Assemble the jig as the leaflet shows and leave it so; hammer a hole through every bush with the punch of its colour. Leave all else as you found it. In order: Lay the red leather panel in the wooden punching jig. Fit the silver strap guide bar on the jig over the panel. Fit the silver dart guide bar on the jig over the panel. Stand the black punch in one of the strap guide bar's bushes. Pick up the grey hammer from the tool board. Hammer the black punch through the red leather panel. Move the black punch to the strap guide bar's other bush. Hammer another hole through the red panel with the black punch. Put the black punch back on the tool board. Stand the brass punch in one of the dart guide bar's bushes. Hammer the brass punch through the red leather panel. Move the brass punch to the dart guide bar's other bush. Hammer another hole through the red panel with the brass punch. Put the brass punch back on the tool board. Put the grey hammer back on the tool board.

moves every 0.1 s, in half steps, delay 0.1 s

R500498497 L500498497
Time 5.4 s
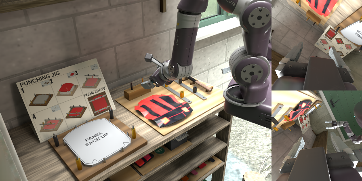C529 R607641543409508460535461415094e657570551 L508613485460549578433542439094e549519437

B503504500
B510515499
L496502498 B519528497
B526538496
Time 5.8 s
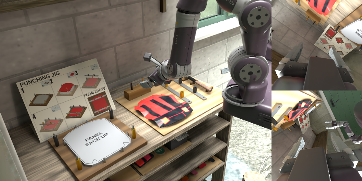C529 R600641541409507460534461415094e651570549 L501612484460549578432541439094e541519435

B529542496
R492500500 B527540496
B521531497
B512518498
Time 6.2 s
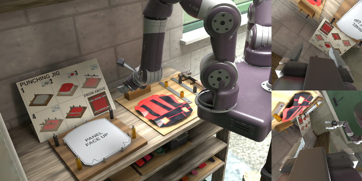C529 R580641537408509461533461414094e632570544 L480614480462549578432543440094e522519431

L518492502
hold
hold
hold
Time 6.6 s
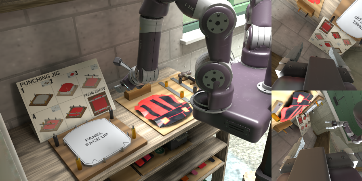C529 R582641537408507461533461414094e631570544 L482612481461549578431542440094e521519431

hold
hold
hold
hold
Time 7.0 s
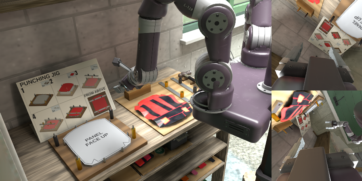C529 R580641537408508461533461414094e631570544 L480613481462549578432542440094e520519431

hold
hold
R499502499 L499504499
R499514499e500516500 L499516499e500516500
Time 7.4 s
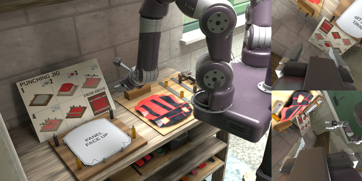C529 R581641537408508461533461414094e631570544 L481613481462549578432542440094e520519431

R499530499e500532500 L500530497e501532499
R501544499e500544500 L501544499e497544500
R501552499e501552501 L501552499e491550502
R501550499e501550501 L500550500e496550501
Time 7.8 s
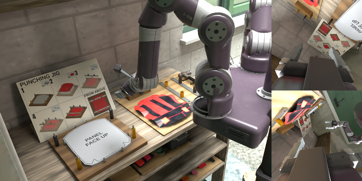C529 R581651537408508461533461414094e631579544 L481623481462549578432542440094e519528432

R499546499e500546500 L499544499e500546500
R499542499e500542500 L500542497e501542499
R501540499e500542500 L500540497e501542499
R501532499e500534497 L501534499e507536499
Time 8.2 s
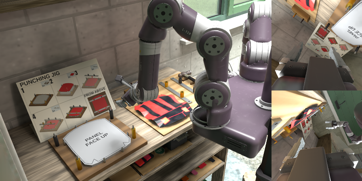C529 R581660537408508461533461414094e631589544 L481632481462549578432542440094e519538432

R501518499e499520496 L501520499e511524498
hold
R500500497 L500498497
hold
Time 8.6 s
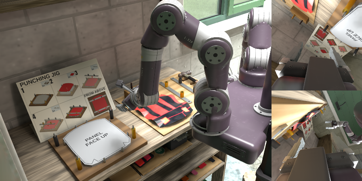C529 R581663537408508461533461414094e631592544 L481635481462549578432542440094e521541431

hold
hold
R498498513499508493460 L503502503505498490460
R496498531499518484460 L505504509511494479460
R493498552498532477468 L506506516519492464462
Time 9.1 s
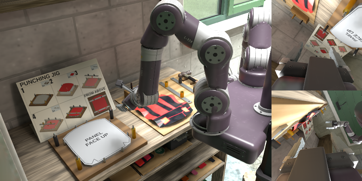C529 R580663540407513467525459413054e631589543 L481635482464549579436549441058e519541432

R494498573496546469500 L507506523525488447500
R501498593492556461500 L511508530527486432500
R511498607489562458500 L514510533526484422500
R522496610485566460500 L517512533524482416500
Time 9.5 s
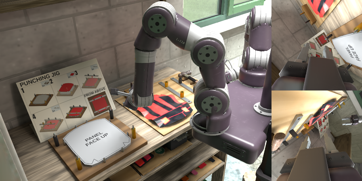C529 R580663556406533497486453413050e630576537 L483637487476547585467578447050e512544434

R533494608480570464500 L520512531520482412500
R545492600479570468500 L521512526512484413500
R554492594477572472500 L523512525507484410500
R560490583477574478500e481452485 L523512522500484411500e484510509
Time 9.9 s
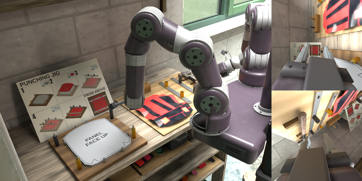C529 R588662579426558533436452440050e626564531 L487640494496546589528586457050e504548438

R565490571475574482500 L522512521494486411500
R568490557474574486500 L523512517486484410500
R566490543472574490500 L522512512480484413500
R567490528469574490500 L522514509473484414500
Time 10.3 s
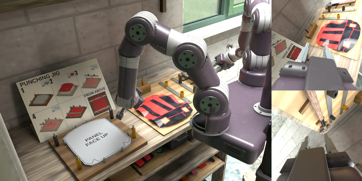C529 R601660593458574553411454492050e622556529 L492643498518547586579545459050e501551442

R566490513469570487500 L521514508468484418500
R561488496468558480500 L518512505466484431500
R560488483467546473500 L517510504466484439500
R560486477467544470500 L515510502462484440500
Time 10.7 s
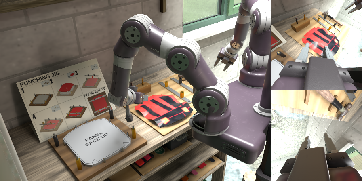C529 R616657594495590544416472547050e619546531 L496646500539551577592479467050e498553446

R558484474469550472500 L516510499453482437500
R542484478475558482500e483484523 L516512496446478435500
R512486492490566504500 L514514495441476438500
R484486506505570523500 L512512492439476445500
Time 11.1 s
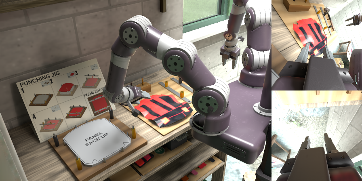C529 R624654590518595526437491577050e616541536 L499649500552556564577437493050e497556450

R474486516511570530500 L509510492443478455500
R472486520513570535500 L507508493455482468500
R472486523513570535500 L504504496470488479500
R469486523511570536500 L503502497481492488500
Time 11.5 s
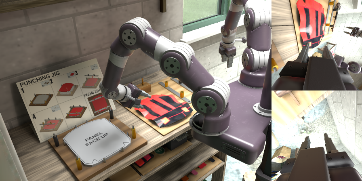C529 R619652594510596526489475596050e616541537 L501651499561561550554421530050e496558454

R471486521508568536500 L503500497492496494500
R471484521510568537500 L502500496497498497500
R471484521510568537500
R471484524508568539500 L500498497
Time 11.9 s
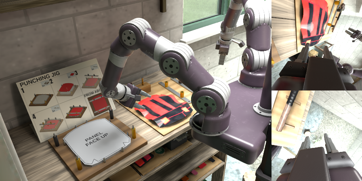C529 R612649599499595530544473586050e616540537 L501651499563561547549421537050e496558454

R471484524507566540500
R473484524507564537500
R478484520507556534500
R482486516507546531500
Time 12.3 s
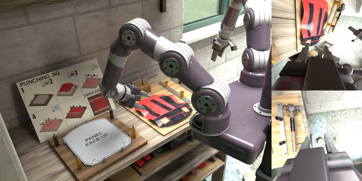C529 R606646604489592538585488552050e615540536 L501651499563561548549421537050e496558454

R488490511507532523500
R491494505505520514500
hold
R500496500
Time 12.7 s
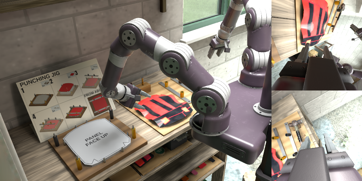C529 R603645607485588545595500532050e615542535 L501651498563561548549421537050e496558454

hold
hold
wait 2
R502496496 L503498497
hold
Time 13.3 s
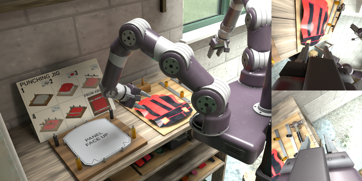C529 R603644607485588545595500533050e616541534 L501651499563561548549421537050e496558454

hold
L500498497
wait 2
L504512499500500497500
L508530500503500494500
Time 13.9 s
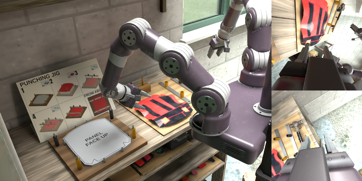C529 R603644607485588545595500533050e616541534 L501652498563561548549421537050e496559454

L514552501508502490500
L518572502510502488500
L521582502511500485500
L522582504511500485500
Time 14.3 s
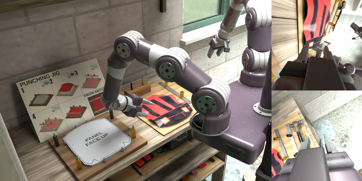C529 R603644607485588545595500533050e616541534 L504666499569552550541414531050e488574458

L522564507508500490500
L522538509504500496500
L525516512
L525504515
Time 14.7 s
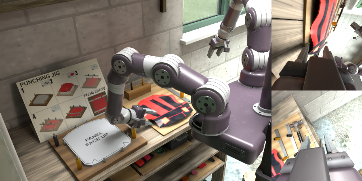C529 R603644607485588545595500533050e616541534 L509676502572546552537411527050e486585461

L525500515
L523500514
L517500509
L508500503501500499500
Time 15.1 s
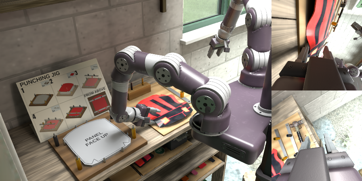C529 R603644607485588545595500533050e616541534 L513676505572546552537411527050e488584464

hold
L503500500501500499460
L503500500500500500460
L503500500500500500465
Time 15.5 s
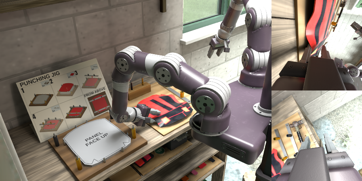C529 R603644607485588545595500533050e616541534 L513676505572546552537411527010e488585464

hold
hold
hold
hold
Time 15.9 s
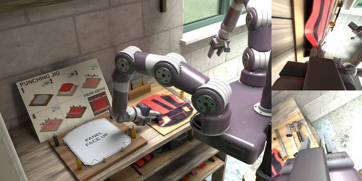C529 R603644607485588545595500533050e616541534 L514675505573542554533409525005e488586464

L499512496
L499508496
L499506496
L499504496
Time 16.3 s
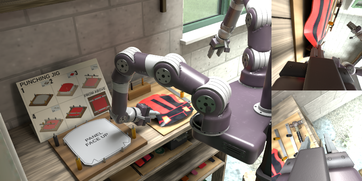C529 R603644607485588545595500533050e616541534 L514674506574541554533409525004e488586464

hold
hold
hold
L499490496
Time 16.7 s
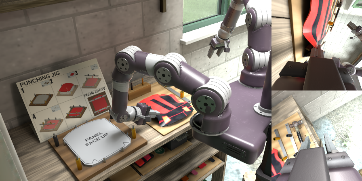C529 R603644607485588545595500533050e616541534 L514673506573542554533409525003e488585464

L501468499
L508432506
L518404511
L529384520
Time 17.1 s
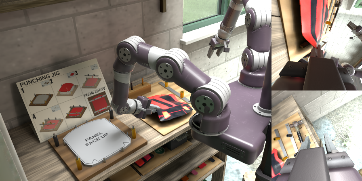C529 R603644607485588545595500533050e616541534 L515661507571547553538412528003e494570463

L536374527
L541372536
L542374546503496497500
L535384565507484493500
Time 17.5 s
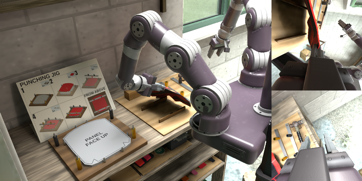C529 R603644607485588545595500533050e616541534 L524635515570547553538412528003e509550461

L523392587513472488500
L507410602519460485500
L494426609521450484500
L490444596519446485500
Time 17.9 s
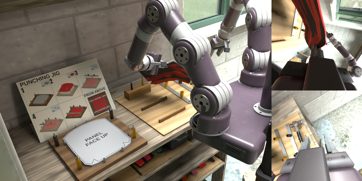C529 R603644607485588545595500533050e616541534 L526616536556534575522406527003e521542461

L491456576517444489500
L493468552516444494500
L493480528512444495500e545484508
L494490511509442498500e551484508
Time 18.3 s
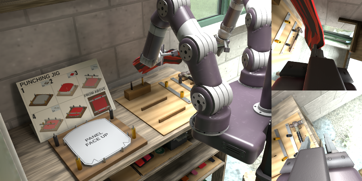C529 R603644607485588545595500532050e616541534 L525609549523523595506403522002e530538463

L492498500507440499500e553490508
L489502491503442500500
L485502484499442499500
L483502478497440497500
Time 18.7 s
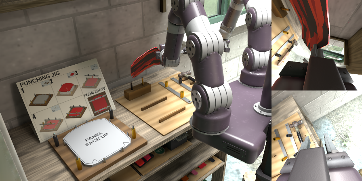C529 R603644607485588545595500533050e616541534 L523609548481521596496402520002e542536463

L483504472496442498500
L477504466496442498500
L473502462496442498500
L469502455494440497500
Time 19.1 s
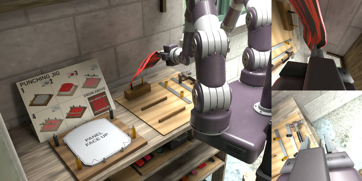C529 R603644607485588545595500533050e615541535 L518610542444524579486403520002e552536464

L467502449496440496500
L464502443496440496500
L460502442496442496500
L457502439496442493500
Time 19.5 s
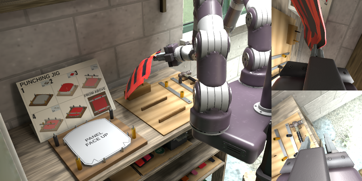C529 R603644607485588545595500533050e615541534 L509611529415531543472405514002e557536466

L452502438497442494500
L445502442497440494500
L436502448499440496500
L424502456499442496500
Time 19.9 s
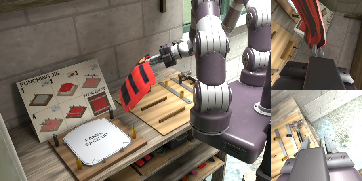C529 R603644607485588545595500533050e615541534 L499612519407535508465406503002e554539471

L414502459500442497500
L407502463502442496500
L404502466502442496500
L405500467500444497500
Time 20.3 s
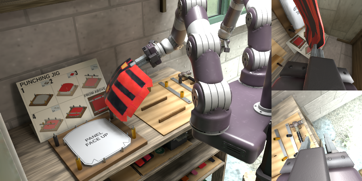C529 R603644607485588545595500533050e615541534 L480613511414540469463408486002e542546479

L414502471501448499500
L432502476501460499500
L454500482500474500500
L476498489500488500500
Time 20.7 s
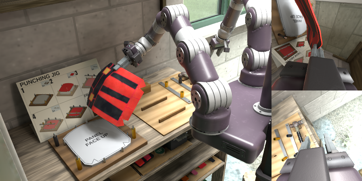C529 R603644607485588545595500533050e616541534 L465613507428542444467409475002e530556484

L495498494500496500500
hold
L500498497
L496498496
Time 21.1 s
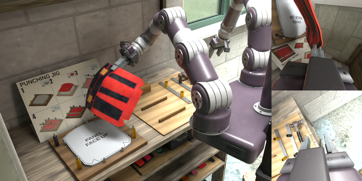C529 R603644607485588545595500533050e616541534 L464613506429542443467409474002e529557485

L487500485499500501500
L473500470
L453502451500498503500
L438504438498498504500
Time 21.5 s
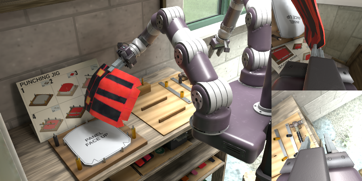C529 R603644607485588544595500533050e616541534 L459614501429540442468409475002e526555482

L427506429498498504500
L424512426498500504500
L431526433498500504500
L444544445
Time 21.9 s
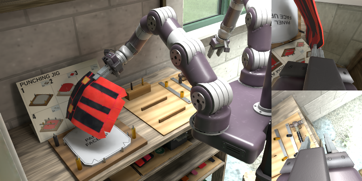C529 R603644607485588545595500533050e616541534 L443617487428538441471407476002e517555476

L462562461
L477574475501500499500
L496578493503500494500
L514576509506500492500
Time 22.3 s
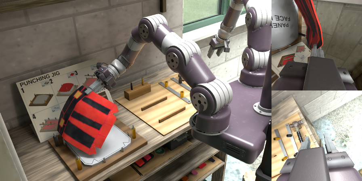C529 R603644607485588545595500533050e616541534 L437632482429539441470408475003e511563478

L526572517508500490500
L530568521509500489500
L530566521510500491500
L527566518512500489500
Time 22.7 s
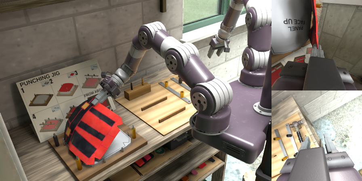C529 R603644607485588545595500533050e616541534 L443647487432547444464412470003e511570483

L522564515510502488500
L519560512510502488500
L515558511510502488500
L511552506509502489500
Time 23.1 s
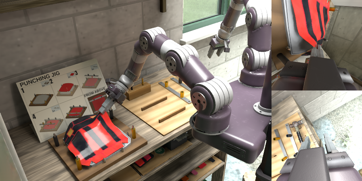C529 R603644607485588545595500533050e616541534 L448660491436557448457418464002e511576485

L510544502508500490500
L508532500506498492500
L510522496
L509510492
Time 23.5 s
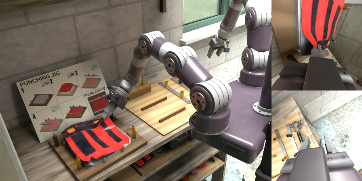C529 R603644607485588545595500533050e616541534 L448668493438562452452421461002e510579486

hold
L502496496501498499500
L500498497
hold
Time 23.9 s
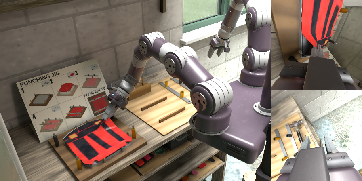C529 R603644607485588545595500533050e616541534 L449668492440563451452422460002e510579486

hold
hold
L495480494496500504500
L490460492494500508500
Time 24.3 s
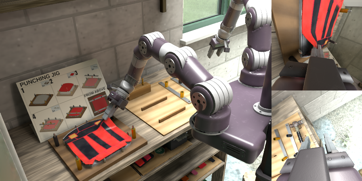C529 R603644607485588545595500533050e616541534 L449667492439562450453421460002e510579486

L484442488491500511500
L477432483490502512500
L470424482489502515500
L467422479489502515500
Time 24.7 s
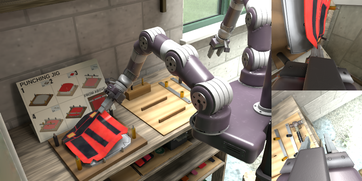C529 R603644607485588545595500533050e616541534 L444653489434553447460415466002e511573484

L473436482490500512500
L481458488494500508500
L496490498
L511522506503500497500
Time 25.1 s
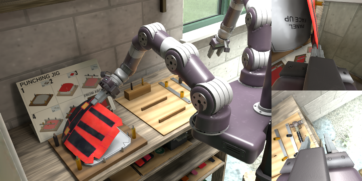C529 R603644607485588545595500533050e616541534 L441645487431546444465411470002e511570482

L519544512506500492500
L523554517509500489500
L523556517509500489500
L519554512509500489500
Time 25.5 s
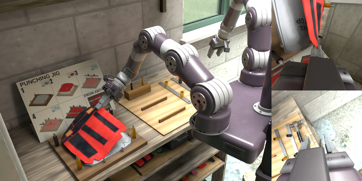C529 R603644607485588545595500533050e616541534 L445657491435554447458416465002e511575485

L515552508510502491500
L512548508510502491500
L508542506507502493500
L504530502506502495500
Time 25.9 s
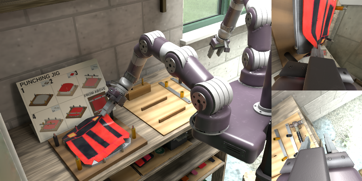C529 R603644607485588545595500533050e616541534 L448665493438561450454420461002e510579486

L503518500
L501506499
L501500499501502499500
hold
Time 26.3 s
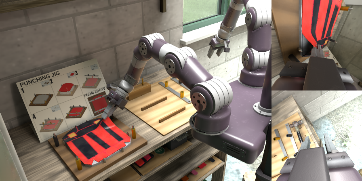C529 R603644607485588545595500533050e616541534 L448668493439562451452422460002e510580486

L499498499
hold
hold
L499498499500500500518
L501498499
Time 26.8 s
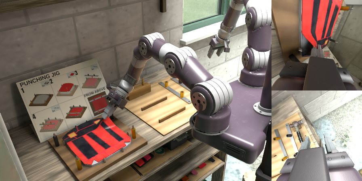C529 R603644607485588545595500533050e616541534 L448668494439563451452422460002e510580486

hold
hold
hold
hold
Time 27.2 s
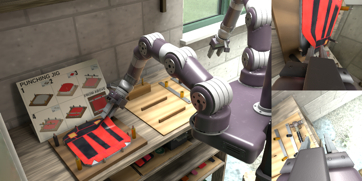C529 R603644607485588545595500533050e616541534 L448668494439563451452422460020e510580486

L506502503
L518508511
L527506518
L534500523
L532476523501500501520
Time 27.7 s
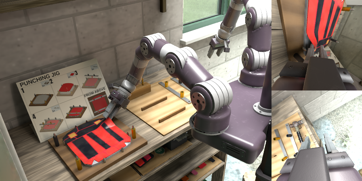C529 R603644607485588545595500533050e616541534 L453669497439563451452422460020e514581489

L525442518
L521418514500500500500
L518414511
L515428511
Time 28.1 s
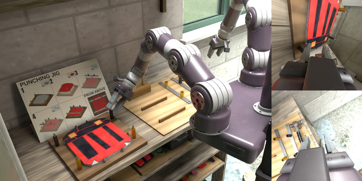C529 R603644607485588545595500533050e616541534 L458657501439563452452422460040e519571488

L510450508
L504468502
L501484499
hold
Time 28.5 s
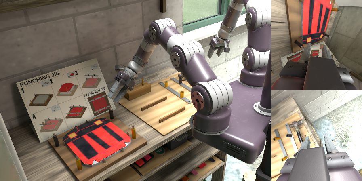C529 R603644607485588545595500533050e616541534 L460647503439563452452422460040e521566486

hold
hold
L500498497
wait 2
L501500510503510497510
L502502528506522495500
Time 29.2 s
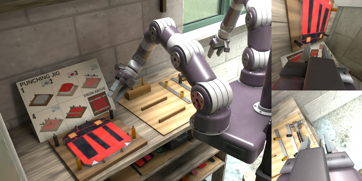C529 R603644607485588545595500533050e616541534 L460647504439563452452422460043e521566486

L502504552510538491500
L504504575515550487500
L514504593516562485500
L525504604518572484500
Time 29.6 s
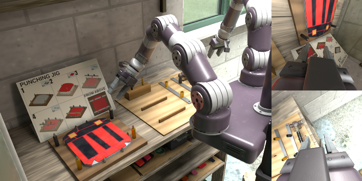C529 R603644607485588545595500533050e616541534 L461648517433571477435429472050e524562485

L538506606518576484500
L550506606519576485500
L565504603519576485500
L576504598518576487500
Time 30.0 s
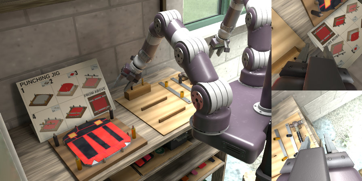C529 R603644607485588545595500533050e616541534 L469650540441578521421438504050e526558483

L582502587519570488500
L586500573519562488500
L584500559517556489500
L574500546517548492500
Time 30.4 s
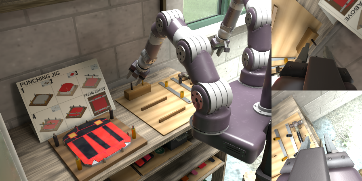C529 R603644607485588544595500533050e616541534 L487651558465577554426442535050e528561481

L566500534516542494500
L562498533517538495500
L569498534518544502500
L585500534521558511500
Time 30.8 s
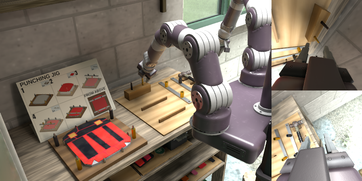C529 R603644607485588545595500533050e616541534 L501651567487570570438439549050e532572475

L588500528517566522500
L577502519513566535500
L570504512508566541500
L568506506506566546500
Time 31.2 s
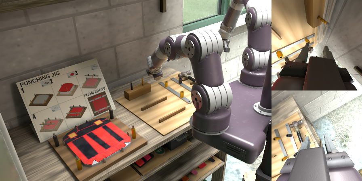C529 R603644607485588545595500533050e616541534 L518653573508563577479426564050e535581474

L566506504506564546500
L564508501507562543500
L564506499507564543500
L561506496508564541500
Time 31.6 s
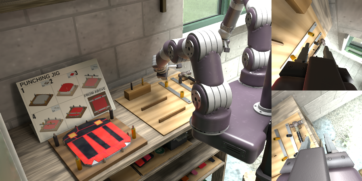C529 R603644607485588545595500533050e616541534 L532655575522566572535426557050e538584476

L561506493508566539500
L560508491508566539500
L556508490510566540500
L554506488511566539500
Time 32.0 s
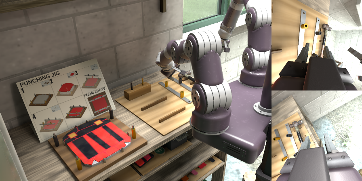C529 R603644607485588545595500533050e615541534 L545657574534571561577441525050e541586478

L552508485510566537500
L547508484511568536500e513502520
L545508484511568533500e515500522
L543508482511568533500e514496525
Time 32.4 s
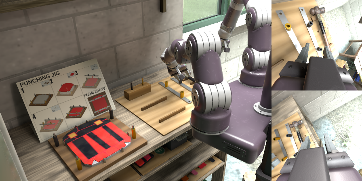C529 R603644607485588545595500533050e615541534 L556659572541578548591466478050e544587482

L542508481511568533500e517498525
Re500502503 L538508482510568532500e517490525
L532508482510566529500
L525506483507560523500
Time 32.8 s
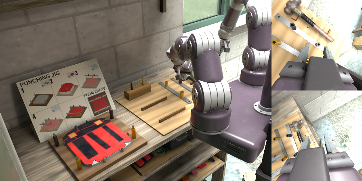C529 R603644607485588545595500533050e615541535 L565661568541585533573490433050e548585487

L519504485503546519500
L512502489501530513500
L507500493501516507500
L503498494500508503500
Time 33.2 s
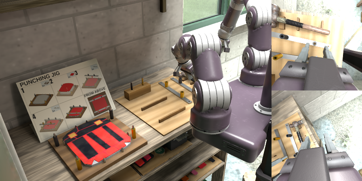C529 R603644607485588545595500533050e615541534 L568662566539589522550500413050e550587489

hold
L500498497
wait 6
L499498496
hold
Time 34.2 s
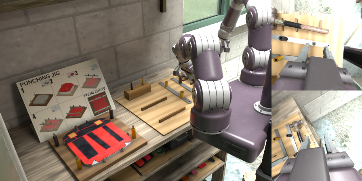C529 R603644607485588545595500533050e615541534 L568662566539590521548500412050e550587489

hold
hold
L501514501e501508510
L503532506501500501500e502514517
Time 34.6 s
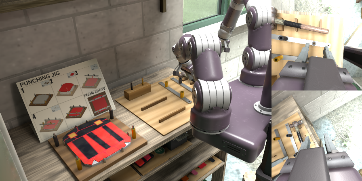C529 R603644607485588545595500533050e615541534 L568663566539590521548500412050e550587490

L504546513e503520524
L505552514e503522527
Re500502503 L507548510e505522523
L508538503
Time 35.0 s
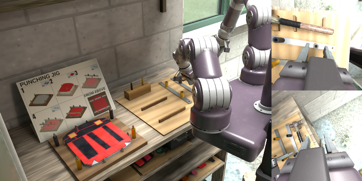C529 R603644607485588545595500533050e615541535 L569674569538590521548500412050e550592495

L508532500
L507526502
L506514500
hold
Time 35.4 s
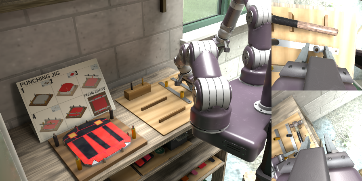C529 R603644607485588545595500533050e615541535 L571680570538590521548500412050e551596497

L500498497
L499498496501500501460
L500498497501500501460
L500498497500500500468
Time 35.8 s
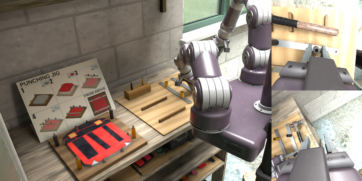C529 R603644607485588545595500533050e615541535 L571680570538590522548501412020e551596496

hold
hold
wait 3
L499478499
L499456499
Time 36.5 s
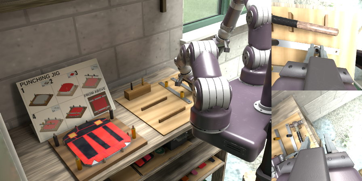C529 R603644607485588545595500533050e615541535 L571679570538590521548500412020e551595496

L494426497503498500500
R499496493499502501500 L483408491501492501500
R488492481494506505500 L449410476500480500500
R472488469490514512500 L414424459499470501500
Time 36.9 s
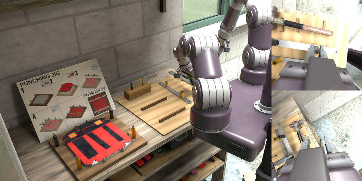C529 R602644606484589543595502531050e615540534 L566662568536590524555500417020e549581492

R448486450479524519500 L396438449499464501500
R429488432468534521500 L394440443499460501500
R420500419460540515500 L398442439499460501500
R415512410454544506500e476496500 L401442436500462503500e470424441
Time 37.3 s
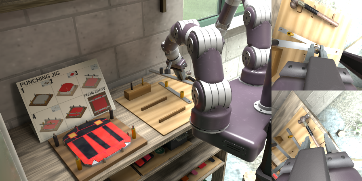C529 R589642592481594527598518505050e610534533 L544650556528590533577500436020e541565479

R412522407458546495500 L403442432501460501500
R416526408465544483500 L404444428501460501500
R418526410479542474500 L401450425499460501500
R420528413492540467500 L396458427499458501500
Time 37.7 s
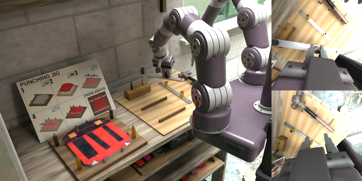C529 R571648573498600507595504469050e595537531 L523639541516590540592500462020e537551464

R423536419507538464500 L390472433500456503500
R426544424521536464500 L383486437500454503500
R434546436535532473500 L378504444499454501500
R444546451542526486500 L376518451500454503500
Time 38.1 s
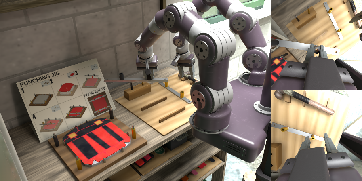C529 R555657558527595518582487444050e573546524 L499636528503590543600499494020e531548456

R463534469534518499500 L375526455500456503500
R481518482521510505500 L377530455500458503500
R493508493511506506500 L380532452501456504500
L383534449501456504500
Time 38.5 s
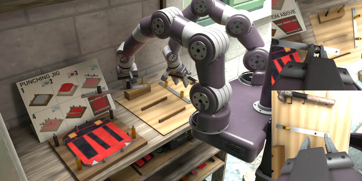C529 R549662553529590533577499436050e566551518 L472643518489590542597499526020e520552456

R501498499501500501500 L384534444501458504500
R501498499 L387534441501460504500
L395532439501462504500
L412528445501466504500
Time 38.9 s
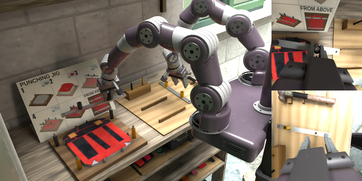C529 R549662553529590534577499436050e566551518 L448651506477590538585499553020e509559454

L437520458501474504500
L463510471498484504500
L482504484
L493498493499496501500
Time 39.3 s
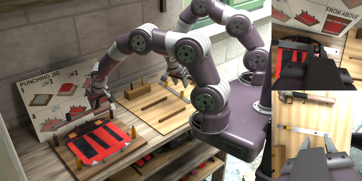C529 R549662553529590533577499436050e566551518 L438654500471589535577500564020e504563453

hold
L501496499
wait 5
R504500502 L504496502
hold
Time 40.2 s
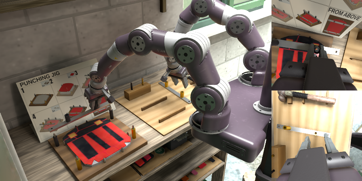C529 R549662553529590533577499436050e566551518 L438654500471589534577500564020e504563453

hold
hold
L504498499
L504502499
L504506499500502503500
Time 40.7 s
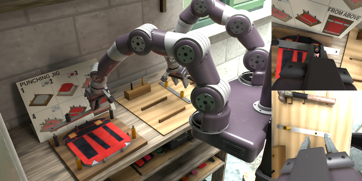C529 R549662553529590533577499436050e566551518 L438655500471589534577500564020e504563453

L504506499
L504506499499500501500
L504506499
L504508499499502501500
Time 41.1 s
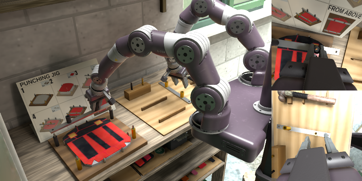C529 R549662553529590533577499436050e566551518 L439657500471589534577500564020e504564453

L504508499
L504506499
L504506499
L504506499
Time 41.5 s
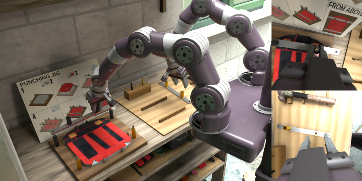C529 R549662553529590533577499436050e566551518 L439660500472590534578501563020e503566453

L503506500
L501506499
L503508500
L503508500
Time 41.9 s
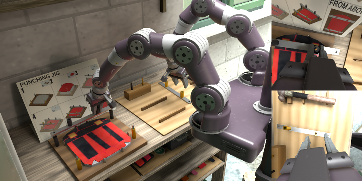C529 R549662553529590533577499436050e566551518 L439662500471589534577501563020e503567454

L504506499
L504506499
L504508499
L504506499
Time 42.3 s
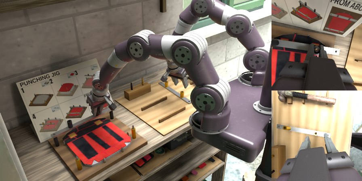C529 R549662553529590533577499436050e566551518 L439664500471589534577501563020e502569454

hold
hold
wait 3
R504516504e500518506 L503500500500500500522
R507534510
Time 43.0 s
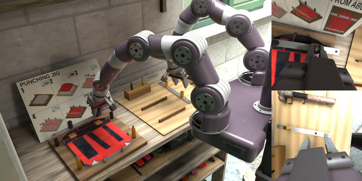C529 R549662554529590533577500436050e565552519 L439664500471589534577501563023e502569454

R511548517
R509554519
R511554515
R509544510
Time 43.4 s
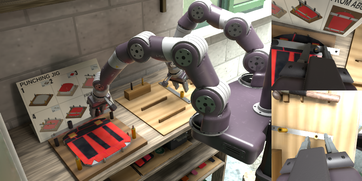C529 R551674557529590533576499435050e562561523 L439665500471589534577501563042e502569454

R510534508
R510528505
R506516503
hold
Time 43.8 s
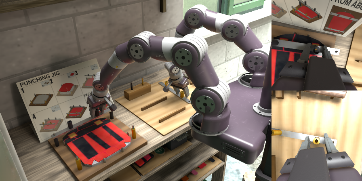C529 R552681559529590533576499436050e560566526 L439665500471589534577501563042e502569454

hold
R501498499500500503460
R501498499500500503460
R504498499500500500460
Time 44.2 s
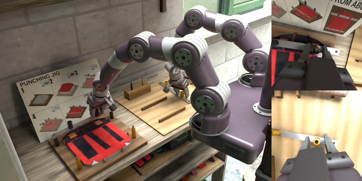C529 R552681559528590533577500436029e561565526 L439665500471589534577501563042e502569454

R504498499500500500480
R501498499500500500500
hold
hold
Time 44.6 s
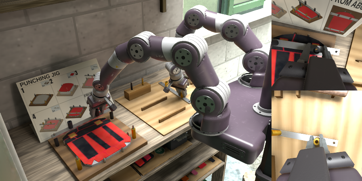C529 R552681559528590533577500436020e561565525 L439665500471589534577501563042e502569454

hold
R503480500 L504482496
R501458499 L506462492
R498434491501496501500 L504444478500496500500
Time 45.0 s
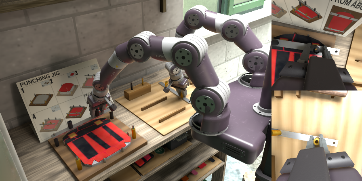C529 R552677559528590533577499436020e562562525 L439661499471589534577501563042e504567453

R494420476503490500500 L499438457500492500488
R480426442501476499500 L485450424500482500500
R466446409500462500500 L472468395499472499500
R454462393500454500500 L464478381499468499500
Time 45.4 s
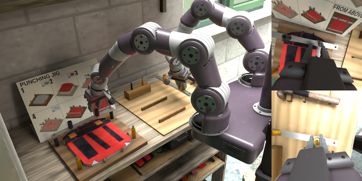C529 R549664550524590537585500447020e567550513 L438652488468589531571501571030e506559445

R446470390500450500500 L464478381500466500500
R437478392500450500500 L467478381500466500500
R430482393501450501500 L467478378499466499500
R423484397500450503500 L467478378499466499500
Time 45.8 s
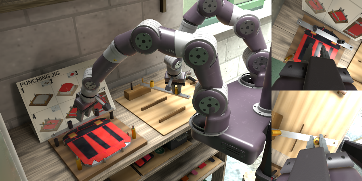C529 R537658527509590543598499480020e567547497 L430647462462589523552500586030e506555435

R417486400499450501500 L467478378497466500500
R415488401499450501500 L467478381497466500500
R415488401500448503500 L468480383499466499500
R415486399500448503500 L472478390499470501500
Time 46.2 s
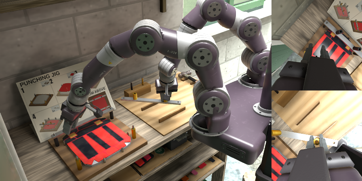C529 R519656506493590543598499518020e564549485 L423643437458590513530499596030e504553426

R414486397498450504500 L476480403499474501500
R414488400498450504500 L485486430497480500500
R411488403498448504500 L489490456497486500500
R404494409498450504500 L497494479
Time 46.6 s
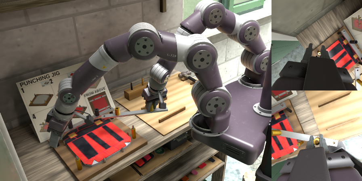C529 R500654484478590537585499553020e560554476 L418640419457590506513500599030e502554420

R400498418500450506500
R400504429500452506500
R408506443500458506500 L503498500
R432504462498470504500
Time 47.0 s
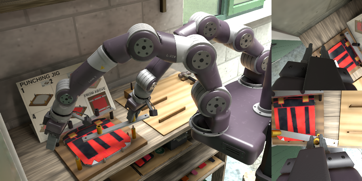C529 R480655468467590527561499579020e553565471 L417640417457590505511500599030e502554420

R457500477498482504500
R478498488498490504500
R492498494
hold
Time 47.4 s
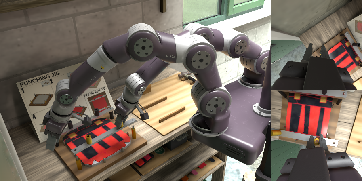C529 R471656463463590522550500586020e550570470 L417640417457590504511500599030e502554420

hold
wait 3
R503498500
R503502500
R504506502
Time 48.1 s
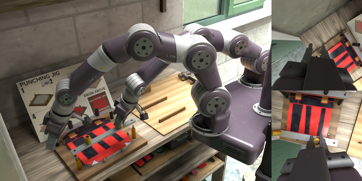C529 R471656463462590522550500586020e550570470 L417640417457590504511500599030e502554420

R506508500
R506508500
R506508500
R504508502499502501500
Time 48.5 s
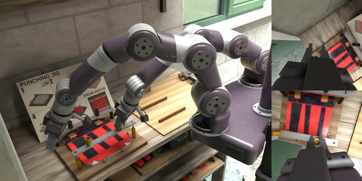C529 R471659463462590522550500586020e550571470 L417640417457590504511500599030e502554420

R504508502
R503506500499500501500
R504506499
R504506499
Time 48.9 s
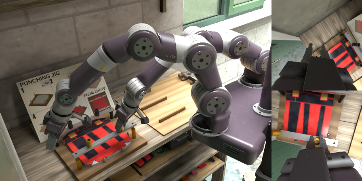C529 R471661463463590522551500586020e549572470 L417640417457590504511500599030e502554420

R503508500
R503508500
R503508500
R503508500
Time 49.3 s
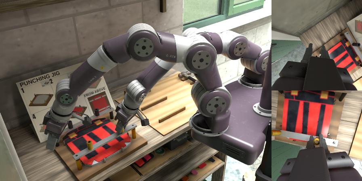C529 R472664463463590522551500586020e549574470 L417640417457590504511500599030e502554420

R501508499
R501506499
R503502500
hold
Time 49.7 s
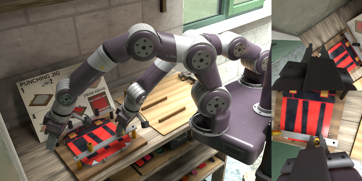C529 R471666463463590522551500586020e548575469 L417640417457590504511500599030e502554420

hold
hold
hold
R503496500
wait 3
R503498500500500500522 L512500516501502501500
R503496500 L521502538501506501500
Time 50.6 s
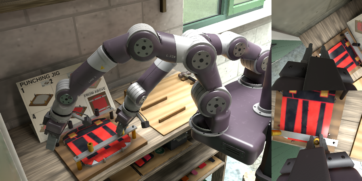C529 R472666463463590522551500586021e548575469 L418640417457590505511500599030e503554420

R504484499 L532506565500512500500
R507466499 L544510587500518500500
R512448513 L553510606500522500500
R518440535499502499513 L559512614501522499500
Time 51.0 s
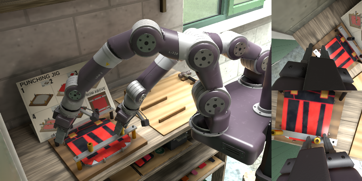C529 R472661463463590522551500586042e550570470 L425642433457590509521500598030e507551427

R524452573497502497500 L558514617501522499500
R526470606497504497500 L558516620501524501500
R531482620497506497500 L558516620501524501500
R537484621497506497500 L560514619501524499500
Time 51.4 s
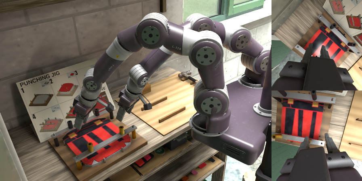C529 R477652481465591521553501585055e554559482 L436646458459590516538501593030e512550437

R544488617499506496500 L558514617501526499500
R549492615499508496500 L560514616503526500500
R554496616497510497500 L560516619503524500500
R559500614497510497500 L561516620501524501500
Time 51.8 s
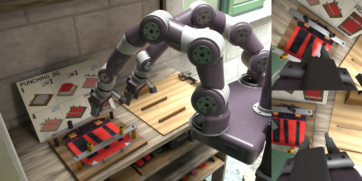C529 R486650506468592521557501582055e559552496 L448649483462590524553500585030e515551447

R563502613499510499500 L560514622500526500500
R563504610498510504500 L560514619501526499500
R549504613498508518500 L560516616503524500500
R532502615500504533500 L559514614503524500500
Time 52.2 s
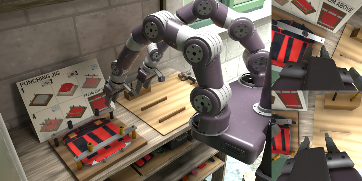C529 R499652533465591520562507578055e566548508 L461654511468590531569500572030e517555459

R522500602504502537500 L551512600503520500500
R518498581505502536500 L543510580503516500500
R516494574507504534500 L538508571503516500500
R536496578512508527500 L542510581503518500500
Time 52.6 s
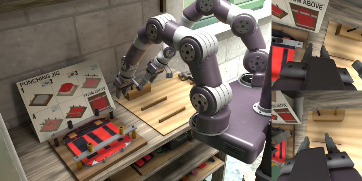C529 R503652553443578523560521577055e572550519 L471656530472589535578500563030e519560468

R565500586512512516500 L551514600500520500500
R591504588510516502500 L555514607500522500500
R604506581506520492500 L553512603503520500500
R609506571503520486500 L542510578503516500500
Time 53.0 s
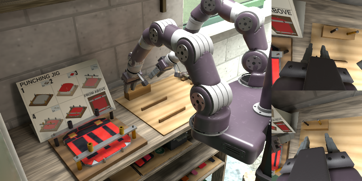C529 R517652569441573533566520573055e581550526 L480659549477590538585500552030e522568480

R615510563504520483500 L526506549503512500500
R616512556501520480500 L514500528
R620518548497520479500 L508498512
R621522541495520480500
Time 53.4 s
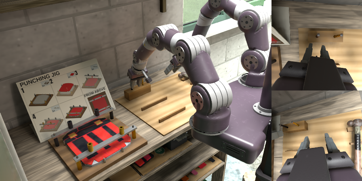C529 R542655583455579541577511563055e590549532 L485660559479589540589500546030e524572484

R623526534492520480500 L500498500500502500500
R619528524491520481500
R613528516489518483500
R586522508489512485500
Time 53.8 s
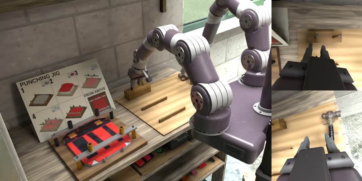C529 R567661589471586541586504551055e599549537 L485660560480589540589500545030e524573484

R558514504491508487500
R534506502493506493500
R516500499
hold
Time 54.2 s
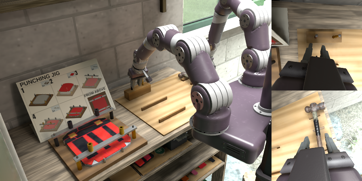C529 R578664591479590537588501547055e601549540 L485660560480589540589500545030e524573484

R500498497500500497500
hold
hold
hold
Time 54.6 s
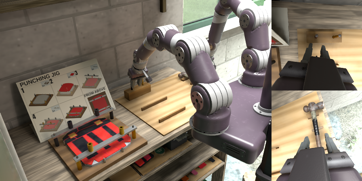C529 R579664591480591537588500547055e601549540 L485660560480589540589500545030e524573484

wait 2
R500498494 L499498496
L497500494
R499496496
hold
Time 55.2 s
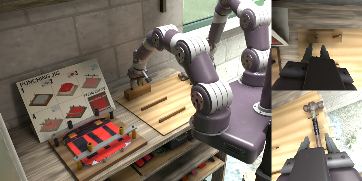C529 R578664590480591537589500547055e601549540 L485661559480589541589500545030e523573484

hold
R500502497 L500496500
R500514500 L491494511
R498530504 L482492525501498501500
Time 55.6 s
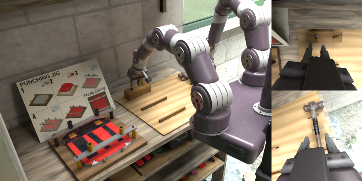C529 R578666590480591537588500547055e601551540 L484660560480589541589500545030e523573485

R495550507 L476496536
R494560508 L474500540500498500500
R497554508 L479510530
R497540506 L489516515501500501470
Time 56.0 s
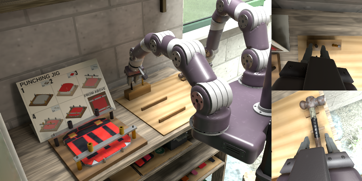C529 R577678593480591537588500547055e599561545 L479661568479589540589500547030e520582489

R497532503 L497510503
R497526503 L500502497
R499512501
hold
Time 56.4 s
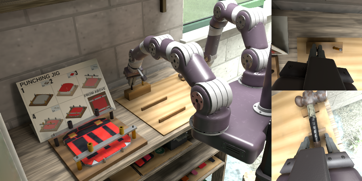C529 R577683594480591537588500547055e598566548 L478663569478589540589500546009e520584490

R500498497
R500498497501498499460
R500498497501498499460
R501496499500500500460
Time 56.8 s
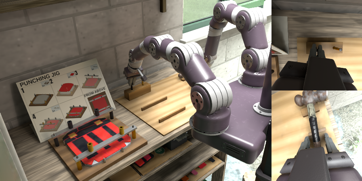C529 R577684594480591537588500547026e598566548 L478663569478589540589500546009e520584490

R500496500501500501474
hold
R500498497500500500500
hold
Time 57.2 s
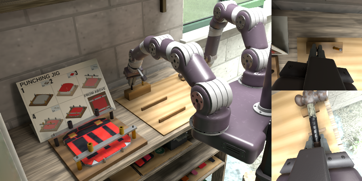C529 R577683594480591537588500547026e598566548 L478663569478589540589501546009e520584490

hold
R500494500494500511500 L500478497
R500490500489500524500 L500454497
R501486499481502536500 L499432496
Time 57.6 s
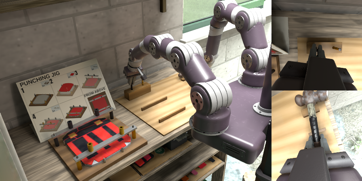C529 R577683594473590534587509548026e600565552 L478658569478589541589500546009e520581489

R503486497477502543500 L495424488
R506484497474500546500 L479430468499496499500
R508480500475500547500 L460444442499494499500
R511478501475502547500 L440462414501492499500
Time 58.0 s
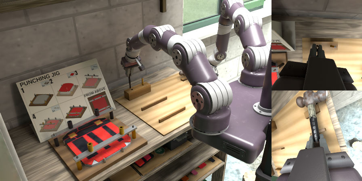C529 R578680595445582518579544543022e612567562 L474645563478589540588500548009e520570484

R513476502477502546500 L428478395500492500500
R513476505478502547500 L420486386500490500500
R515478505478502547500 L419490384499490499500
R515474502478502544500 L422490387499490499500
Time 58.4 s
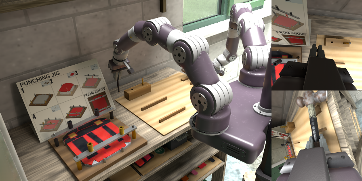C529 R580676596421561504559575531022e625577567 L458641540476589539584499554009e513561471

R513468496480502543500 L424490390499490501500
R499456482480502543500 L422490387499490501500
R483448464481502539500 L420488386500490500500
R456450446486500529500 L419488385500490500500
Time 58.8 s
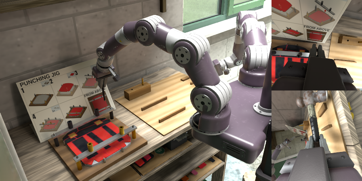C529 R579667591405532497531594515022e631584569 L439639514473589537580499560009e507558459

R432456432492498521500 L419490385500490500500
R414464421495496513500 L420490386500490500500
R406468415497494508500 L420490386500488500500
R403470412498494507500 L427490393499490501500
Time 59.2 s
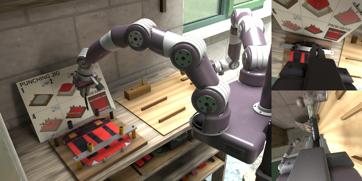C529 R560660575403524493523597511022e620579567 L423637490471589535575499566009e499559448

R403472412501494507500 L436492407499492501500
R405472414500494506500 L454494431499494501500
R406472415498494507500 L472494458500496500500
R403470415498496507500 L487496477500496500500
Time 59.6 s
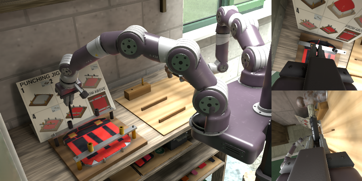C529 R542655559403521490520598509022e600575563 L414636478470589533573499569009e494561441

R406472415498496507500
R406472415501494507500 L500498497
R406472415500494508500
R405470414498494507500
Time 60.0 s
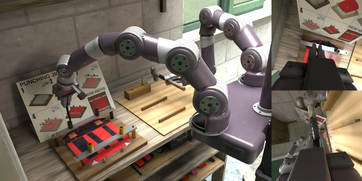C529 R521650541402517488516598507022e578572550 L413636477469589533572499570009e494561441

R405470414500494508500
R406470412501494507500
R406470415501494507500
R407470417500494508500
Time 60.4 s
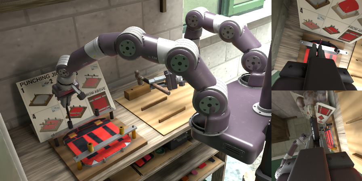C529 R500645523402513484512599505022e561568531 L413636477469589533572499570009e494561441

R410472417500494508500
R409470418500496508500
R406468415500496508500
R406468415500496508500
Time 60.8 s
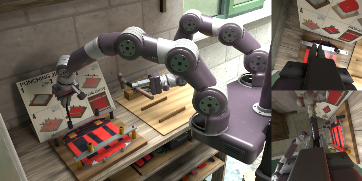C529 R480639506402508481508600502022e552567513 L413636477469589533572499570009e494561441

R407470417501496507500
R406468415500496508500
R409468415500496508500
R413470420500496508500
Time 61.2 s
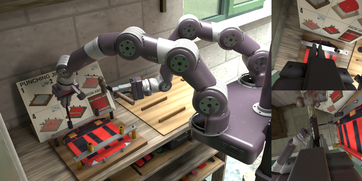C529 R459634488402504478504600500022e547570499 L413636477469589533572499570009e494561441

R420472427501496507500
R442476445501498507500
R463480463
R482486481
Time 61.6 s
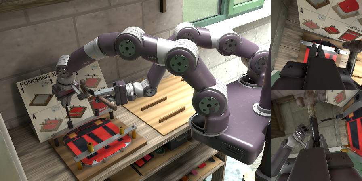C529 R445631476403501477501600499022e544575491 L413636477469589533572499570009e494561441

R495490491
hold
hold
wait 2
R503496500504498504500
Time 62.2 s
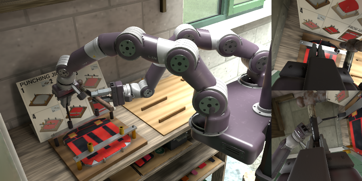C529 R444630475403501477501600499022e544575491 L413636477469589533572499569009e494561441

hold
R503496500503500503500
hold
R504494499
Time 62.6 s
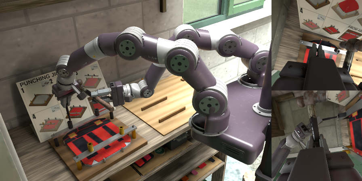C529 R444630475403500476501600500022e544576491 L413636477469589533572499569009e494561441

hold
L506496500
L507496502
hold
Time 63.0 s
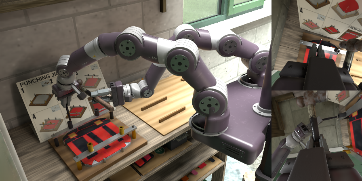C529 R444630475403500476501600500022e544576491 L413636477469589533572499569009e494561441

hold
hold
L501494499499502501500
L500496497
L499502501499502501500
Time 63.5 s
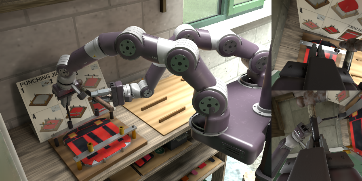C529 R444630475403500476501600500022e544576491 L413636477469589533573500569009e494561441

L498506504
L498508504
L498506504
L501506501
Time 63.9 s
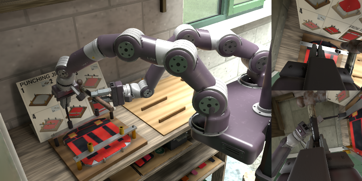C529 R444630475403500476501600500022e544576491 L412638478469589532573500568009e493563442

L504506499
hold
hold
hold
L506516500501500501508
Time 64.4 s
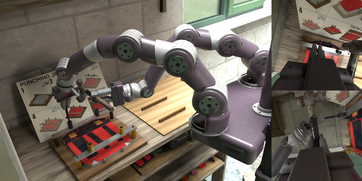C529 R444630475403500476501600500022e544576491 L412639478469589532573500568009e492563442

L506538500
L504556499
L504562499
L506556500
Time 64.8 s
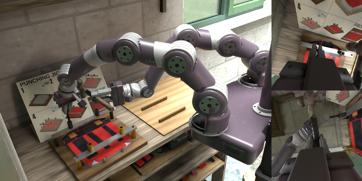C529 R444630475403500476501600500022e544576491 L412649477469589533573500568009e490569442

L506540500500498500521
L504522499
L506502497
L513488488
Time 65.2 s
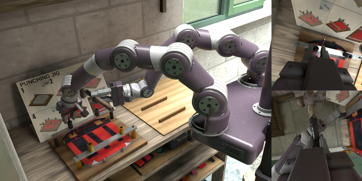C529 R444630475403500476501600500022e544576491 L412657477469589532572500569030e489572443

R502496496 L518478475
R495498480503492503500 L499478460
R488502460503484503500 L468484448
R476508438503476503500 L447494442
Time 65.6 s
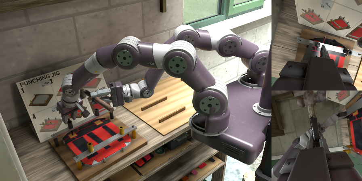C529 R443630472404500472500600500022e543578490 L412653471468589533572501569030e489570438

R468510424501472504500 L440500444
R476508435501476504500 L452498457
R488502457503484503500 L472496472501498501500
R498496477503490503500 L489494485
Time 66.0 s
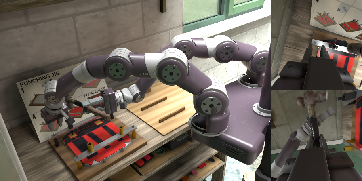C529 R436634458411500454500600500022e540587488 L400653460469589533572500569030e483577433

R503494492 L497492494
R503492497
R503494497501500504500 L503498500
hold
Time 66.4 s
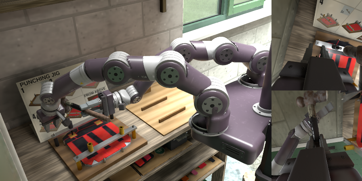C529 R436633456412500452500600500022e540588488 L399653459468589533572500570030e482578433

hold
R504496502
hold
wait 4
R507494502
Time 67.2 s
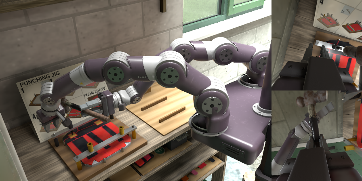C529 R436633456412500452500600500022e540589488 L399653459468589533572500570030e482578433

hold
hold
hold
R504430469527502524500
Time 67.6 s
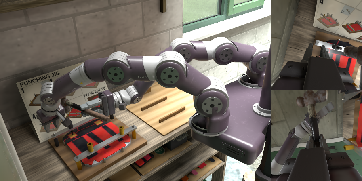C529 R436633456412500452500600500022e540588488 L399653459468589533572500570030e482578433

R504400451545504535500
R499540493512500492500
R497692544470498449500
R502552520492502491500
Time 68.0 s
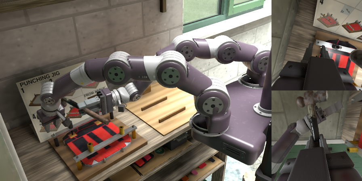C529 R436642454413508451506600507023e539593488 L400653458468589533572500570030e482578433

R507348469531504545500
R506448486505502506500
R506642530471496459500
R504548516492500491500
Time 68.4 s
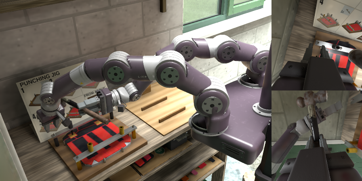C529 R436642454413509451506600507023e539593488 L400652458468589533572500570030e482578433

R506346471531504545500
R503450489505502509500
R506646533469498458500
R505546514491500490500
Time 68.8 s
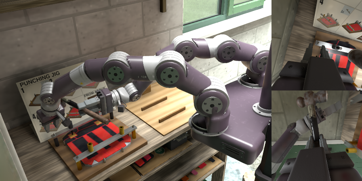C529 R436642454413508451506600507023e540593488 L400653459468589533572500570030e482578433

R507348469531504545500
R503452489505502509500
R504644531471498459500
R505546514492500491500
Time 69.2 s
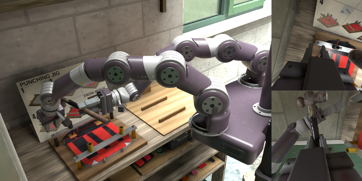C529 R436642454413508451506600507023e540593487 L400652458468589533572500570030e482578433

R507346469531504545500
R505450487505502509500
R504648531469496458500
R504546516491500490500
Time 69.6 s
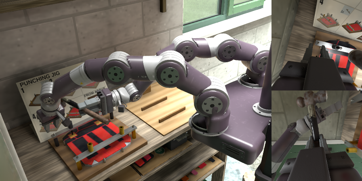C529 R436642454413508451506600507023e540594488 L400652458468589533572500570030e482578433

R506346471531504545500
R505454490507504510500
R504648534471500456500
R505546512494500487500
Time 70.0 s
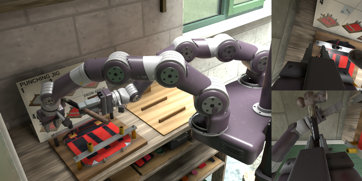C529 R436642454413508451505600507023e540593488 L400653459468589533572500570030e482578433

R506346468531504545500
R505452487505502509500
R506648533469498458500
R505546514491500490500
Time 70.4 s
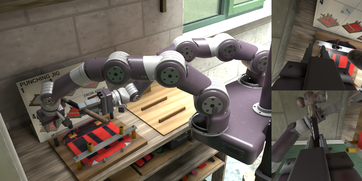C529 R436642454413508451506600507023e540593487 L400652458468589533572500570030e482578433

R507348469531504545500
R503452489507502507500
R504644531471496459500
R505546514492500491500
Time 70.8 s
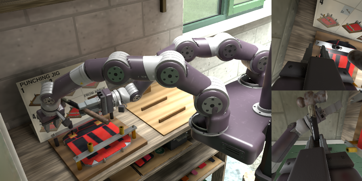C529 R436642454413506451503600507023e540593487 L400653459468589533572500570030e482578433

R507348469531504545500
R505450487505502509500
R504642531471496459500
R505544514492500491500
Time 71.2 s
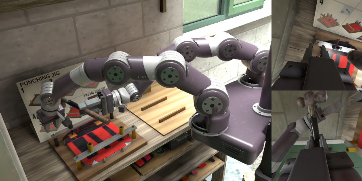C529 R437642454413508451506600507023e540594487 L400652458468589533572500570030e482578433

R507346469531504545500
R505454487505502506500
R504644531471498459500
R505546514492502491500
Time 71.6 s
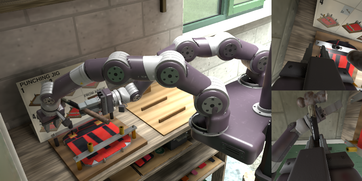C529 R437642454413508451506600507023e540593487 L400652458468589533572500570030e482578433

R507346469531504545500
R505452487505502506500
R506646533469496458500
R505546514492500491500
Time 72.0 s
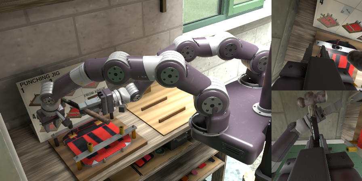C529 R437642453413508451506600507023e540593487 L400652458468589533572500570030e482578433

R506322462534504553500
R511306450535502547500
R515422472518498519500
hold
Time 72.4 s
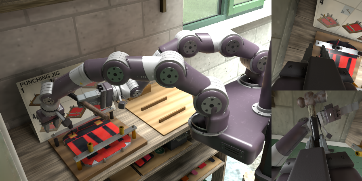C529 R438617447412495453482595525022e545579483 L399653459468589533572500570030e482578433

R500494503
R500496503500500503500
Re492490497
hold
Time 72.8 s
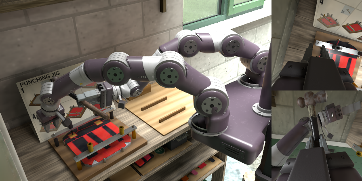C529 R437617448412495453481595524022e545579483 L399653459468589533572500570030e482578433

hold
R516508515497500500500 L518498511
R527524532492500497500 L532498523
R541540554486498491500 L551498538
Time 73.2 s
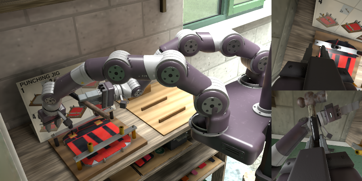C529 R440620451412495453484596521022e545578485 L402653461468589533572500570030e484576434

R553552570481498488500 L564498547
R560560578478498485500 L566498548
R559560573478498485500 L556500546
R544546557484498488500 L528506539
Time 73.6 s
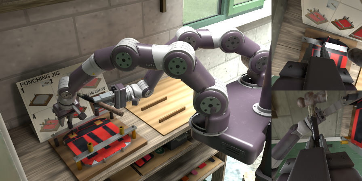C529 R451632466412499452496600505022e546579494 L414653472468589533572500570030e491568439

R529530538489498494500 L502510528
R515514519 L488510522
L488510516
L494504508
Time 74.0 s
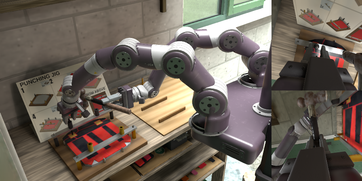C529 R455637472413500452500600500022e546580498 L412656477468589533572500570030e489571442

L503498503
hold
L503496500500500500470
hold
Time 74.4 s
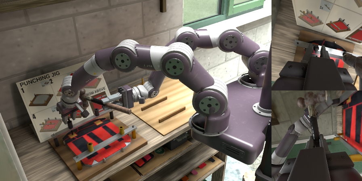C529 R455637472413500451500600500022e546580498 L412656477468589533572500569015e489572443

R503496500
hold
L504496502
L504488502
L503480500
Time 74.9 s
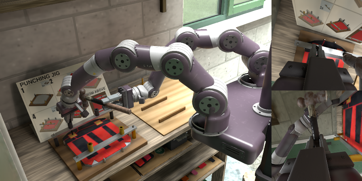C529 R455637472413500451500600500022e546580498 L412656477469589533572500569009e489572443

L503482500
L503488500
hold
hold
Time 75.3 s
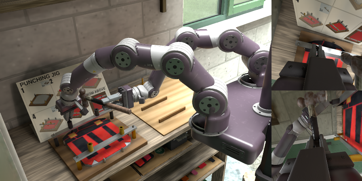C529 R455637472413500451500600500022e546580498 L412654477469589533572500569009e490571442

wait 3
L503506497500498500508
L503514497501496501522
hold
R501496499 L506500497500498500500
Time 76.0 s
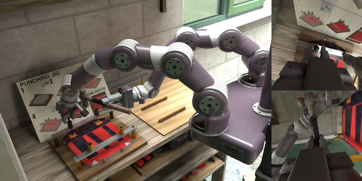C529 R455637472413500452500600500022e546580498 L412656477468589533571500571031e489572442

R493492490 L515486489
R480490478 L518480478
R463486463 L499480460500502500500
R453486451 L470486446
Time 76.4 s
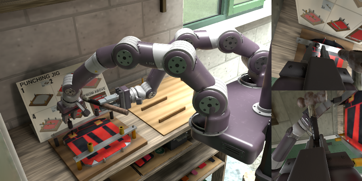C529 R449636466413500451500600500022e544582495 L412653471468589533571500571031e490569440

R446484447501502504500 L447494442500502500500
R446484449 L442500445499502501500
R461486463503502503500 L454500458499502501500
R478488476 L472496472
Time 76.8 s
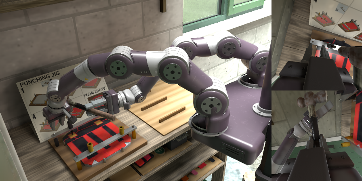C529 R438634457412500452500600500022e542588489 L401653461469589533572500570031e484576434

R495490488 L488494487
R502490496 L497494494500500503500
R501494499
L503498500
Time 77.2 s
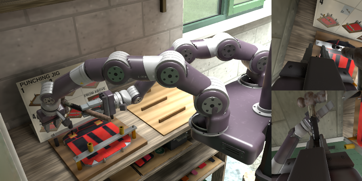C529 R437633455412500452500600500022e542589487 L399653459468589533572500569031e482578433

hold
R504496502
hold
hold
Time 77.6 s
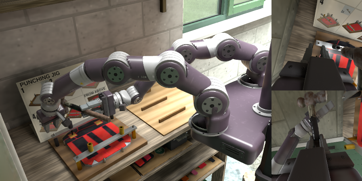C529 R437633455412500452500600500022e542589487 L399653459468589533572500569031e482578433

hold
R504432475529506525500
R503400459545512537500
R499532493513506496500
R495696542468500448500
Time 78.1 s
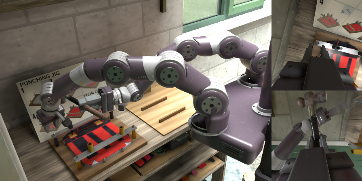C529 R436622450410495457486597519022e543585484 L399653459468589533572500569031e482578433

R499576525487502482500 L500500503
R508344471532504547500
R511420479517502522500
R502630528472500463500
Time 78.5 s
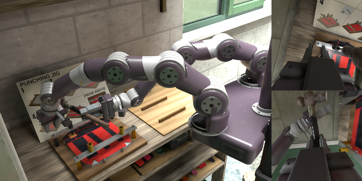C529 R436624451410496457487597518022e543585484 L399654460468589532572500569031e482578433

R502608526480500472500
R505374476525502537500
R510390472520502525500
R503586519479498474500
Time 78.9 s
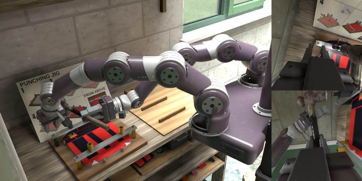C529 R435625451409497458488598518022e544584484 L398654460468589532572500569031e482578433

R503636533473500465500
R505414487517502528500
R511370468525502534500
R503536506489498488500
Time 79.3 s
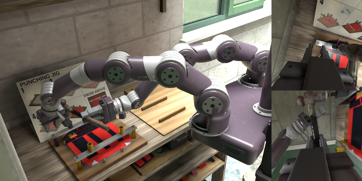C529 R436628452409498458491598516022e544584484 L398654460468589532572500569031e482578433

R503652536471498459500
R504468499506502513500
R510354466531504540500
R503486494499500499500
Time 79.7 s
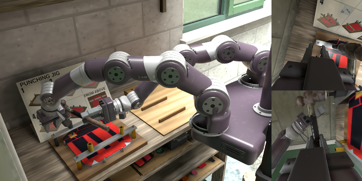C529 R436631453409500458493599515022e544584483 L399654460468589532572500569031e482578433

R501656534468496456500
R502522511496502498500
R510346469531504545500
R503444486507502510500
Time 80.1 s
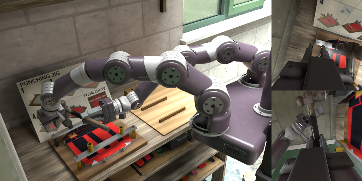C529 R436634453409502458496599513022e544585484 L399654459468589532572500569031e482578433

R501652531469496458500
R503570521485500484500
R507344472530504548500
R507420480516504523500
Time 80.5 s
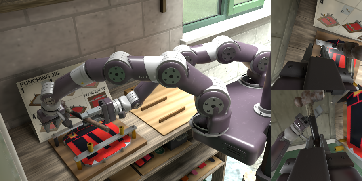C529 R436637454410504456499599512022e543586484 L399653459468589532572500569031e482578433

R500632530472500461500
R503606527480500472500
R507368475525502539500
R514300450537504550500
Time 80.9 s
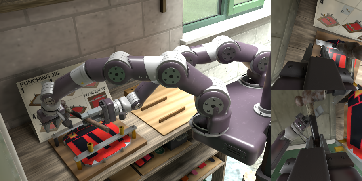C529 R436640454410505457500599511022e543588484 L399653459468589533572500569031e482578433

R513372464524498532500
R509466489
hold
hold
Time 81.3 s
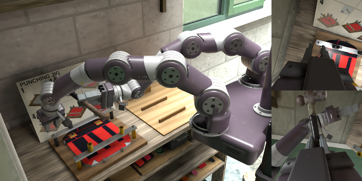C529 R438617448410493457481595524022e546580482 L399653459468589533572500569031e482578433

hold
hold
R507490496
hold
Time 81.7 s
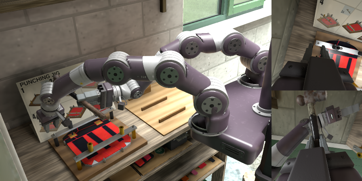C529 R437617448410493457481595524022e546580482 L399653459468589533572500569031e482578433

hold
R504498504 L506498503
R515508516497498500500 L516498512
R528522531493498495500 L530496521
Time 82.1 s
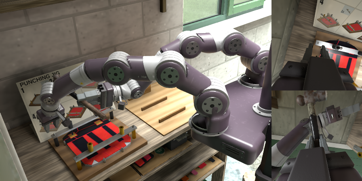C529 R438617448410493456481595524022e546579483 L399653459468589533572500569031e483577434

R543540553486496491500e497492530 L551496535e508492506
R554554568481494488500 L566496548
R558562575478494485500 L566498551499500499500
R556560573478494485500 L556502549
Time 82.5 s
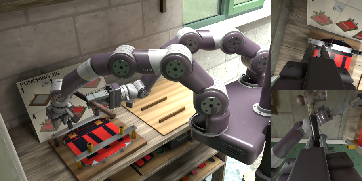C529 R447627460411497454490599512022e546578491 L410653468468589533572501569031e491571438

R546544556485496489500 L527506538
R531532537492498494500 L500508527
R515514516496498498500 L489510521
L488510516
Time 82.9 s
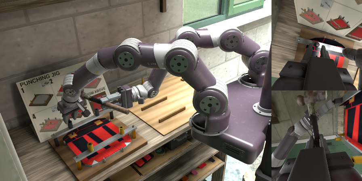C529 R455637471412500452500600501022e546580497 L414655476469589532572500569031e491572442

R504494502 L494504511
hold
hold
L504496499501500501470
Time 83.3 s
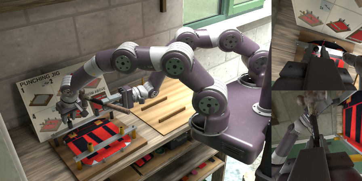C529 R455637471413500452500600500022e546580498 L412656478469589532572500569031e490574443

hold
hold
hold
hold
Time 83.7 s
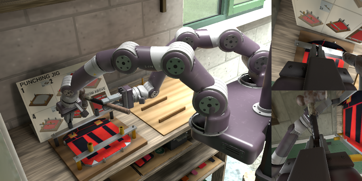C529 R455637471413500452500600500022e546580498 L412656477469589533572500569008e490574442

L503488500
L503482500
L503482500
L503488500
hold
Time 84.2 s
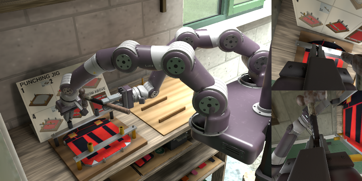C529 R455637471413500452500600500022e546580498 L412654477469589533572500569008e490572442

hold
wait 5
R503498500
hold
hold
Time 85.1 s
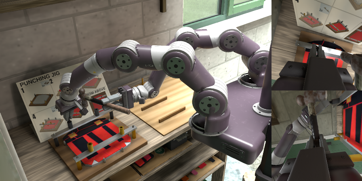C529 R455637471413500451500600500022e546581498 L412654477469589533572500569008e490572442

R503494500
hold
R506494503 L503492500
R513494515501496504500 L503476500
R526494531501492504500 L503458500
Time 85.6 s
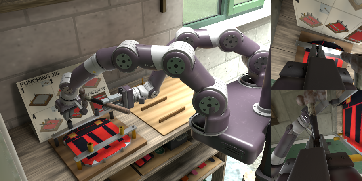C529 R456637473414499449499600500022e546580499 L412651477469589533572500569008e490571442

R541494554503488503500 L504440502
R552492572503484503500 L506430503
R559490582500480503500 L510426505500502500500
R561490582500480503500 L519436512500504500500
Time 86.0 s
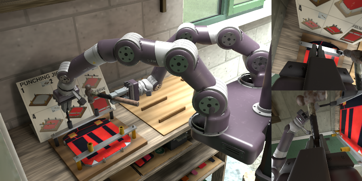C529 R465636486420500440500600500022e549578512 L412639478468589533572500569008e493564442

R560492581501480504500e514502542 L548460532500510500500e524460511
R556492576501482504500e515506537 L576484550501518499500e532460517
R545494561501486504500e517506552 L587496559501520499500e518482511
R532496541501492504500e506506524 L588498558500520497500e537478520
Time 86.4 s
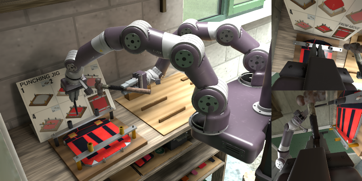C529 R476635502429500430499600500022e554579526 L425634488472589536579500561008e501556444

R516496521501496504500 L582498555500520500500
L574498549500518500500
L548504535501512499500
L520510522
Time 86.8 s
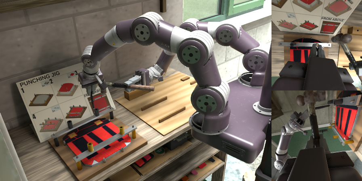C529 R478635504430500428499600501022e555579528 L439634498477589539586500551008e508552447

R503496500500500503500 L504514513
L497512508
L498508507
L501504504
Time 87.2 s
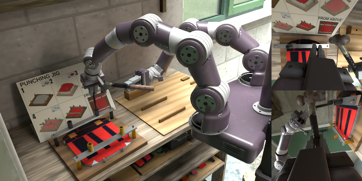C529 R478635504430500428499600500022e555579528 L439638500478589540586499551008e506554449

L503504500
L504506499
hold
L503500500
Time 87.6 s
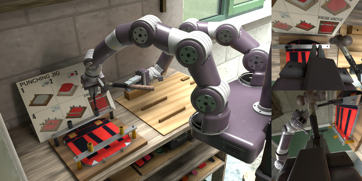C529 R478635504430500428499600500022e555579528 L439639500478589540586499551008e506555449

hold
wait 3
L504516499500500500509
L503536497
L503556497
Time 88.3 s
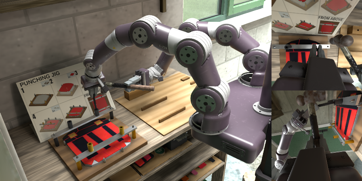C529 R478635504430500428499600500022e555579528 L439642500478589540586499550009e505557450

L503562497
L503556497
L503542497501500501521
L503522497
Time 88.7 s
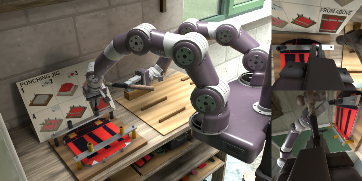C529 R478635504430500428499600500022e555579528 L439654500478589540586499550024e502564451

hold
L509490489
R502496496 L512482478
R495494483 L500476465500502500500
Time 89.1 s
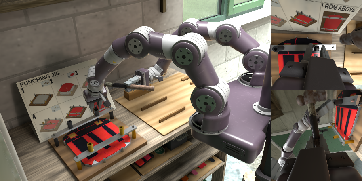C529 R478635504430500428499600500022e555579527 L439655498478589540586499550030e503562450

R486492464 L484478455
R473488444 L465484450499502501500
R465488429 L455490451499504501500
R472490439 L463494463
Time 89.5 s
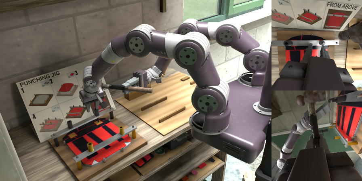C529 R473634495430500429499600500022e551579520 L434652489478589540587500549030e500562444

R483490461500498503500 L477494478
R494492481 L492494491499500501500
R500492492 L500496497
hold
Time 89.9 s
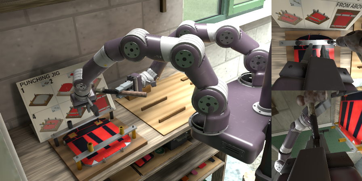C529 R469634487431500428500600500022e550579517 L429651484479589540588500548030e498563443

L501496499
hold
hold
hold
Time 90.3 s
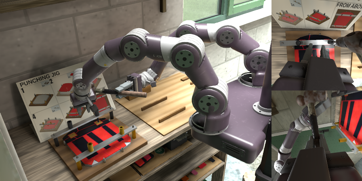C529 R469633487431500428500600500022e550578516 L429651484479589540588500548030e497563443

R517432474520502533500
R526398454533502551500
R508524485515496502500
R481692536487494441500
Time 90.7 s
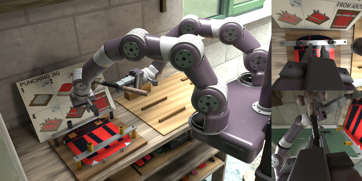C529 R472622482430496428480597514022e552572513 L429651484479589540588500548030e498563443

R486614532489502467500
R514382482511506544500
R527358464512506537500
R506538500498496486500
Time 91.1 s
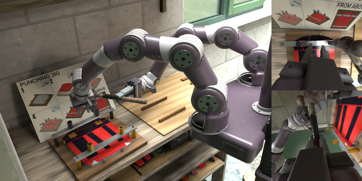C529 R470627484430499429485598513022e553571513 L428652485479589539588499548030e497563443

R486668535483496445500
R495524515496502496500
R521340470516506553500
R515408478507502523500
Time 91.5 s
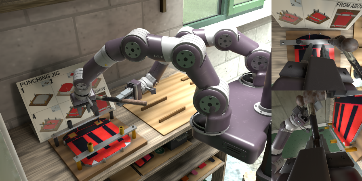C529 R469636486430503428493599510022e552573514 L428652485479589539588500548030e497564443

R498624518488496460500
R489640532485500457500
R506428495506504527500
R524344467514506545500
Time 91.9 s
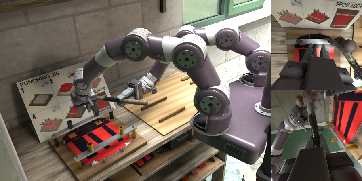C529 R470642486432505427498600508022e550578515 L429651484478589540588500548030e497564443

R509488492501498501500
R489668532483496445500
R492564521492502483500
R517352474515506552500
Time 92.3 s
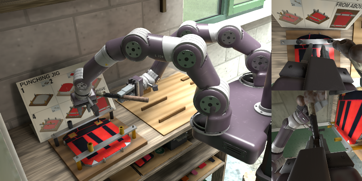C529 R469643486433507426502600507024e548583517 L430651484478589540588500548030e497564443

R518386473511504533500
R498588513493500469500
R489660535484500447500
R501478504501504510500
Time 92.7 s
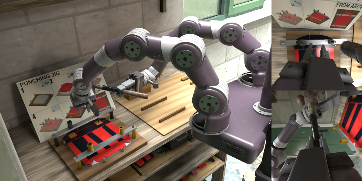C529 R471642485433508426502600509023e548584517 L430650483478589540588500548030e498564443

R526340466516504550500
R511442485505500514500
R490654528484496450500
R490606528489500467500
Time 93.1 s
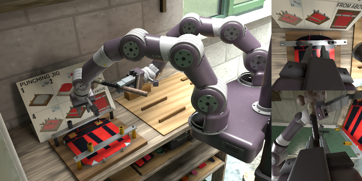C529 R471641485433508426503600508022e549582516 L430650483478589540588500548030e498563443

R512382484511506544500
R524358467512506540500
R506534500498496489500
R486668535483496445500
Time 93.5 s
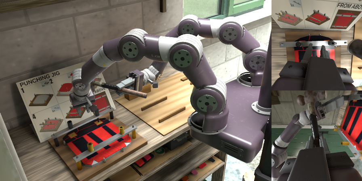C529 R472627482431499428485598514022e551575514 L429651484478589540588500548030e498563443

R497526514496502496500
R521340470516506553500
R514406479509502524500
R493626520488494457500
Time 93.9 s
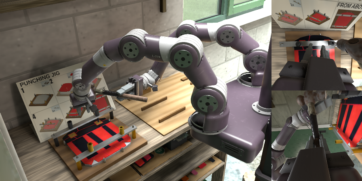C529 R471624483430497429481597515022e553571513 L428652485479589539588500548030e497563443

R486638532485500457500
R506430495506506527500
R529318463515506552500
R522386477503498530500
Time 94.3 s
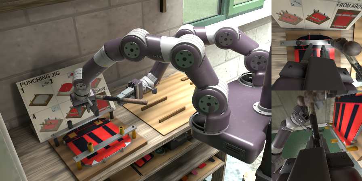C529 R471630484429500429488598512022e553570513 L428652485479590539588499548030e497564443

R505512509484494488500
R489564532477498472500
R486554532484502479500
R495528515492500491500
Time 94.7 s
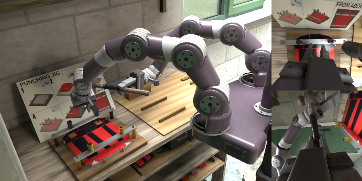C529 R471631486431499427496600503022e551577516 L429651484479589540588500548030e497564443

R504506502497500500500
hold
hold
hold
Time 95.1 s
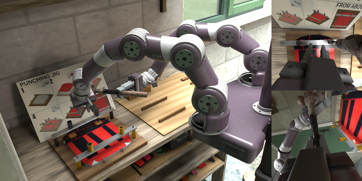C529 R471633487431499428499600500022e550578516 L429651484478589540588500548030e498563443

hold
hold
R514430477518504532500
R520398460532508550500
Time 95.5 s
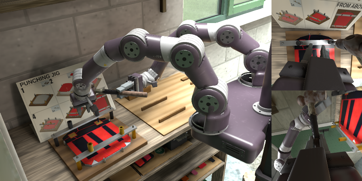C529 R471633487431499428498600501022e552574515 L429651484479589540588500548030e498563443

R503526489517502504500
R479694536487496441500
R484616530489500467500
R515386484509506543500
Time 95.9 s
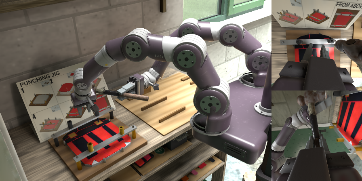C529 R469643487431505428498600508022e548584517 L429651484478589540588500548030e497564443

R528358466512506537500
R506538500498496486500
R483670535483496445500
R495526515496502496500
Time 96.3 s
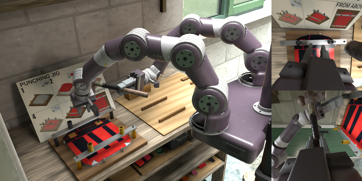C529 R471640484431508428501600510022e549583517 L430650483478589540588500548030e498563443

R524340470516506553500
R515406478507502523500
R495630518488494457500
R486638532485500457500
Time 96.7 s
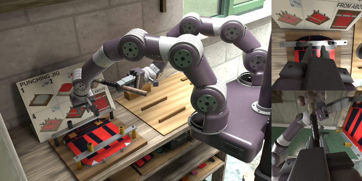C529 R472632483430503428491599512022e550579515 L430650484478589540588500548030e498563443

R506432495504506529500
R527344467515506546500
R507488493503498500500
R486668532483496445500
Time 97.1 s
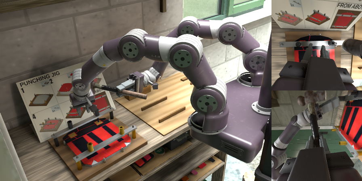C529 R472630483430503429490599513022e552574514 L430651484478589540588500548030e498563443

R492566521492502483500
R518350475513506553500
R520384474510504534500
R497590514492500467500 L510490493
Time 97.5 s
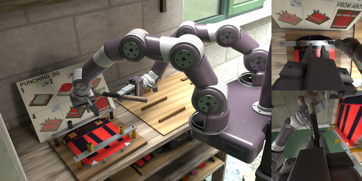C529 R471625484429496429481597514022e553571513 L428652485479589539588499548030e497563443

R487660533484500447500
R504480502502502509500
R526338466516504550500
R509444486504500513500
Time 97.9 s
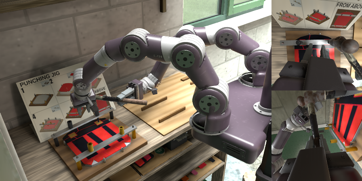C529 R471633485428501430490599512022e553571513 L428652485479589539588500548030e497564443

R490656528484496450500
R489606526487500468500
R512382484511504544500
R524360470514506539500
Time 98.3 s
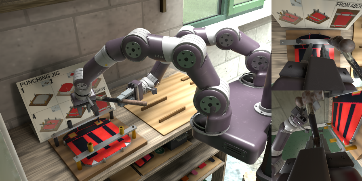C529 R470640486430505429498600509022e551575514 L429652485479589539588500548030e497564443

R504538502496496487500
R484668533481496447500
R495520513497502497500
R524340470516506553500
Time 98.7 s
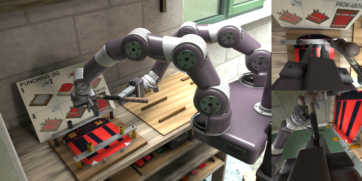C529 R470643486431505428499600508023e549582516 L429651484478589540588500548030e497564443

R515408481507502523500
R493626520486496458500
R486638532485500457500
R506430495507504529500
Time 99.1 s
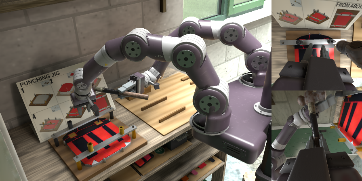C529 R471643485432507427502600508023e549584517 L430650483478589540588500548030e498564443

R530306459519506556500
R530340459516500550500
R518438478
hold
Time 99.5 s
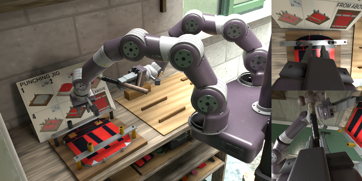C529 R475617480429494430474595517022e556565511 L430650484478589540588500548030e498563443

hold
hold
R508504515497498500500 L515498508
R514518528495498494500 L530498516
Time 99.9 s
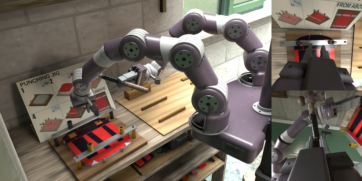C529 R474618482430494429476596516022e556566512 L430652485479589540588500548030e498563444

R515536552489500488500 L545504529
R515548570487500482500 L553508541
R515554579485500481500 L546510542499500501500
R515554576487500482500 L534510537
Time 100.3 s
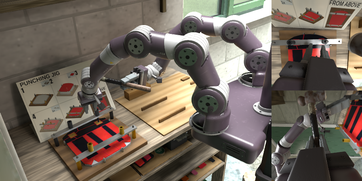C529 R477628495430498429490599506022e555574521 L439653493478589539588501548030e503561447

R513540556489500488500 L516508529
R511526536493500493500 L502510523
R506508516497500497500 L493508520
L492508518
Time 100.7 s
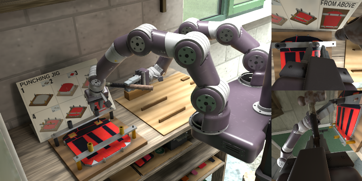C529 R478635504430500428500600500022e555579527 L440656498478589539588501548030e502563451

L497504511
hold
R503496500
L504496499501500501470
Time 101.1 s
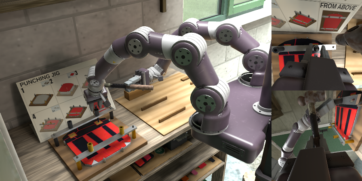C529 R478635504430500428500600500022e555579527 L439657500478589539588500548030e501564452

hold
hold
L503498500
L503496500
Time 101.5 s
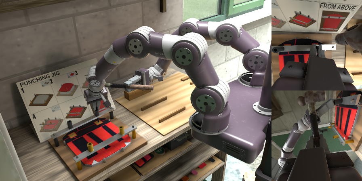C529 R478635504430500428500600500022e555579528 L439657500478589540588501548008e502564452

L503488500
L503482500
L503482500
L503488500
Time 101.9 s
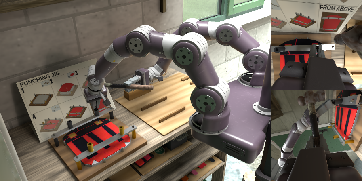C529 R478635504430500428500600500022e555579528 L439654500477589540588501548008e502563451

hold
hold
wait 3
R516500491 L503478500
R530506483 L503458500
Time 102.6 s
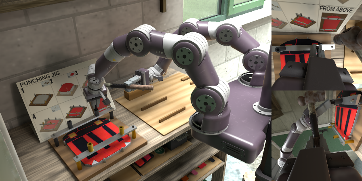C529 R480636503430500429500600500022e555579527 L439651500478589539588500548008e503562451

R549512471 L503436500
R564518460 L503422500
R579522450 L504418502
R589526443 L511426509
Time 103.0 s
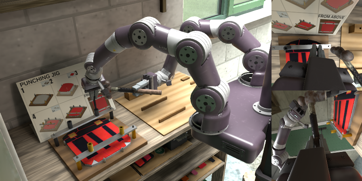C529 R492640496430500429499600501022e557577525 L439638500477589540588501548008e506554449

R593528442500498503500 L534460540
R592530443500498503500 L558498572
R582526450 L571518592
R568522456 L576526598500502500500
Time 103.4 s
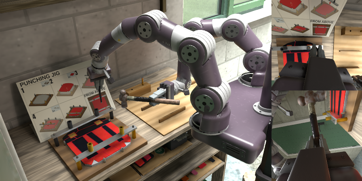C529 R510647484429500429499600501022e559579523 L449635513477589540587501548008e512552455

R551514467500498503500 L578528597
R535510476 L578528597
R519502488500500503500 L578526597503502500500
R507498496 L576528595
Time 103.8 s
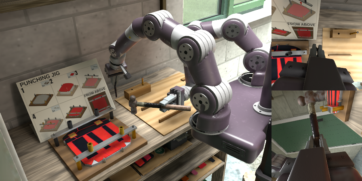C529 R518650479430500429499600500022e559581521 L465641535478589540588501547008e517556467

L570526588
L562522576
L547516555500502500500
L530508535
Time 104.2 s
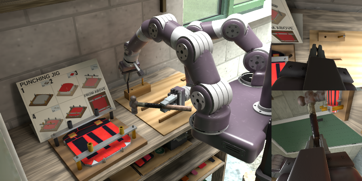C529 R518650480430500429499600500022e559581521 L477646551478589540588500547008e522562477

L515504516
L507502505
L503498500
hold
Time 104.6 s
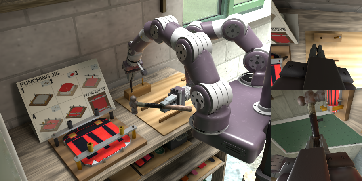C529 R518650479430500429499600500022e559581521 L479647554479589541589500546008e522563479

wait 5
R500498497 L500498497
hold
hold
hold
L502500514
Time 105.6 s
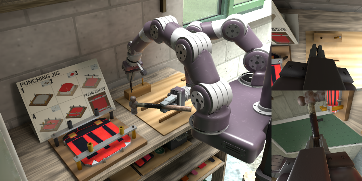C529 R517650479430500429499600500022e559581521 L479647554479589541589500546008e522563478

L503502530
L502504544
L502504552
L502502547
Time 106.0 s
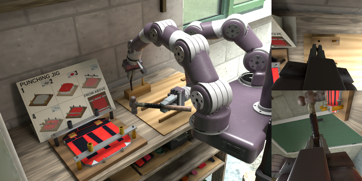C529 R517650479430500429499600500022e559581521 L479648563479589540589500546008e522570484

L503502533503500500500
L502504520
L498508510
L497506506
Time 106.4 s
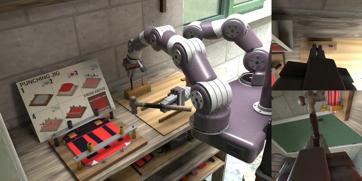C529 R518650479430500429499600500022e559581521 L478650568479589541589500546008e521575488

L498506504
L501508499
L503508497
hold
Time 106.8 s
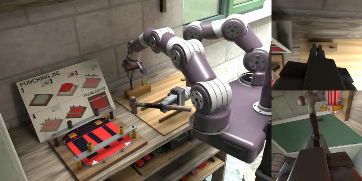C529 R517650479430500429499600500022e559581521 L478652569479589541589500546008e521576488

hold
hold
L503510497500500500509
L503522497
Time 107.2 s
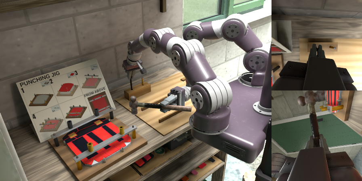C529 R518650479430500429499600500022e559581521 L478653569479589541589500546009e521577488

L502534496
L502538496
L501532499
L501524499499500501521
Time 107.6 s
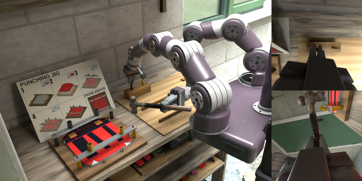C529 R517650479430500429499600500022e559581521 L478661569479589541589500546009e520581490

L501512499
L504500496
L508490485
L517484477500502500500
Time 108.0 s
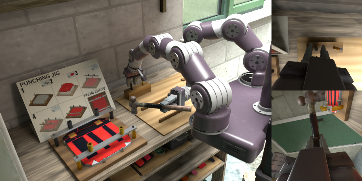C529 R517650479430500429499600500022e559581521 L479662568478589540589500546030e520581489

L536480480500504500500
L557482491500508500500
L569490510499512499500
L573496523499514499500
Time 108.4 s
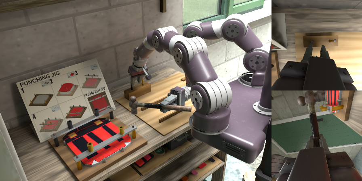C529 R518650479430500429499600500022e559581521 L489659566481589542591500541030e525574488

L556498522499510499500
L536498513500506500500
L521498505500504500500
hold
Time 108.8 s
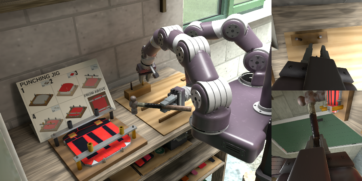C529 R518650479430500429499600500022e559581521 L498659570483589542593500536030e529575490

L504496499
hold
hold
L501498499
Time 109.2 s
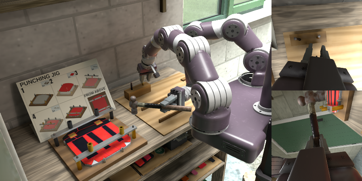C529 R518650479430500429499600500022e559581521 L498659570484589542593500536030e529575490

hold
hold
hold
hold
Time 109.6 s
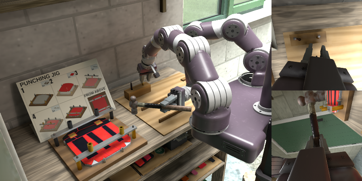C529 R518650479430500429499600500022e559581521 L498659570484589542593500536030e529575490

hold
hold
L495498515
L489498532500502500500
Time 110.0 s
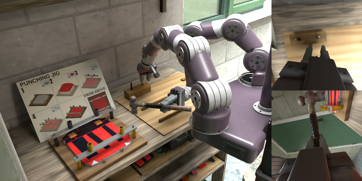C529 R518650479430500429499600500022e559581521 L498659572484589542593500536030e529576490

L487502542
L485506543
L491514532503500500500
L495518515
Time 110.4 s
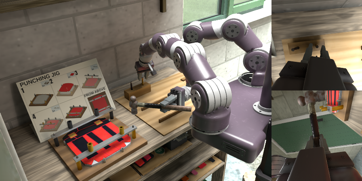C529 R517650480430500429499600500022e559581521 L494661580484589542594500535030e527586495

L500510506
L501502499
hold
L500498497500500500470
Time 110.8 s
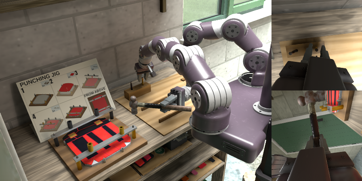C529 R518650479430500429499600500022e559581521 L494663581484589543594500535030e527588496

hold
L501498499
hold
hold
hold
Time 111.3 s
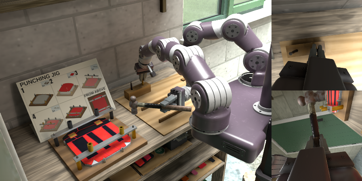C529 R518650479430500429499600500022e559581521 L494663581484589542594500535008e527589496

L503480497
L501460499
L501438499
L500426494
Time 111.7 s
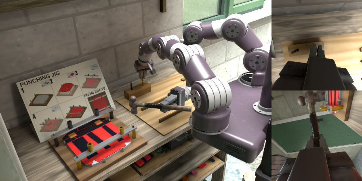C529 R518650479430500429499600500022e559581521 L494656582484589543594500535008e527584495

L495428477
L486438456
L472460422500498500500
L461478395500496500500
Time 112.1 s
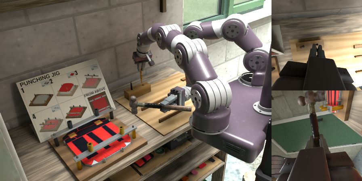C529 R518650479430499429499600500022e559581521 L491643573484589543593500536008e527570488

L459488381499496499500
L459490381497496500500
L460490382497496500500
L460490382497496500500
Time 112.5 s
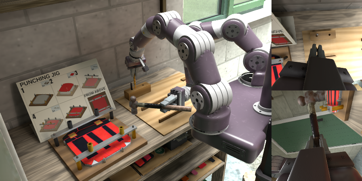C529 R517650479430500429499600500022e559581521 L482641548483589543592500538008e524556473

L459490381499496499500
L459492381499496499500
L457492379500496500500
L457490379499496501500
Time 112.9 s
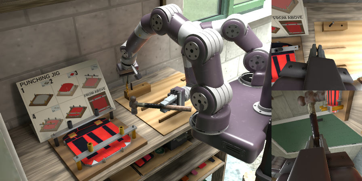C529 R517650479430500429499600500022e559581521 L473639522482589543591499540008e523548457

L460490382497496500500
R500494497 L459490381497496500500
R491488487500502503500 L459490381499496501500
R479482474500504503500 L460492382500496500500
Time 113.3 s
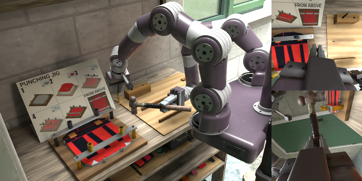C529 R516649478429500430500600500022e558581520 L464638497481589542590500543008e522545444

R462470456501508504500 L459492381500496500500
R447460442501512504500 L459492381499496501500
R435452432500514506500 L459490381499496501500
R430450426500514506500 L459490381497496500500
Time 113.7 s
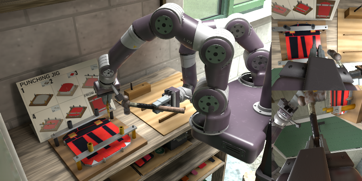C529 R505642467423500436500600500022e555574504 L455636472480589542589499545008e521544433

R430448426501514504500 L460490382497496500500
R431448428501514504500 L460492385499496501500
R437448431501512507500 L464492392499496501500
R443454438501512507500 L470492405
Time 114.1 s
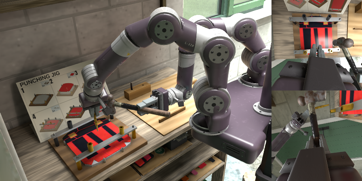C529 R488631449416499446500600500022e556566486 L446634445479589540588499548008e517546425

R460466456501510504500 L478494431500498500500
R477478472 L486496458500498500500
R488484487501502504500 L495496480499498501500
R497490497 L500496492
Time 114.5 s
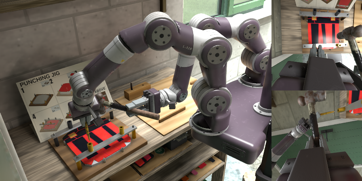C529 R482628444414499449500600500022e558564480 L443634437478589540588499548008e514547420

hold
hold
hold
hold
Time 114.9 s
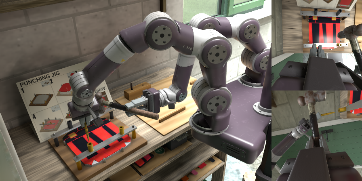C529 R482627444414499449499600500022e558564480 L443634437478589540587500549008e514547420

hold
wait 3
R506496500 L504496502
L506496503
hold
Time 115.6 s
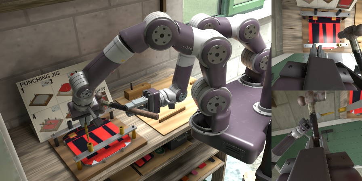C529 R483627444414499449499600500022e558564480 L443633437478589540587500549008e514547420

hold
hold
L504504499
L504510499500502500500
L506512500499502501500
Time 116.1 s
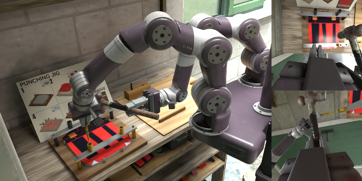C529 R483627444414499449499600500022e558564480 L443635437478589540587500548008e514547420

L504510502500502503500
L501510504
L500508506
L500508506
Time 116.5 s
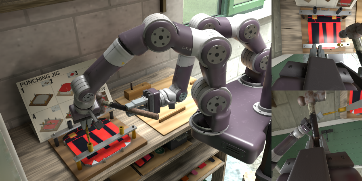C529 R483627444414499449499600500022e558564480 L443637438478589540588501547008e513548421

L501508504
L503506503
L503504500
L504502499
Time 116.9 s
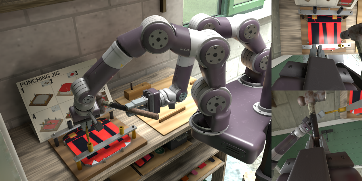C529 R483627444414499449499600500022e558564480 L443640439478589540588500547008e512549421

hold
hold
hold
L503516500500500500509
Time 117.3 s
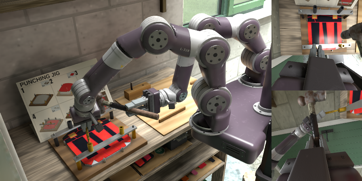C529 R483627444414499449499600500022e558564480 L443640439478589540588501547008e512550421

L503536500
L503554500
L504562499499500501500
L506560497
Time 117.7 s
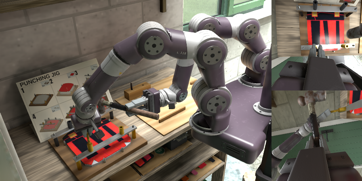C529 R483627444414499449499600500022e558564480 L443648439478589540588501547010e508554420

R499498501503500503500 L503562500499500499520
L497534503499500499500
R500494500 L504504499
R505496490501496504500 L513488491
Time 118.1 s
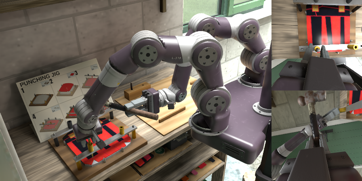C529 R482628444414500449500600500022e558564480 L442657438479589540588500547030e506559420

R500502476501490504500 L515480478
R488510457501484504500 L500476465
R478516447503480503500 L479476454
R477520442503478503500 L460482450
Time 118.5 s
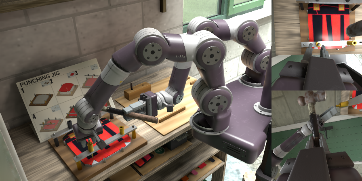C529 R479630436420500440500600500022e555568478 L442653431478589540588501547030e506557417

R480516445501478504500 L453486454501498499500
R488510460501484504500 L465488467
R495504477501492504500 L480490481
R503498489501496504500 L492492491
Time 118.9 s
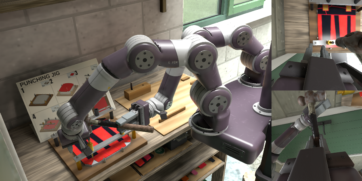C529 R475634426429500430499600501022e551574477 L433651424479589540588499548030e501560413

R503496494 L499494496
L501498499
R501498499500500503500
R503496500
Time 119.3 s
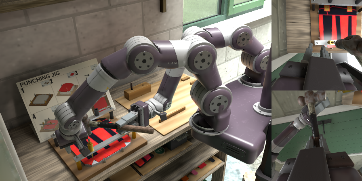C529 R475634426429500429500600501022e551574476 L433651423479589540588500548030e501560413

hold
hold
hold
R512428475517504533500
R516396461529508549500
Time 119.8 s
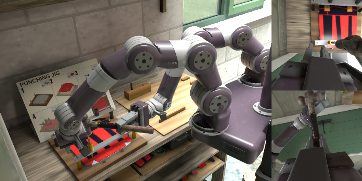C529 R476633426429500430498600502022e553571475 L433651423479589540588500548030e501560413

R497540494511502498500
R479690536487498441500 L504496499
R494550517496502487500
R519348477515504554500
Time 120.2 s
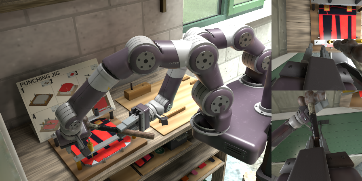C529 R474642425429506430501600507023e550578475 L433650423478589540588500548030e501560413

R510454491502502511500
R492646527485496451500
R498546513495500488500
R515346475515506554500
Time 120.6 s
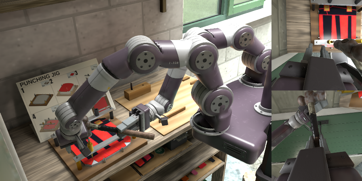C529 R474642425429505430500600507023e550578475 L433650423478589540588500548030e501560412

R505452490504502510500
R490648528485496451500
R499544514495500488500
R518346475515504554500
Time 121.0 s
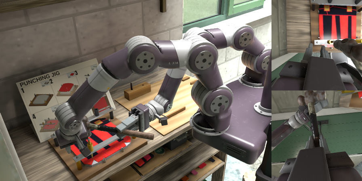C529 R474642425429506430501600507023e550578475 L433650423478589540588500548030e501560413

R508450490502502511500
R490644528487498453500
R498544513495500488500
R518348475515504554500
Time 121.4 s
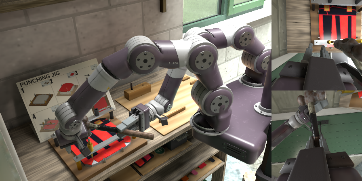C529 R474642425429506430501600508023e551578475 L433650423478589540588500548030e501560413

R506454492502502511500
R490642528485496454500
R498540513495500488500
R518346475515506554500
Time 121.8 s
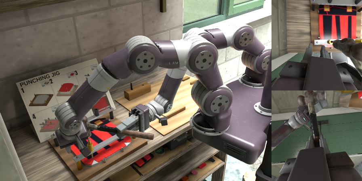C529 R474642425429505430500600507023e550578475 L433650423478589540588500548030e501560413

R508452490504502510500
R492648527485496451500
R498538513495502488500
R518346475515506554500
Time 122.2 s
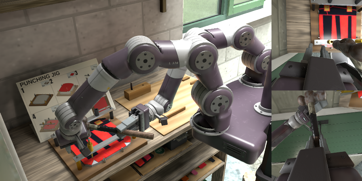C529 R474642425429505430501600507023e551578475 L433650423478589540588500548030e501560413

R508452490504502513500
R490650528485496451500
R497544514494500487500
R518346475515504554500
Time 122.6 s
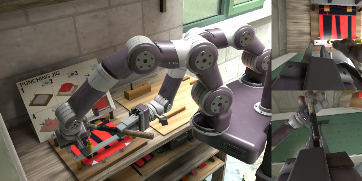C529 R474642425429505430501600507023e551578475 L433650423478589540588500548030e501560413

R506456492504502510500
R490650528485496451500
R498542513493500490500
R518346475515506554500
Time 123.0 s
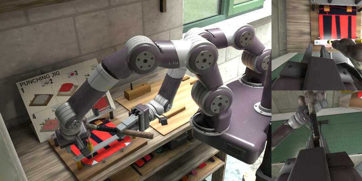C529 R474642425429506430501600507023e551579475 L433650423478589540588500548030e501560413

R508452490504502510500
R490650528485496451500
R499542514493500490500
R519346477515504554500
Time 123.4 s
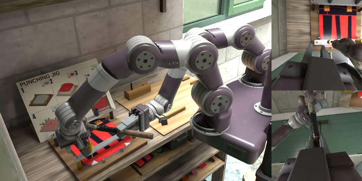C529 R474642425429505430501600507023e551578475 L433650423478589540588500548030e501560413

R508452490504502510500
R489646526487496453500
R498544513495500488500
R521324470517506563500
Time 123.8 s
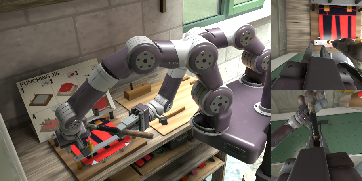C529 R474642425429506430501600507023e551578475 L433650423478589540588500548030e501560413

R530310459516502559500
R524416478
R506482497500498506500
R497496503
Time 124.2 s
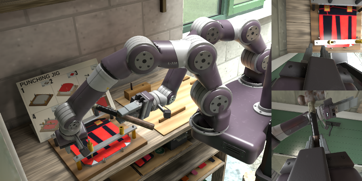C529 R478616419428492431474595516022e559565473 L433650423478589540588500548030e501560413

hold
R506498503 L504498502
R511504515497500500500 L518498508
R513518529495498494500 L530502518
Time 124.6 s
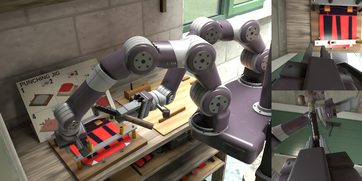C529 R478617420428492431474595516022e558565474 L433651423479589540588500548030e501560413

R516536550491496487500 L544506530499498501500
R520550569487496482500 L552510539
R521556576485498481500 L549510542
R521554573485498481500 L538510536
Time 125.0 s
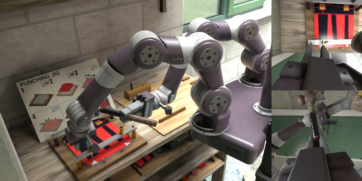C529 R481628434429496430489599506022e555569482 L443653431477589539587501549030e507557417

R517542555489498485500 L517512530
R513526535493498493500 L500512527
R506510516 L495510524
R504500504500500503500 L493506520
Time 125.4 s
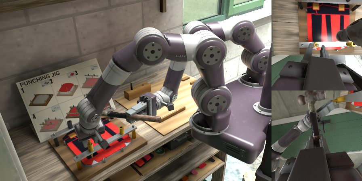C529 R484635443430499429499600499022e553573487 L444656437478589539587500549030e507558420

L497502511
Re489494499
hold
L504498499500500500470
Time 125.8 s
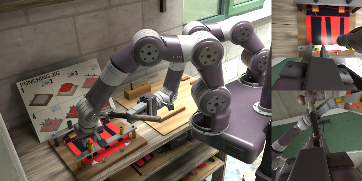C529 R484635443430499429499600500022e552572487 L443657439478589539587500549030e506558420

hold
hold
hold
L504496502
L503488500
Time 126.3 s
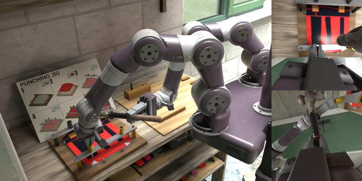C529 R484635443430499429499600500022e552572487 L443657439478589539587500549008e506558420

L503482500
L503484500
L503488500
hold
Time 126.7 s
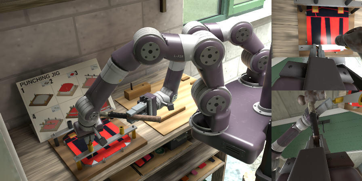C529 R484635443430499429499600500022e552572487 L443655439478589539587500549008e507557420

hold
hold
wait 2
R518496514500496503500 L503480500
R536496527500492503500 L503462500
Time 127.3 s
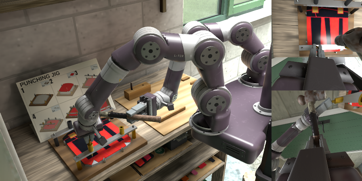C529 R484635443430499428499600500022e552572488 L443654439478589539587500549008e507556421

R556498546501490504500 L504444502
R572498558501486504500 L504434502
R581498565500484503500 L504430502
R579498566500482503500 L510436505
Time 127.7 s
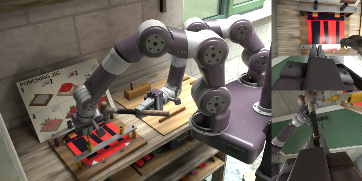C529 R496635453437499422499600500022e555570500 L443642439478589539587501549008e512549421

R580498567500482503500 L533456521
R583500567500482503500 L558478539
R582500566500484503500 L573492553501500499500
R575498561500486503500 L577496554
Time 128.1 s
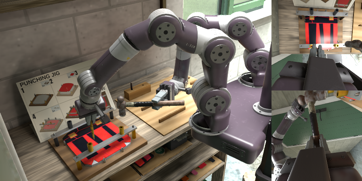C529 R513636468448500414500600500022e560569515 L451635445477589539587501549008e522543424

R560498548500488503500 L580498555501500499500
R541498530500492503500 L577498552
R523498514 L570498547503500500500
L562500541
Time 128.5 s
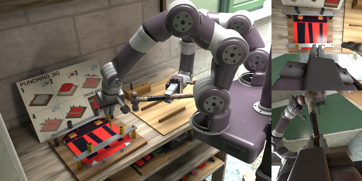C529 R524636477455501411500600501022e564569523 L467635456477589539587500550008e535540427

L538504530501500499500
R501496499498498504500 L513510520
L499512511
L497512508
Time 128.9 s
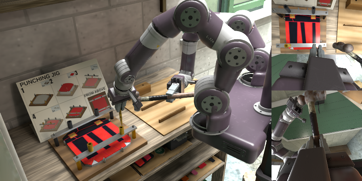C529 R525636477456500410500600500022e564569523 L473636462478589540587500550008e535539428

R503498500 L500508506
L500506503
L501506501
R503496500 L503508500
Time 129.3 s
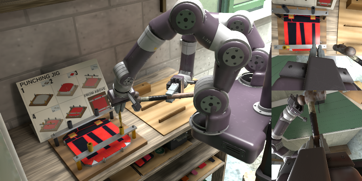C529 R524636477456500410500600500022e563569523 L472639463478589540587499550008e534540429

hold
hold
hold
L504516499500500500509
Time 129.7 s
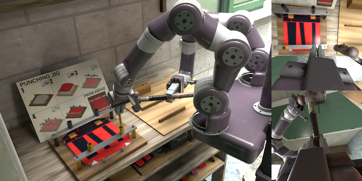C529 R524636477456500410500600500022e564569523 L472640463477589540587500550008e533541429

L503538497e473516503
L503556497e460522507
L503562497e456528508
L503556497e463528507
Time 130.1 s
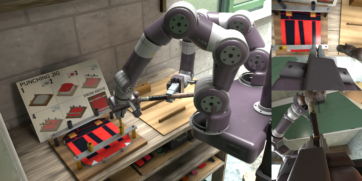C529 R524636477456500410500600500022e563569523 L472649463478589540587499549009e526545431

L503542497500500500521e470522506
L503522497
R501496499 L504504496
R492494491 L510488488
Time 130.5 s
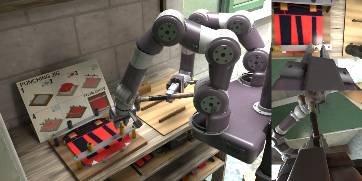C529 R524636477456500410500600500022e563569523 L472657463478589540587499549030e522548431

R480494481e495502491 L512480478500502500500e506480489
R463492466e495504486 L491480470501510501500e485482487
R448492455498502504500e493504474 L470482468500520500500e465492483
R441492451e471502456 L450488469500528500500e476502492
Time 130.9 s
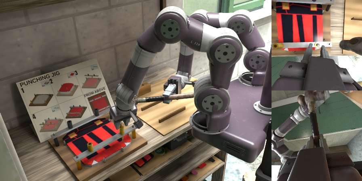C529 R518635472456500410500600500022e561570516 L472654458480589542589499545030e520545428

R443490452 L442492475499530501500
R459490464 L453494481499524501500
R477490481 L471494489500516500500
R492494491 L487494495500508500500
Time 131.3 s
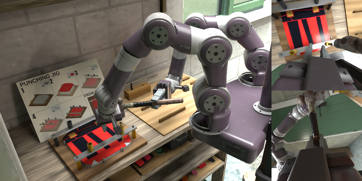C529 R507635463455500411500600500022e556570510 L460652453488589544596499527030e512549426

R499496496 L496496498499504501500
hold
L501498499
hold
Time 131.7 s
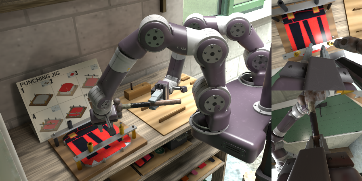C529 R506634462455500411500600500022e556570509 L459652452490589544597500524030e511550426

hold
hold
R526424479507504537500
R541388465513506559500
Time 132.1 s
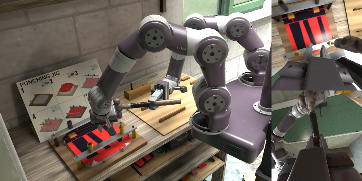C529 R507629461453497412491600501022e558566507 L458652452490589544597499524030e511550425

R512526486515500508500e532456479 L507494499501500501500e489490499
R469692523510496440500e435612527 Le489492499
R479592519498500474500
R525364486493504555500
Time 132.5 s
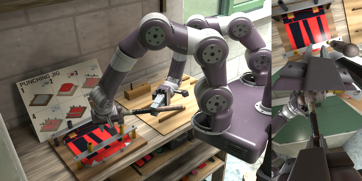C529 R506642460455505411496600507023e554574508 L459652452489589544597500524030e510548425

R531384483500504533500
R497596508502496466500
R476644522499498452500 L504498499
R504446499498504524500
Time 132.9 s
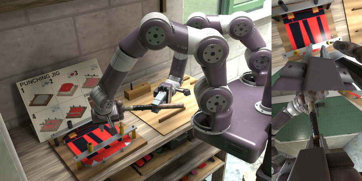C529 R507642460455506411498600507023e554574508 L460652452489589544597500524030e510549425

R532346479499504550500
R509496498503498500500
R478664523501496445500
R491544511498502486500
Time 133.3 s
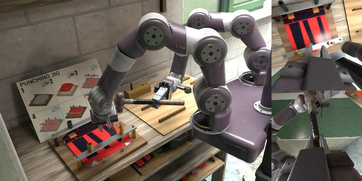C529 R507642460456508411501600508023e554573508 L460651451489589544597500524030e510549425

R529340482496506558500
R519418488502504526500
R484634518505500452500
R481618520502500460500
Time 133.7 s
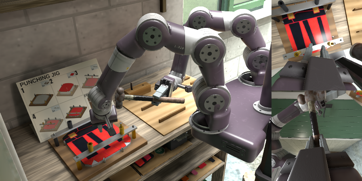C529 R508640459455508411499600509022e555570508 L460651451489589544597500524030e510549425

R516396491497504541500
R531360480498504542500
R501546501501496486500
R475658523501498448500
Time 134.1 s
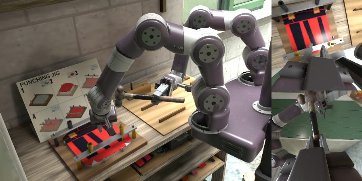C529 R509633459454503411490599509022e557567507 L460651452489589544597500524030e510548425

R497496506498502504500
R535340479498504554500
R515452492501500513500
R481656520502496449500
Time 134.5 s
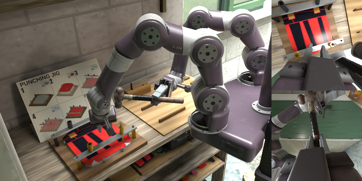C529 R510629458453500411484598509022e559564506 L459652452489589544597500524030e510548426

R485582516498500474500
R522356485495506554500
R523382484500504533500
R494596508503494468500
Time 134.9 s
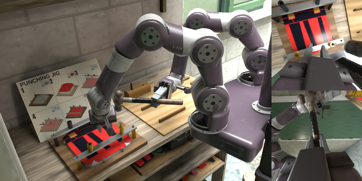C529 R510629458454501411486599509022e560562506 L459652452489589544597500524030e510549426

R476644522501498453500
R506448500496504522500
R533344480498506551500
R509494498501500501500
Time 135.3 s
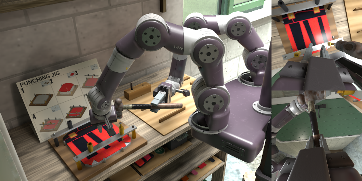C529 R509626459452498412481598508022e560562506 L458652453490589544597499524030e510549426

R476664522501496445500
R490546512498500486500
R529332482496506561500
R542306469499504561500
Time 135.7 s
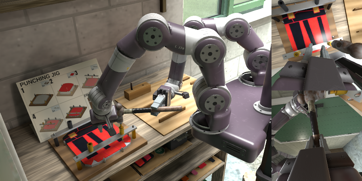C529 R509628459451499413483598508022e560563506 L458653453490589544597499524030e510549425

R534404477498496534500
R512478495497496508500
hold
Re507504499 Le507508499
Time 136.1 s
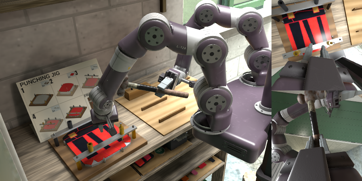C529 R513616456454492412470595507022e564557504 L459652452489589544597500524030e510549425

R507506510499500501500 L513500505
R519516521497498494500 L531498507
R531532540496498487500 L549498512
R537552558494498481500 L561506520
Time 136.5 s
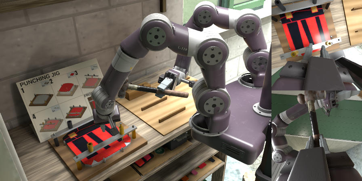C529 R516621461454494411477597505022e564559508 L464653454489589544597500524030e514548426

R539562567493498477500 L560510524
R538562565494498476500 L547510525
R532548550494498481500 L527508524
R525532534495500488500 L510510523
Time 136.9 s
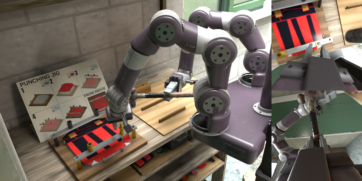C529 R524634475455499411498600500022e563567520 L473655460489589544597500524030e519548429

R513516518499500496500 L499510523
L498508521
L499504514
R504496499
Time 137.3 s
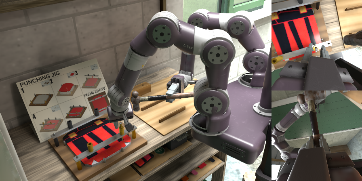C529 R524636477455500411500600500022e564569523 L473657463489589544597500524030e517549431

hold
L503498500501500501470
hold
hold
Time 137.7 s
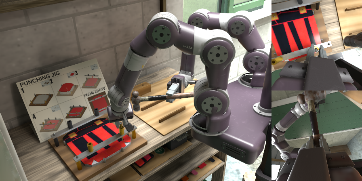C529 R525636477455500411500600500022e564569523 L473657463489589545597500524008e518550431

hold
L503496500
L503490500
L503482500
R503496500 L503484500
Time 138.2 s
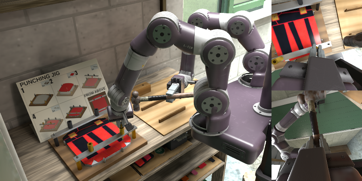C529 R525636477455500411500600500022e564569523 L472656463489589545597500524008e518548431

L503490500
L503494500
hold
hold
hold
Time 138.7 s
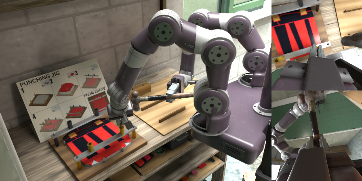C529 R525636477455500411500600500022e564569523 L473655463489589545597500524008e519548431

hold
R511500515500504503500 L503480500
R520506533501510501500 L503458500
R533512557503516503500 L504438499
R543516574504520502500 L504426502
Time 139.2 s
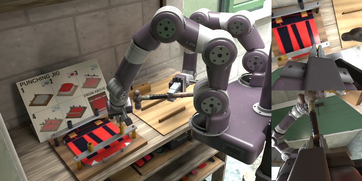C529 R528638484449502414501600502022e568569528 L472647463489589545597500524008e523543430

R550520590506526500500 L504420504
R552522596507528499500 L505426512499500499500
R552524596507528499500 L511456544
R554524597508528500500 L519486583500498500500
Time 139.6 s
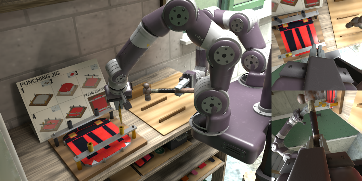C529 R539643504432507427505600506022e582571543 L473633468489589544597500524008e530537430

R552524599508528500500 L525506607500496500500
R554524600507530499500 L527514616501496499500
R554524600507530499500 L527516619503496500500
R554524597508530500500 L527516619503496500500
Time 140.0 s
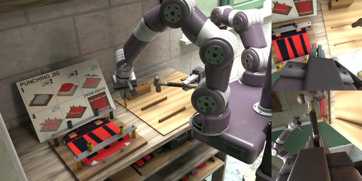C529 R550649526418513444509599509022e600573553 L478636492488589543596500527008e528538440

R554524597510530499500 L529516617503494500500
R556524600509530498500 L527518619
R555524602509528498500 L527518619501496501500
R554524600510528499500 L527516619501496501500
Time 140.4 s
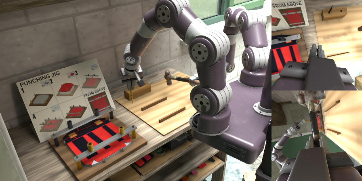C529 R562655548408518464515598512022e616576558 L483640518486589543595500531008e526542455

R555522602510530499500 L527516619503496500500
R556522600510530499500 L526518617503494500500
R556522600510530499500 L526518617
R556522600510530499500 L525516616503496500500
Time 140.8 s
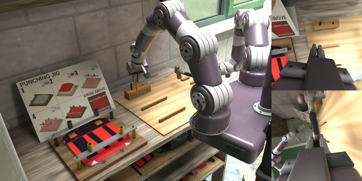C529 R574661570403522486520597513022e628581561 L489644543485589543594500534008e526550472

R554520594509528498500 L522514607503496500500
R547518581509524498500 L520512593503496500500
R536512560509518498500 L514510566
R524506541507512499500 L510506540
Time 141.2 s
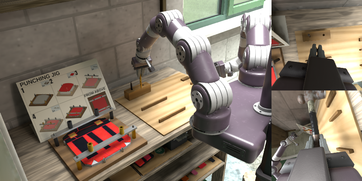C529 R584665588403525505525596512022e635585562 L493647564484589543593499536008e527561484

R512500519 L505500517
L501500504
hold
R500494497506500503500 L500498497500498500500
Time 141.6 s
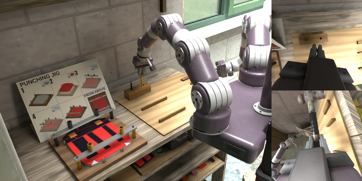C529 R585666590404526507526596512022e636586562 L493647567484588544593499536008e527563486

hold
R500496497504500502500
hold
R500494497506500500500
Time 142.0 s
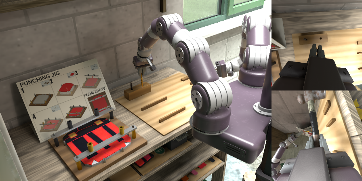C529 R585666590404525507526596513022e636586562 L493647567483589543593499537008e527563486

R500494497
hold
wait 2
R499496496 L499498496
R497496494 L496498493
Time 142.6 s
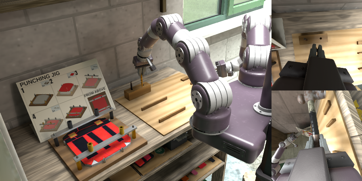C529 R585666590404526508527595514022e636586562 L493647567483589543593499537008e527563486

hold
hold
L502498496
hold
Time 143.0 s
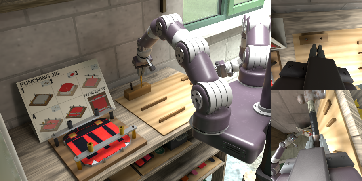C529 R585666590404526508527595514022e636586562 L493647566483589543593499537008e527563486

R499500499506500500500 L501498501
R498512504509500492500 L502500514
R499524511515500481500 L504502529
R498534515521500470500 L508502544501500501500
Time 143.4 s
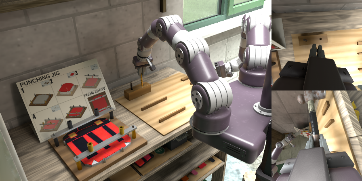C529 R585669592406533509534592518022e635585562 L493648570484589543593499537008e527566488

R494536511526500463500 L509504549
R489524499526500460500 L508502541
R486510491526500460500 L504502529
R486506488527498459500 L501504516
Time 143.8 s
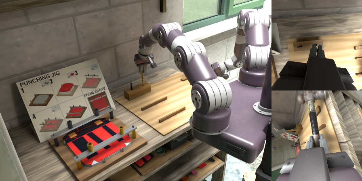C529 R583676593420558517560574531022e627577559 L495649580483589543593500537008e528575493

R485508489527498459500e448460466 L497506506503500500500e498518507
R486510491526498460500e446470462 L496506504e497514506
R489510491526498460500e447476459 L497506503e498514504
R492510494527498459500e447484457 L501508499e498510504
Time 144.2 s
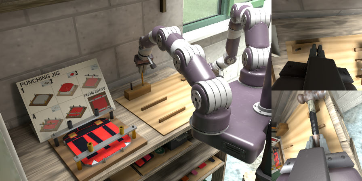C529 R580679591442576528579544542022e615569551 L494651581483588544593499537008e527578495

R493508495527498459500e450492451 L502506496e500504503
R494506497526498460500e453502440 Le498502504
R496504496524498464500
R496500496521498473500
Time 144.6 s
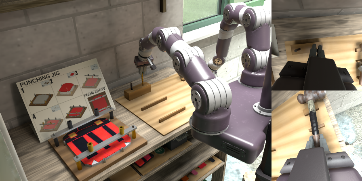C529 R579682591468585542588511547022e606569539 L494652581483588544593499537008e527578495

R497500494515498484500
R499500499509500492500
hold
R500500500504500502500
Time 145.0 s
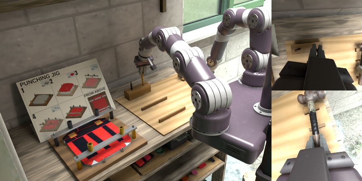C529 R578682590475585546588501547022e604571532 L494652581483588544593499537008e527578495

hold
hold
R503504503500500500528 L502508496500500500509
R501506504 L500522497
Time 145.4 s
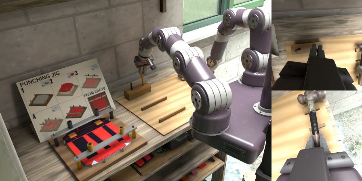C529 R578682590475585546588501548025e604571533 L494653581483588544593499537009e527578495

R501506504 L499534499
R501496501501500499500 L499538496
R505480493 L500532494
R506460486 L500522494500500500521
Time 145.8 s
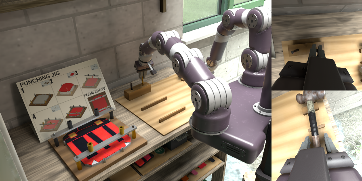C529 R579682591475585546588500547050e605571532 L494661581483588544593499537009e527583497

R511436479e508442485 L502510496e498514504
R514420474 L502502493
R516412470 L505492485
R516418467e514420471 L510482472e502484496
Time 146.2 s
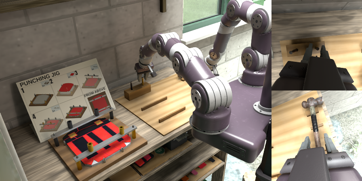C529 R581666586475585546588500547050e607556526 L494662580483588544593499537030e527582496

R514434471 L520470457
R509456481 L531462445
R505474490 L540456439
Re498488510 L545458440
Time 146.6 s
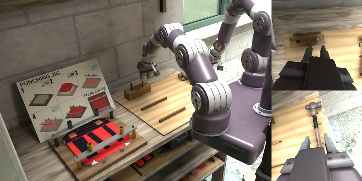C529 R584656582475585546588500547050e609546522 L501655570483588544593499537030e531569489

L544458441
L541462447
L532472458
L521480470
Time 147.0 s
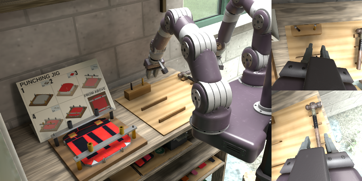C529 R584656582475585546588500547050e609546523 L509648559483588544593499537030e536555482

L511488482
hold
hold
hold
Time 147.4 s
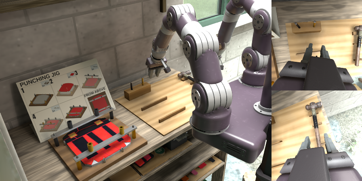C529 R583656582475585546588500547050e609546523 L510646557483588544593499537030e537554480

hold
hold
hold
hold
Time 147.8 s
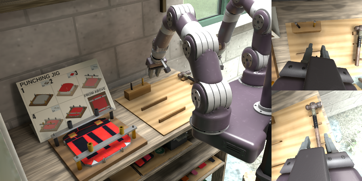C529 R584656582475585546588500547050e609546523 L511646557483588544593499537030e537554480

hold
hold
hold
hold
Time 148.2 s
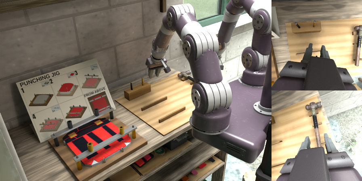C529 R584656582475585546588500547050e609546523 L511646557483588544593499537030e537554480

done
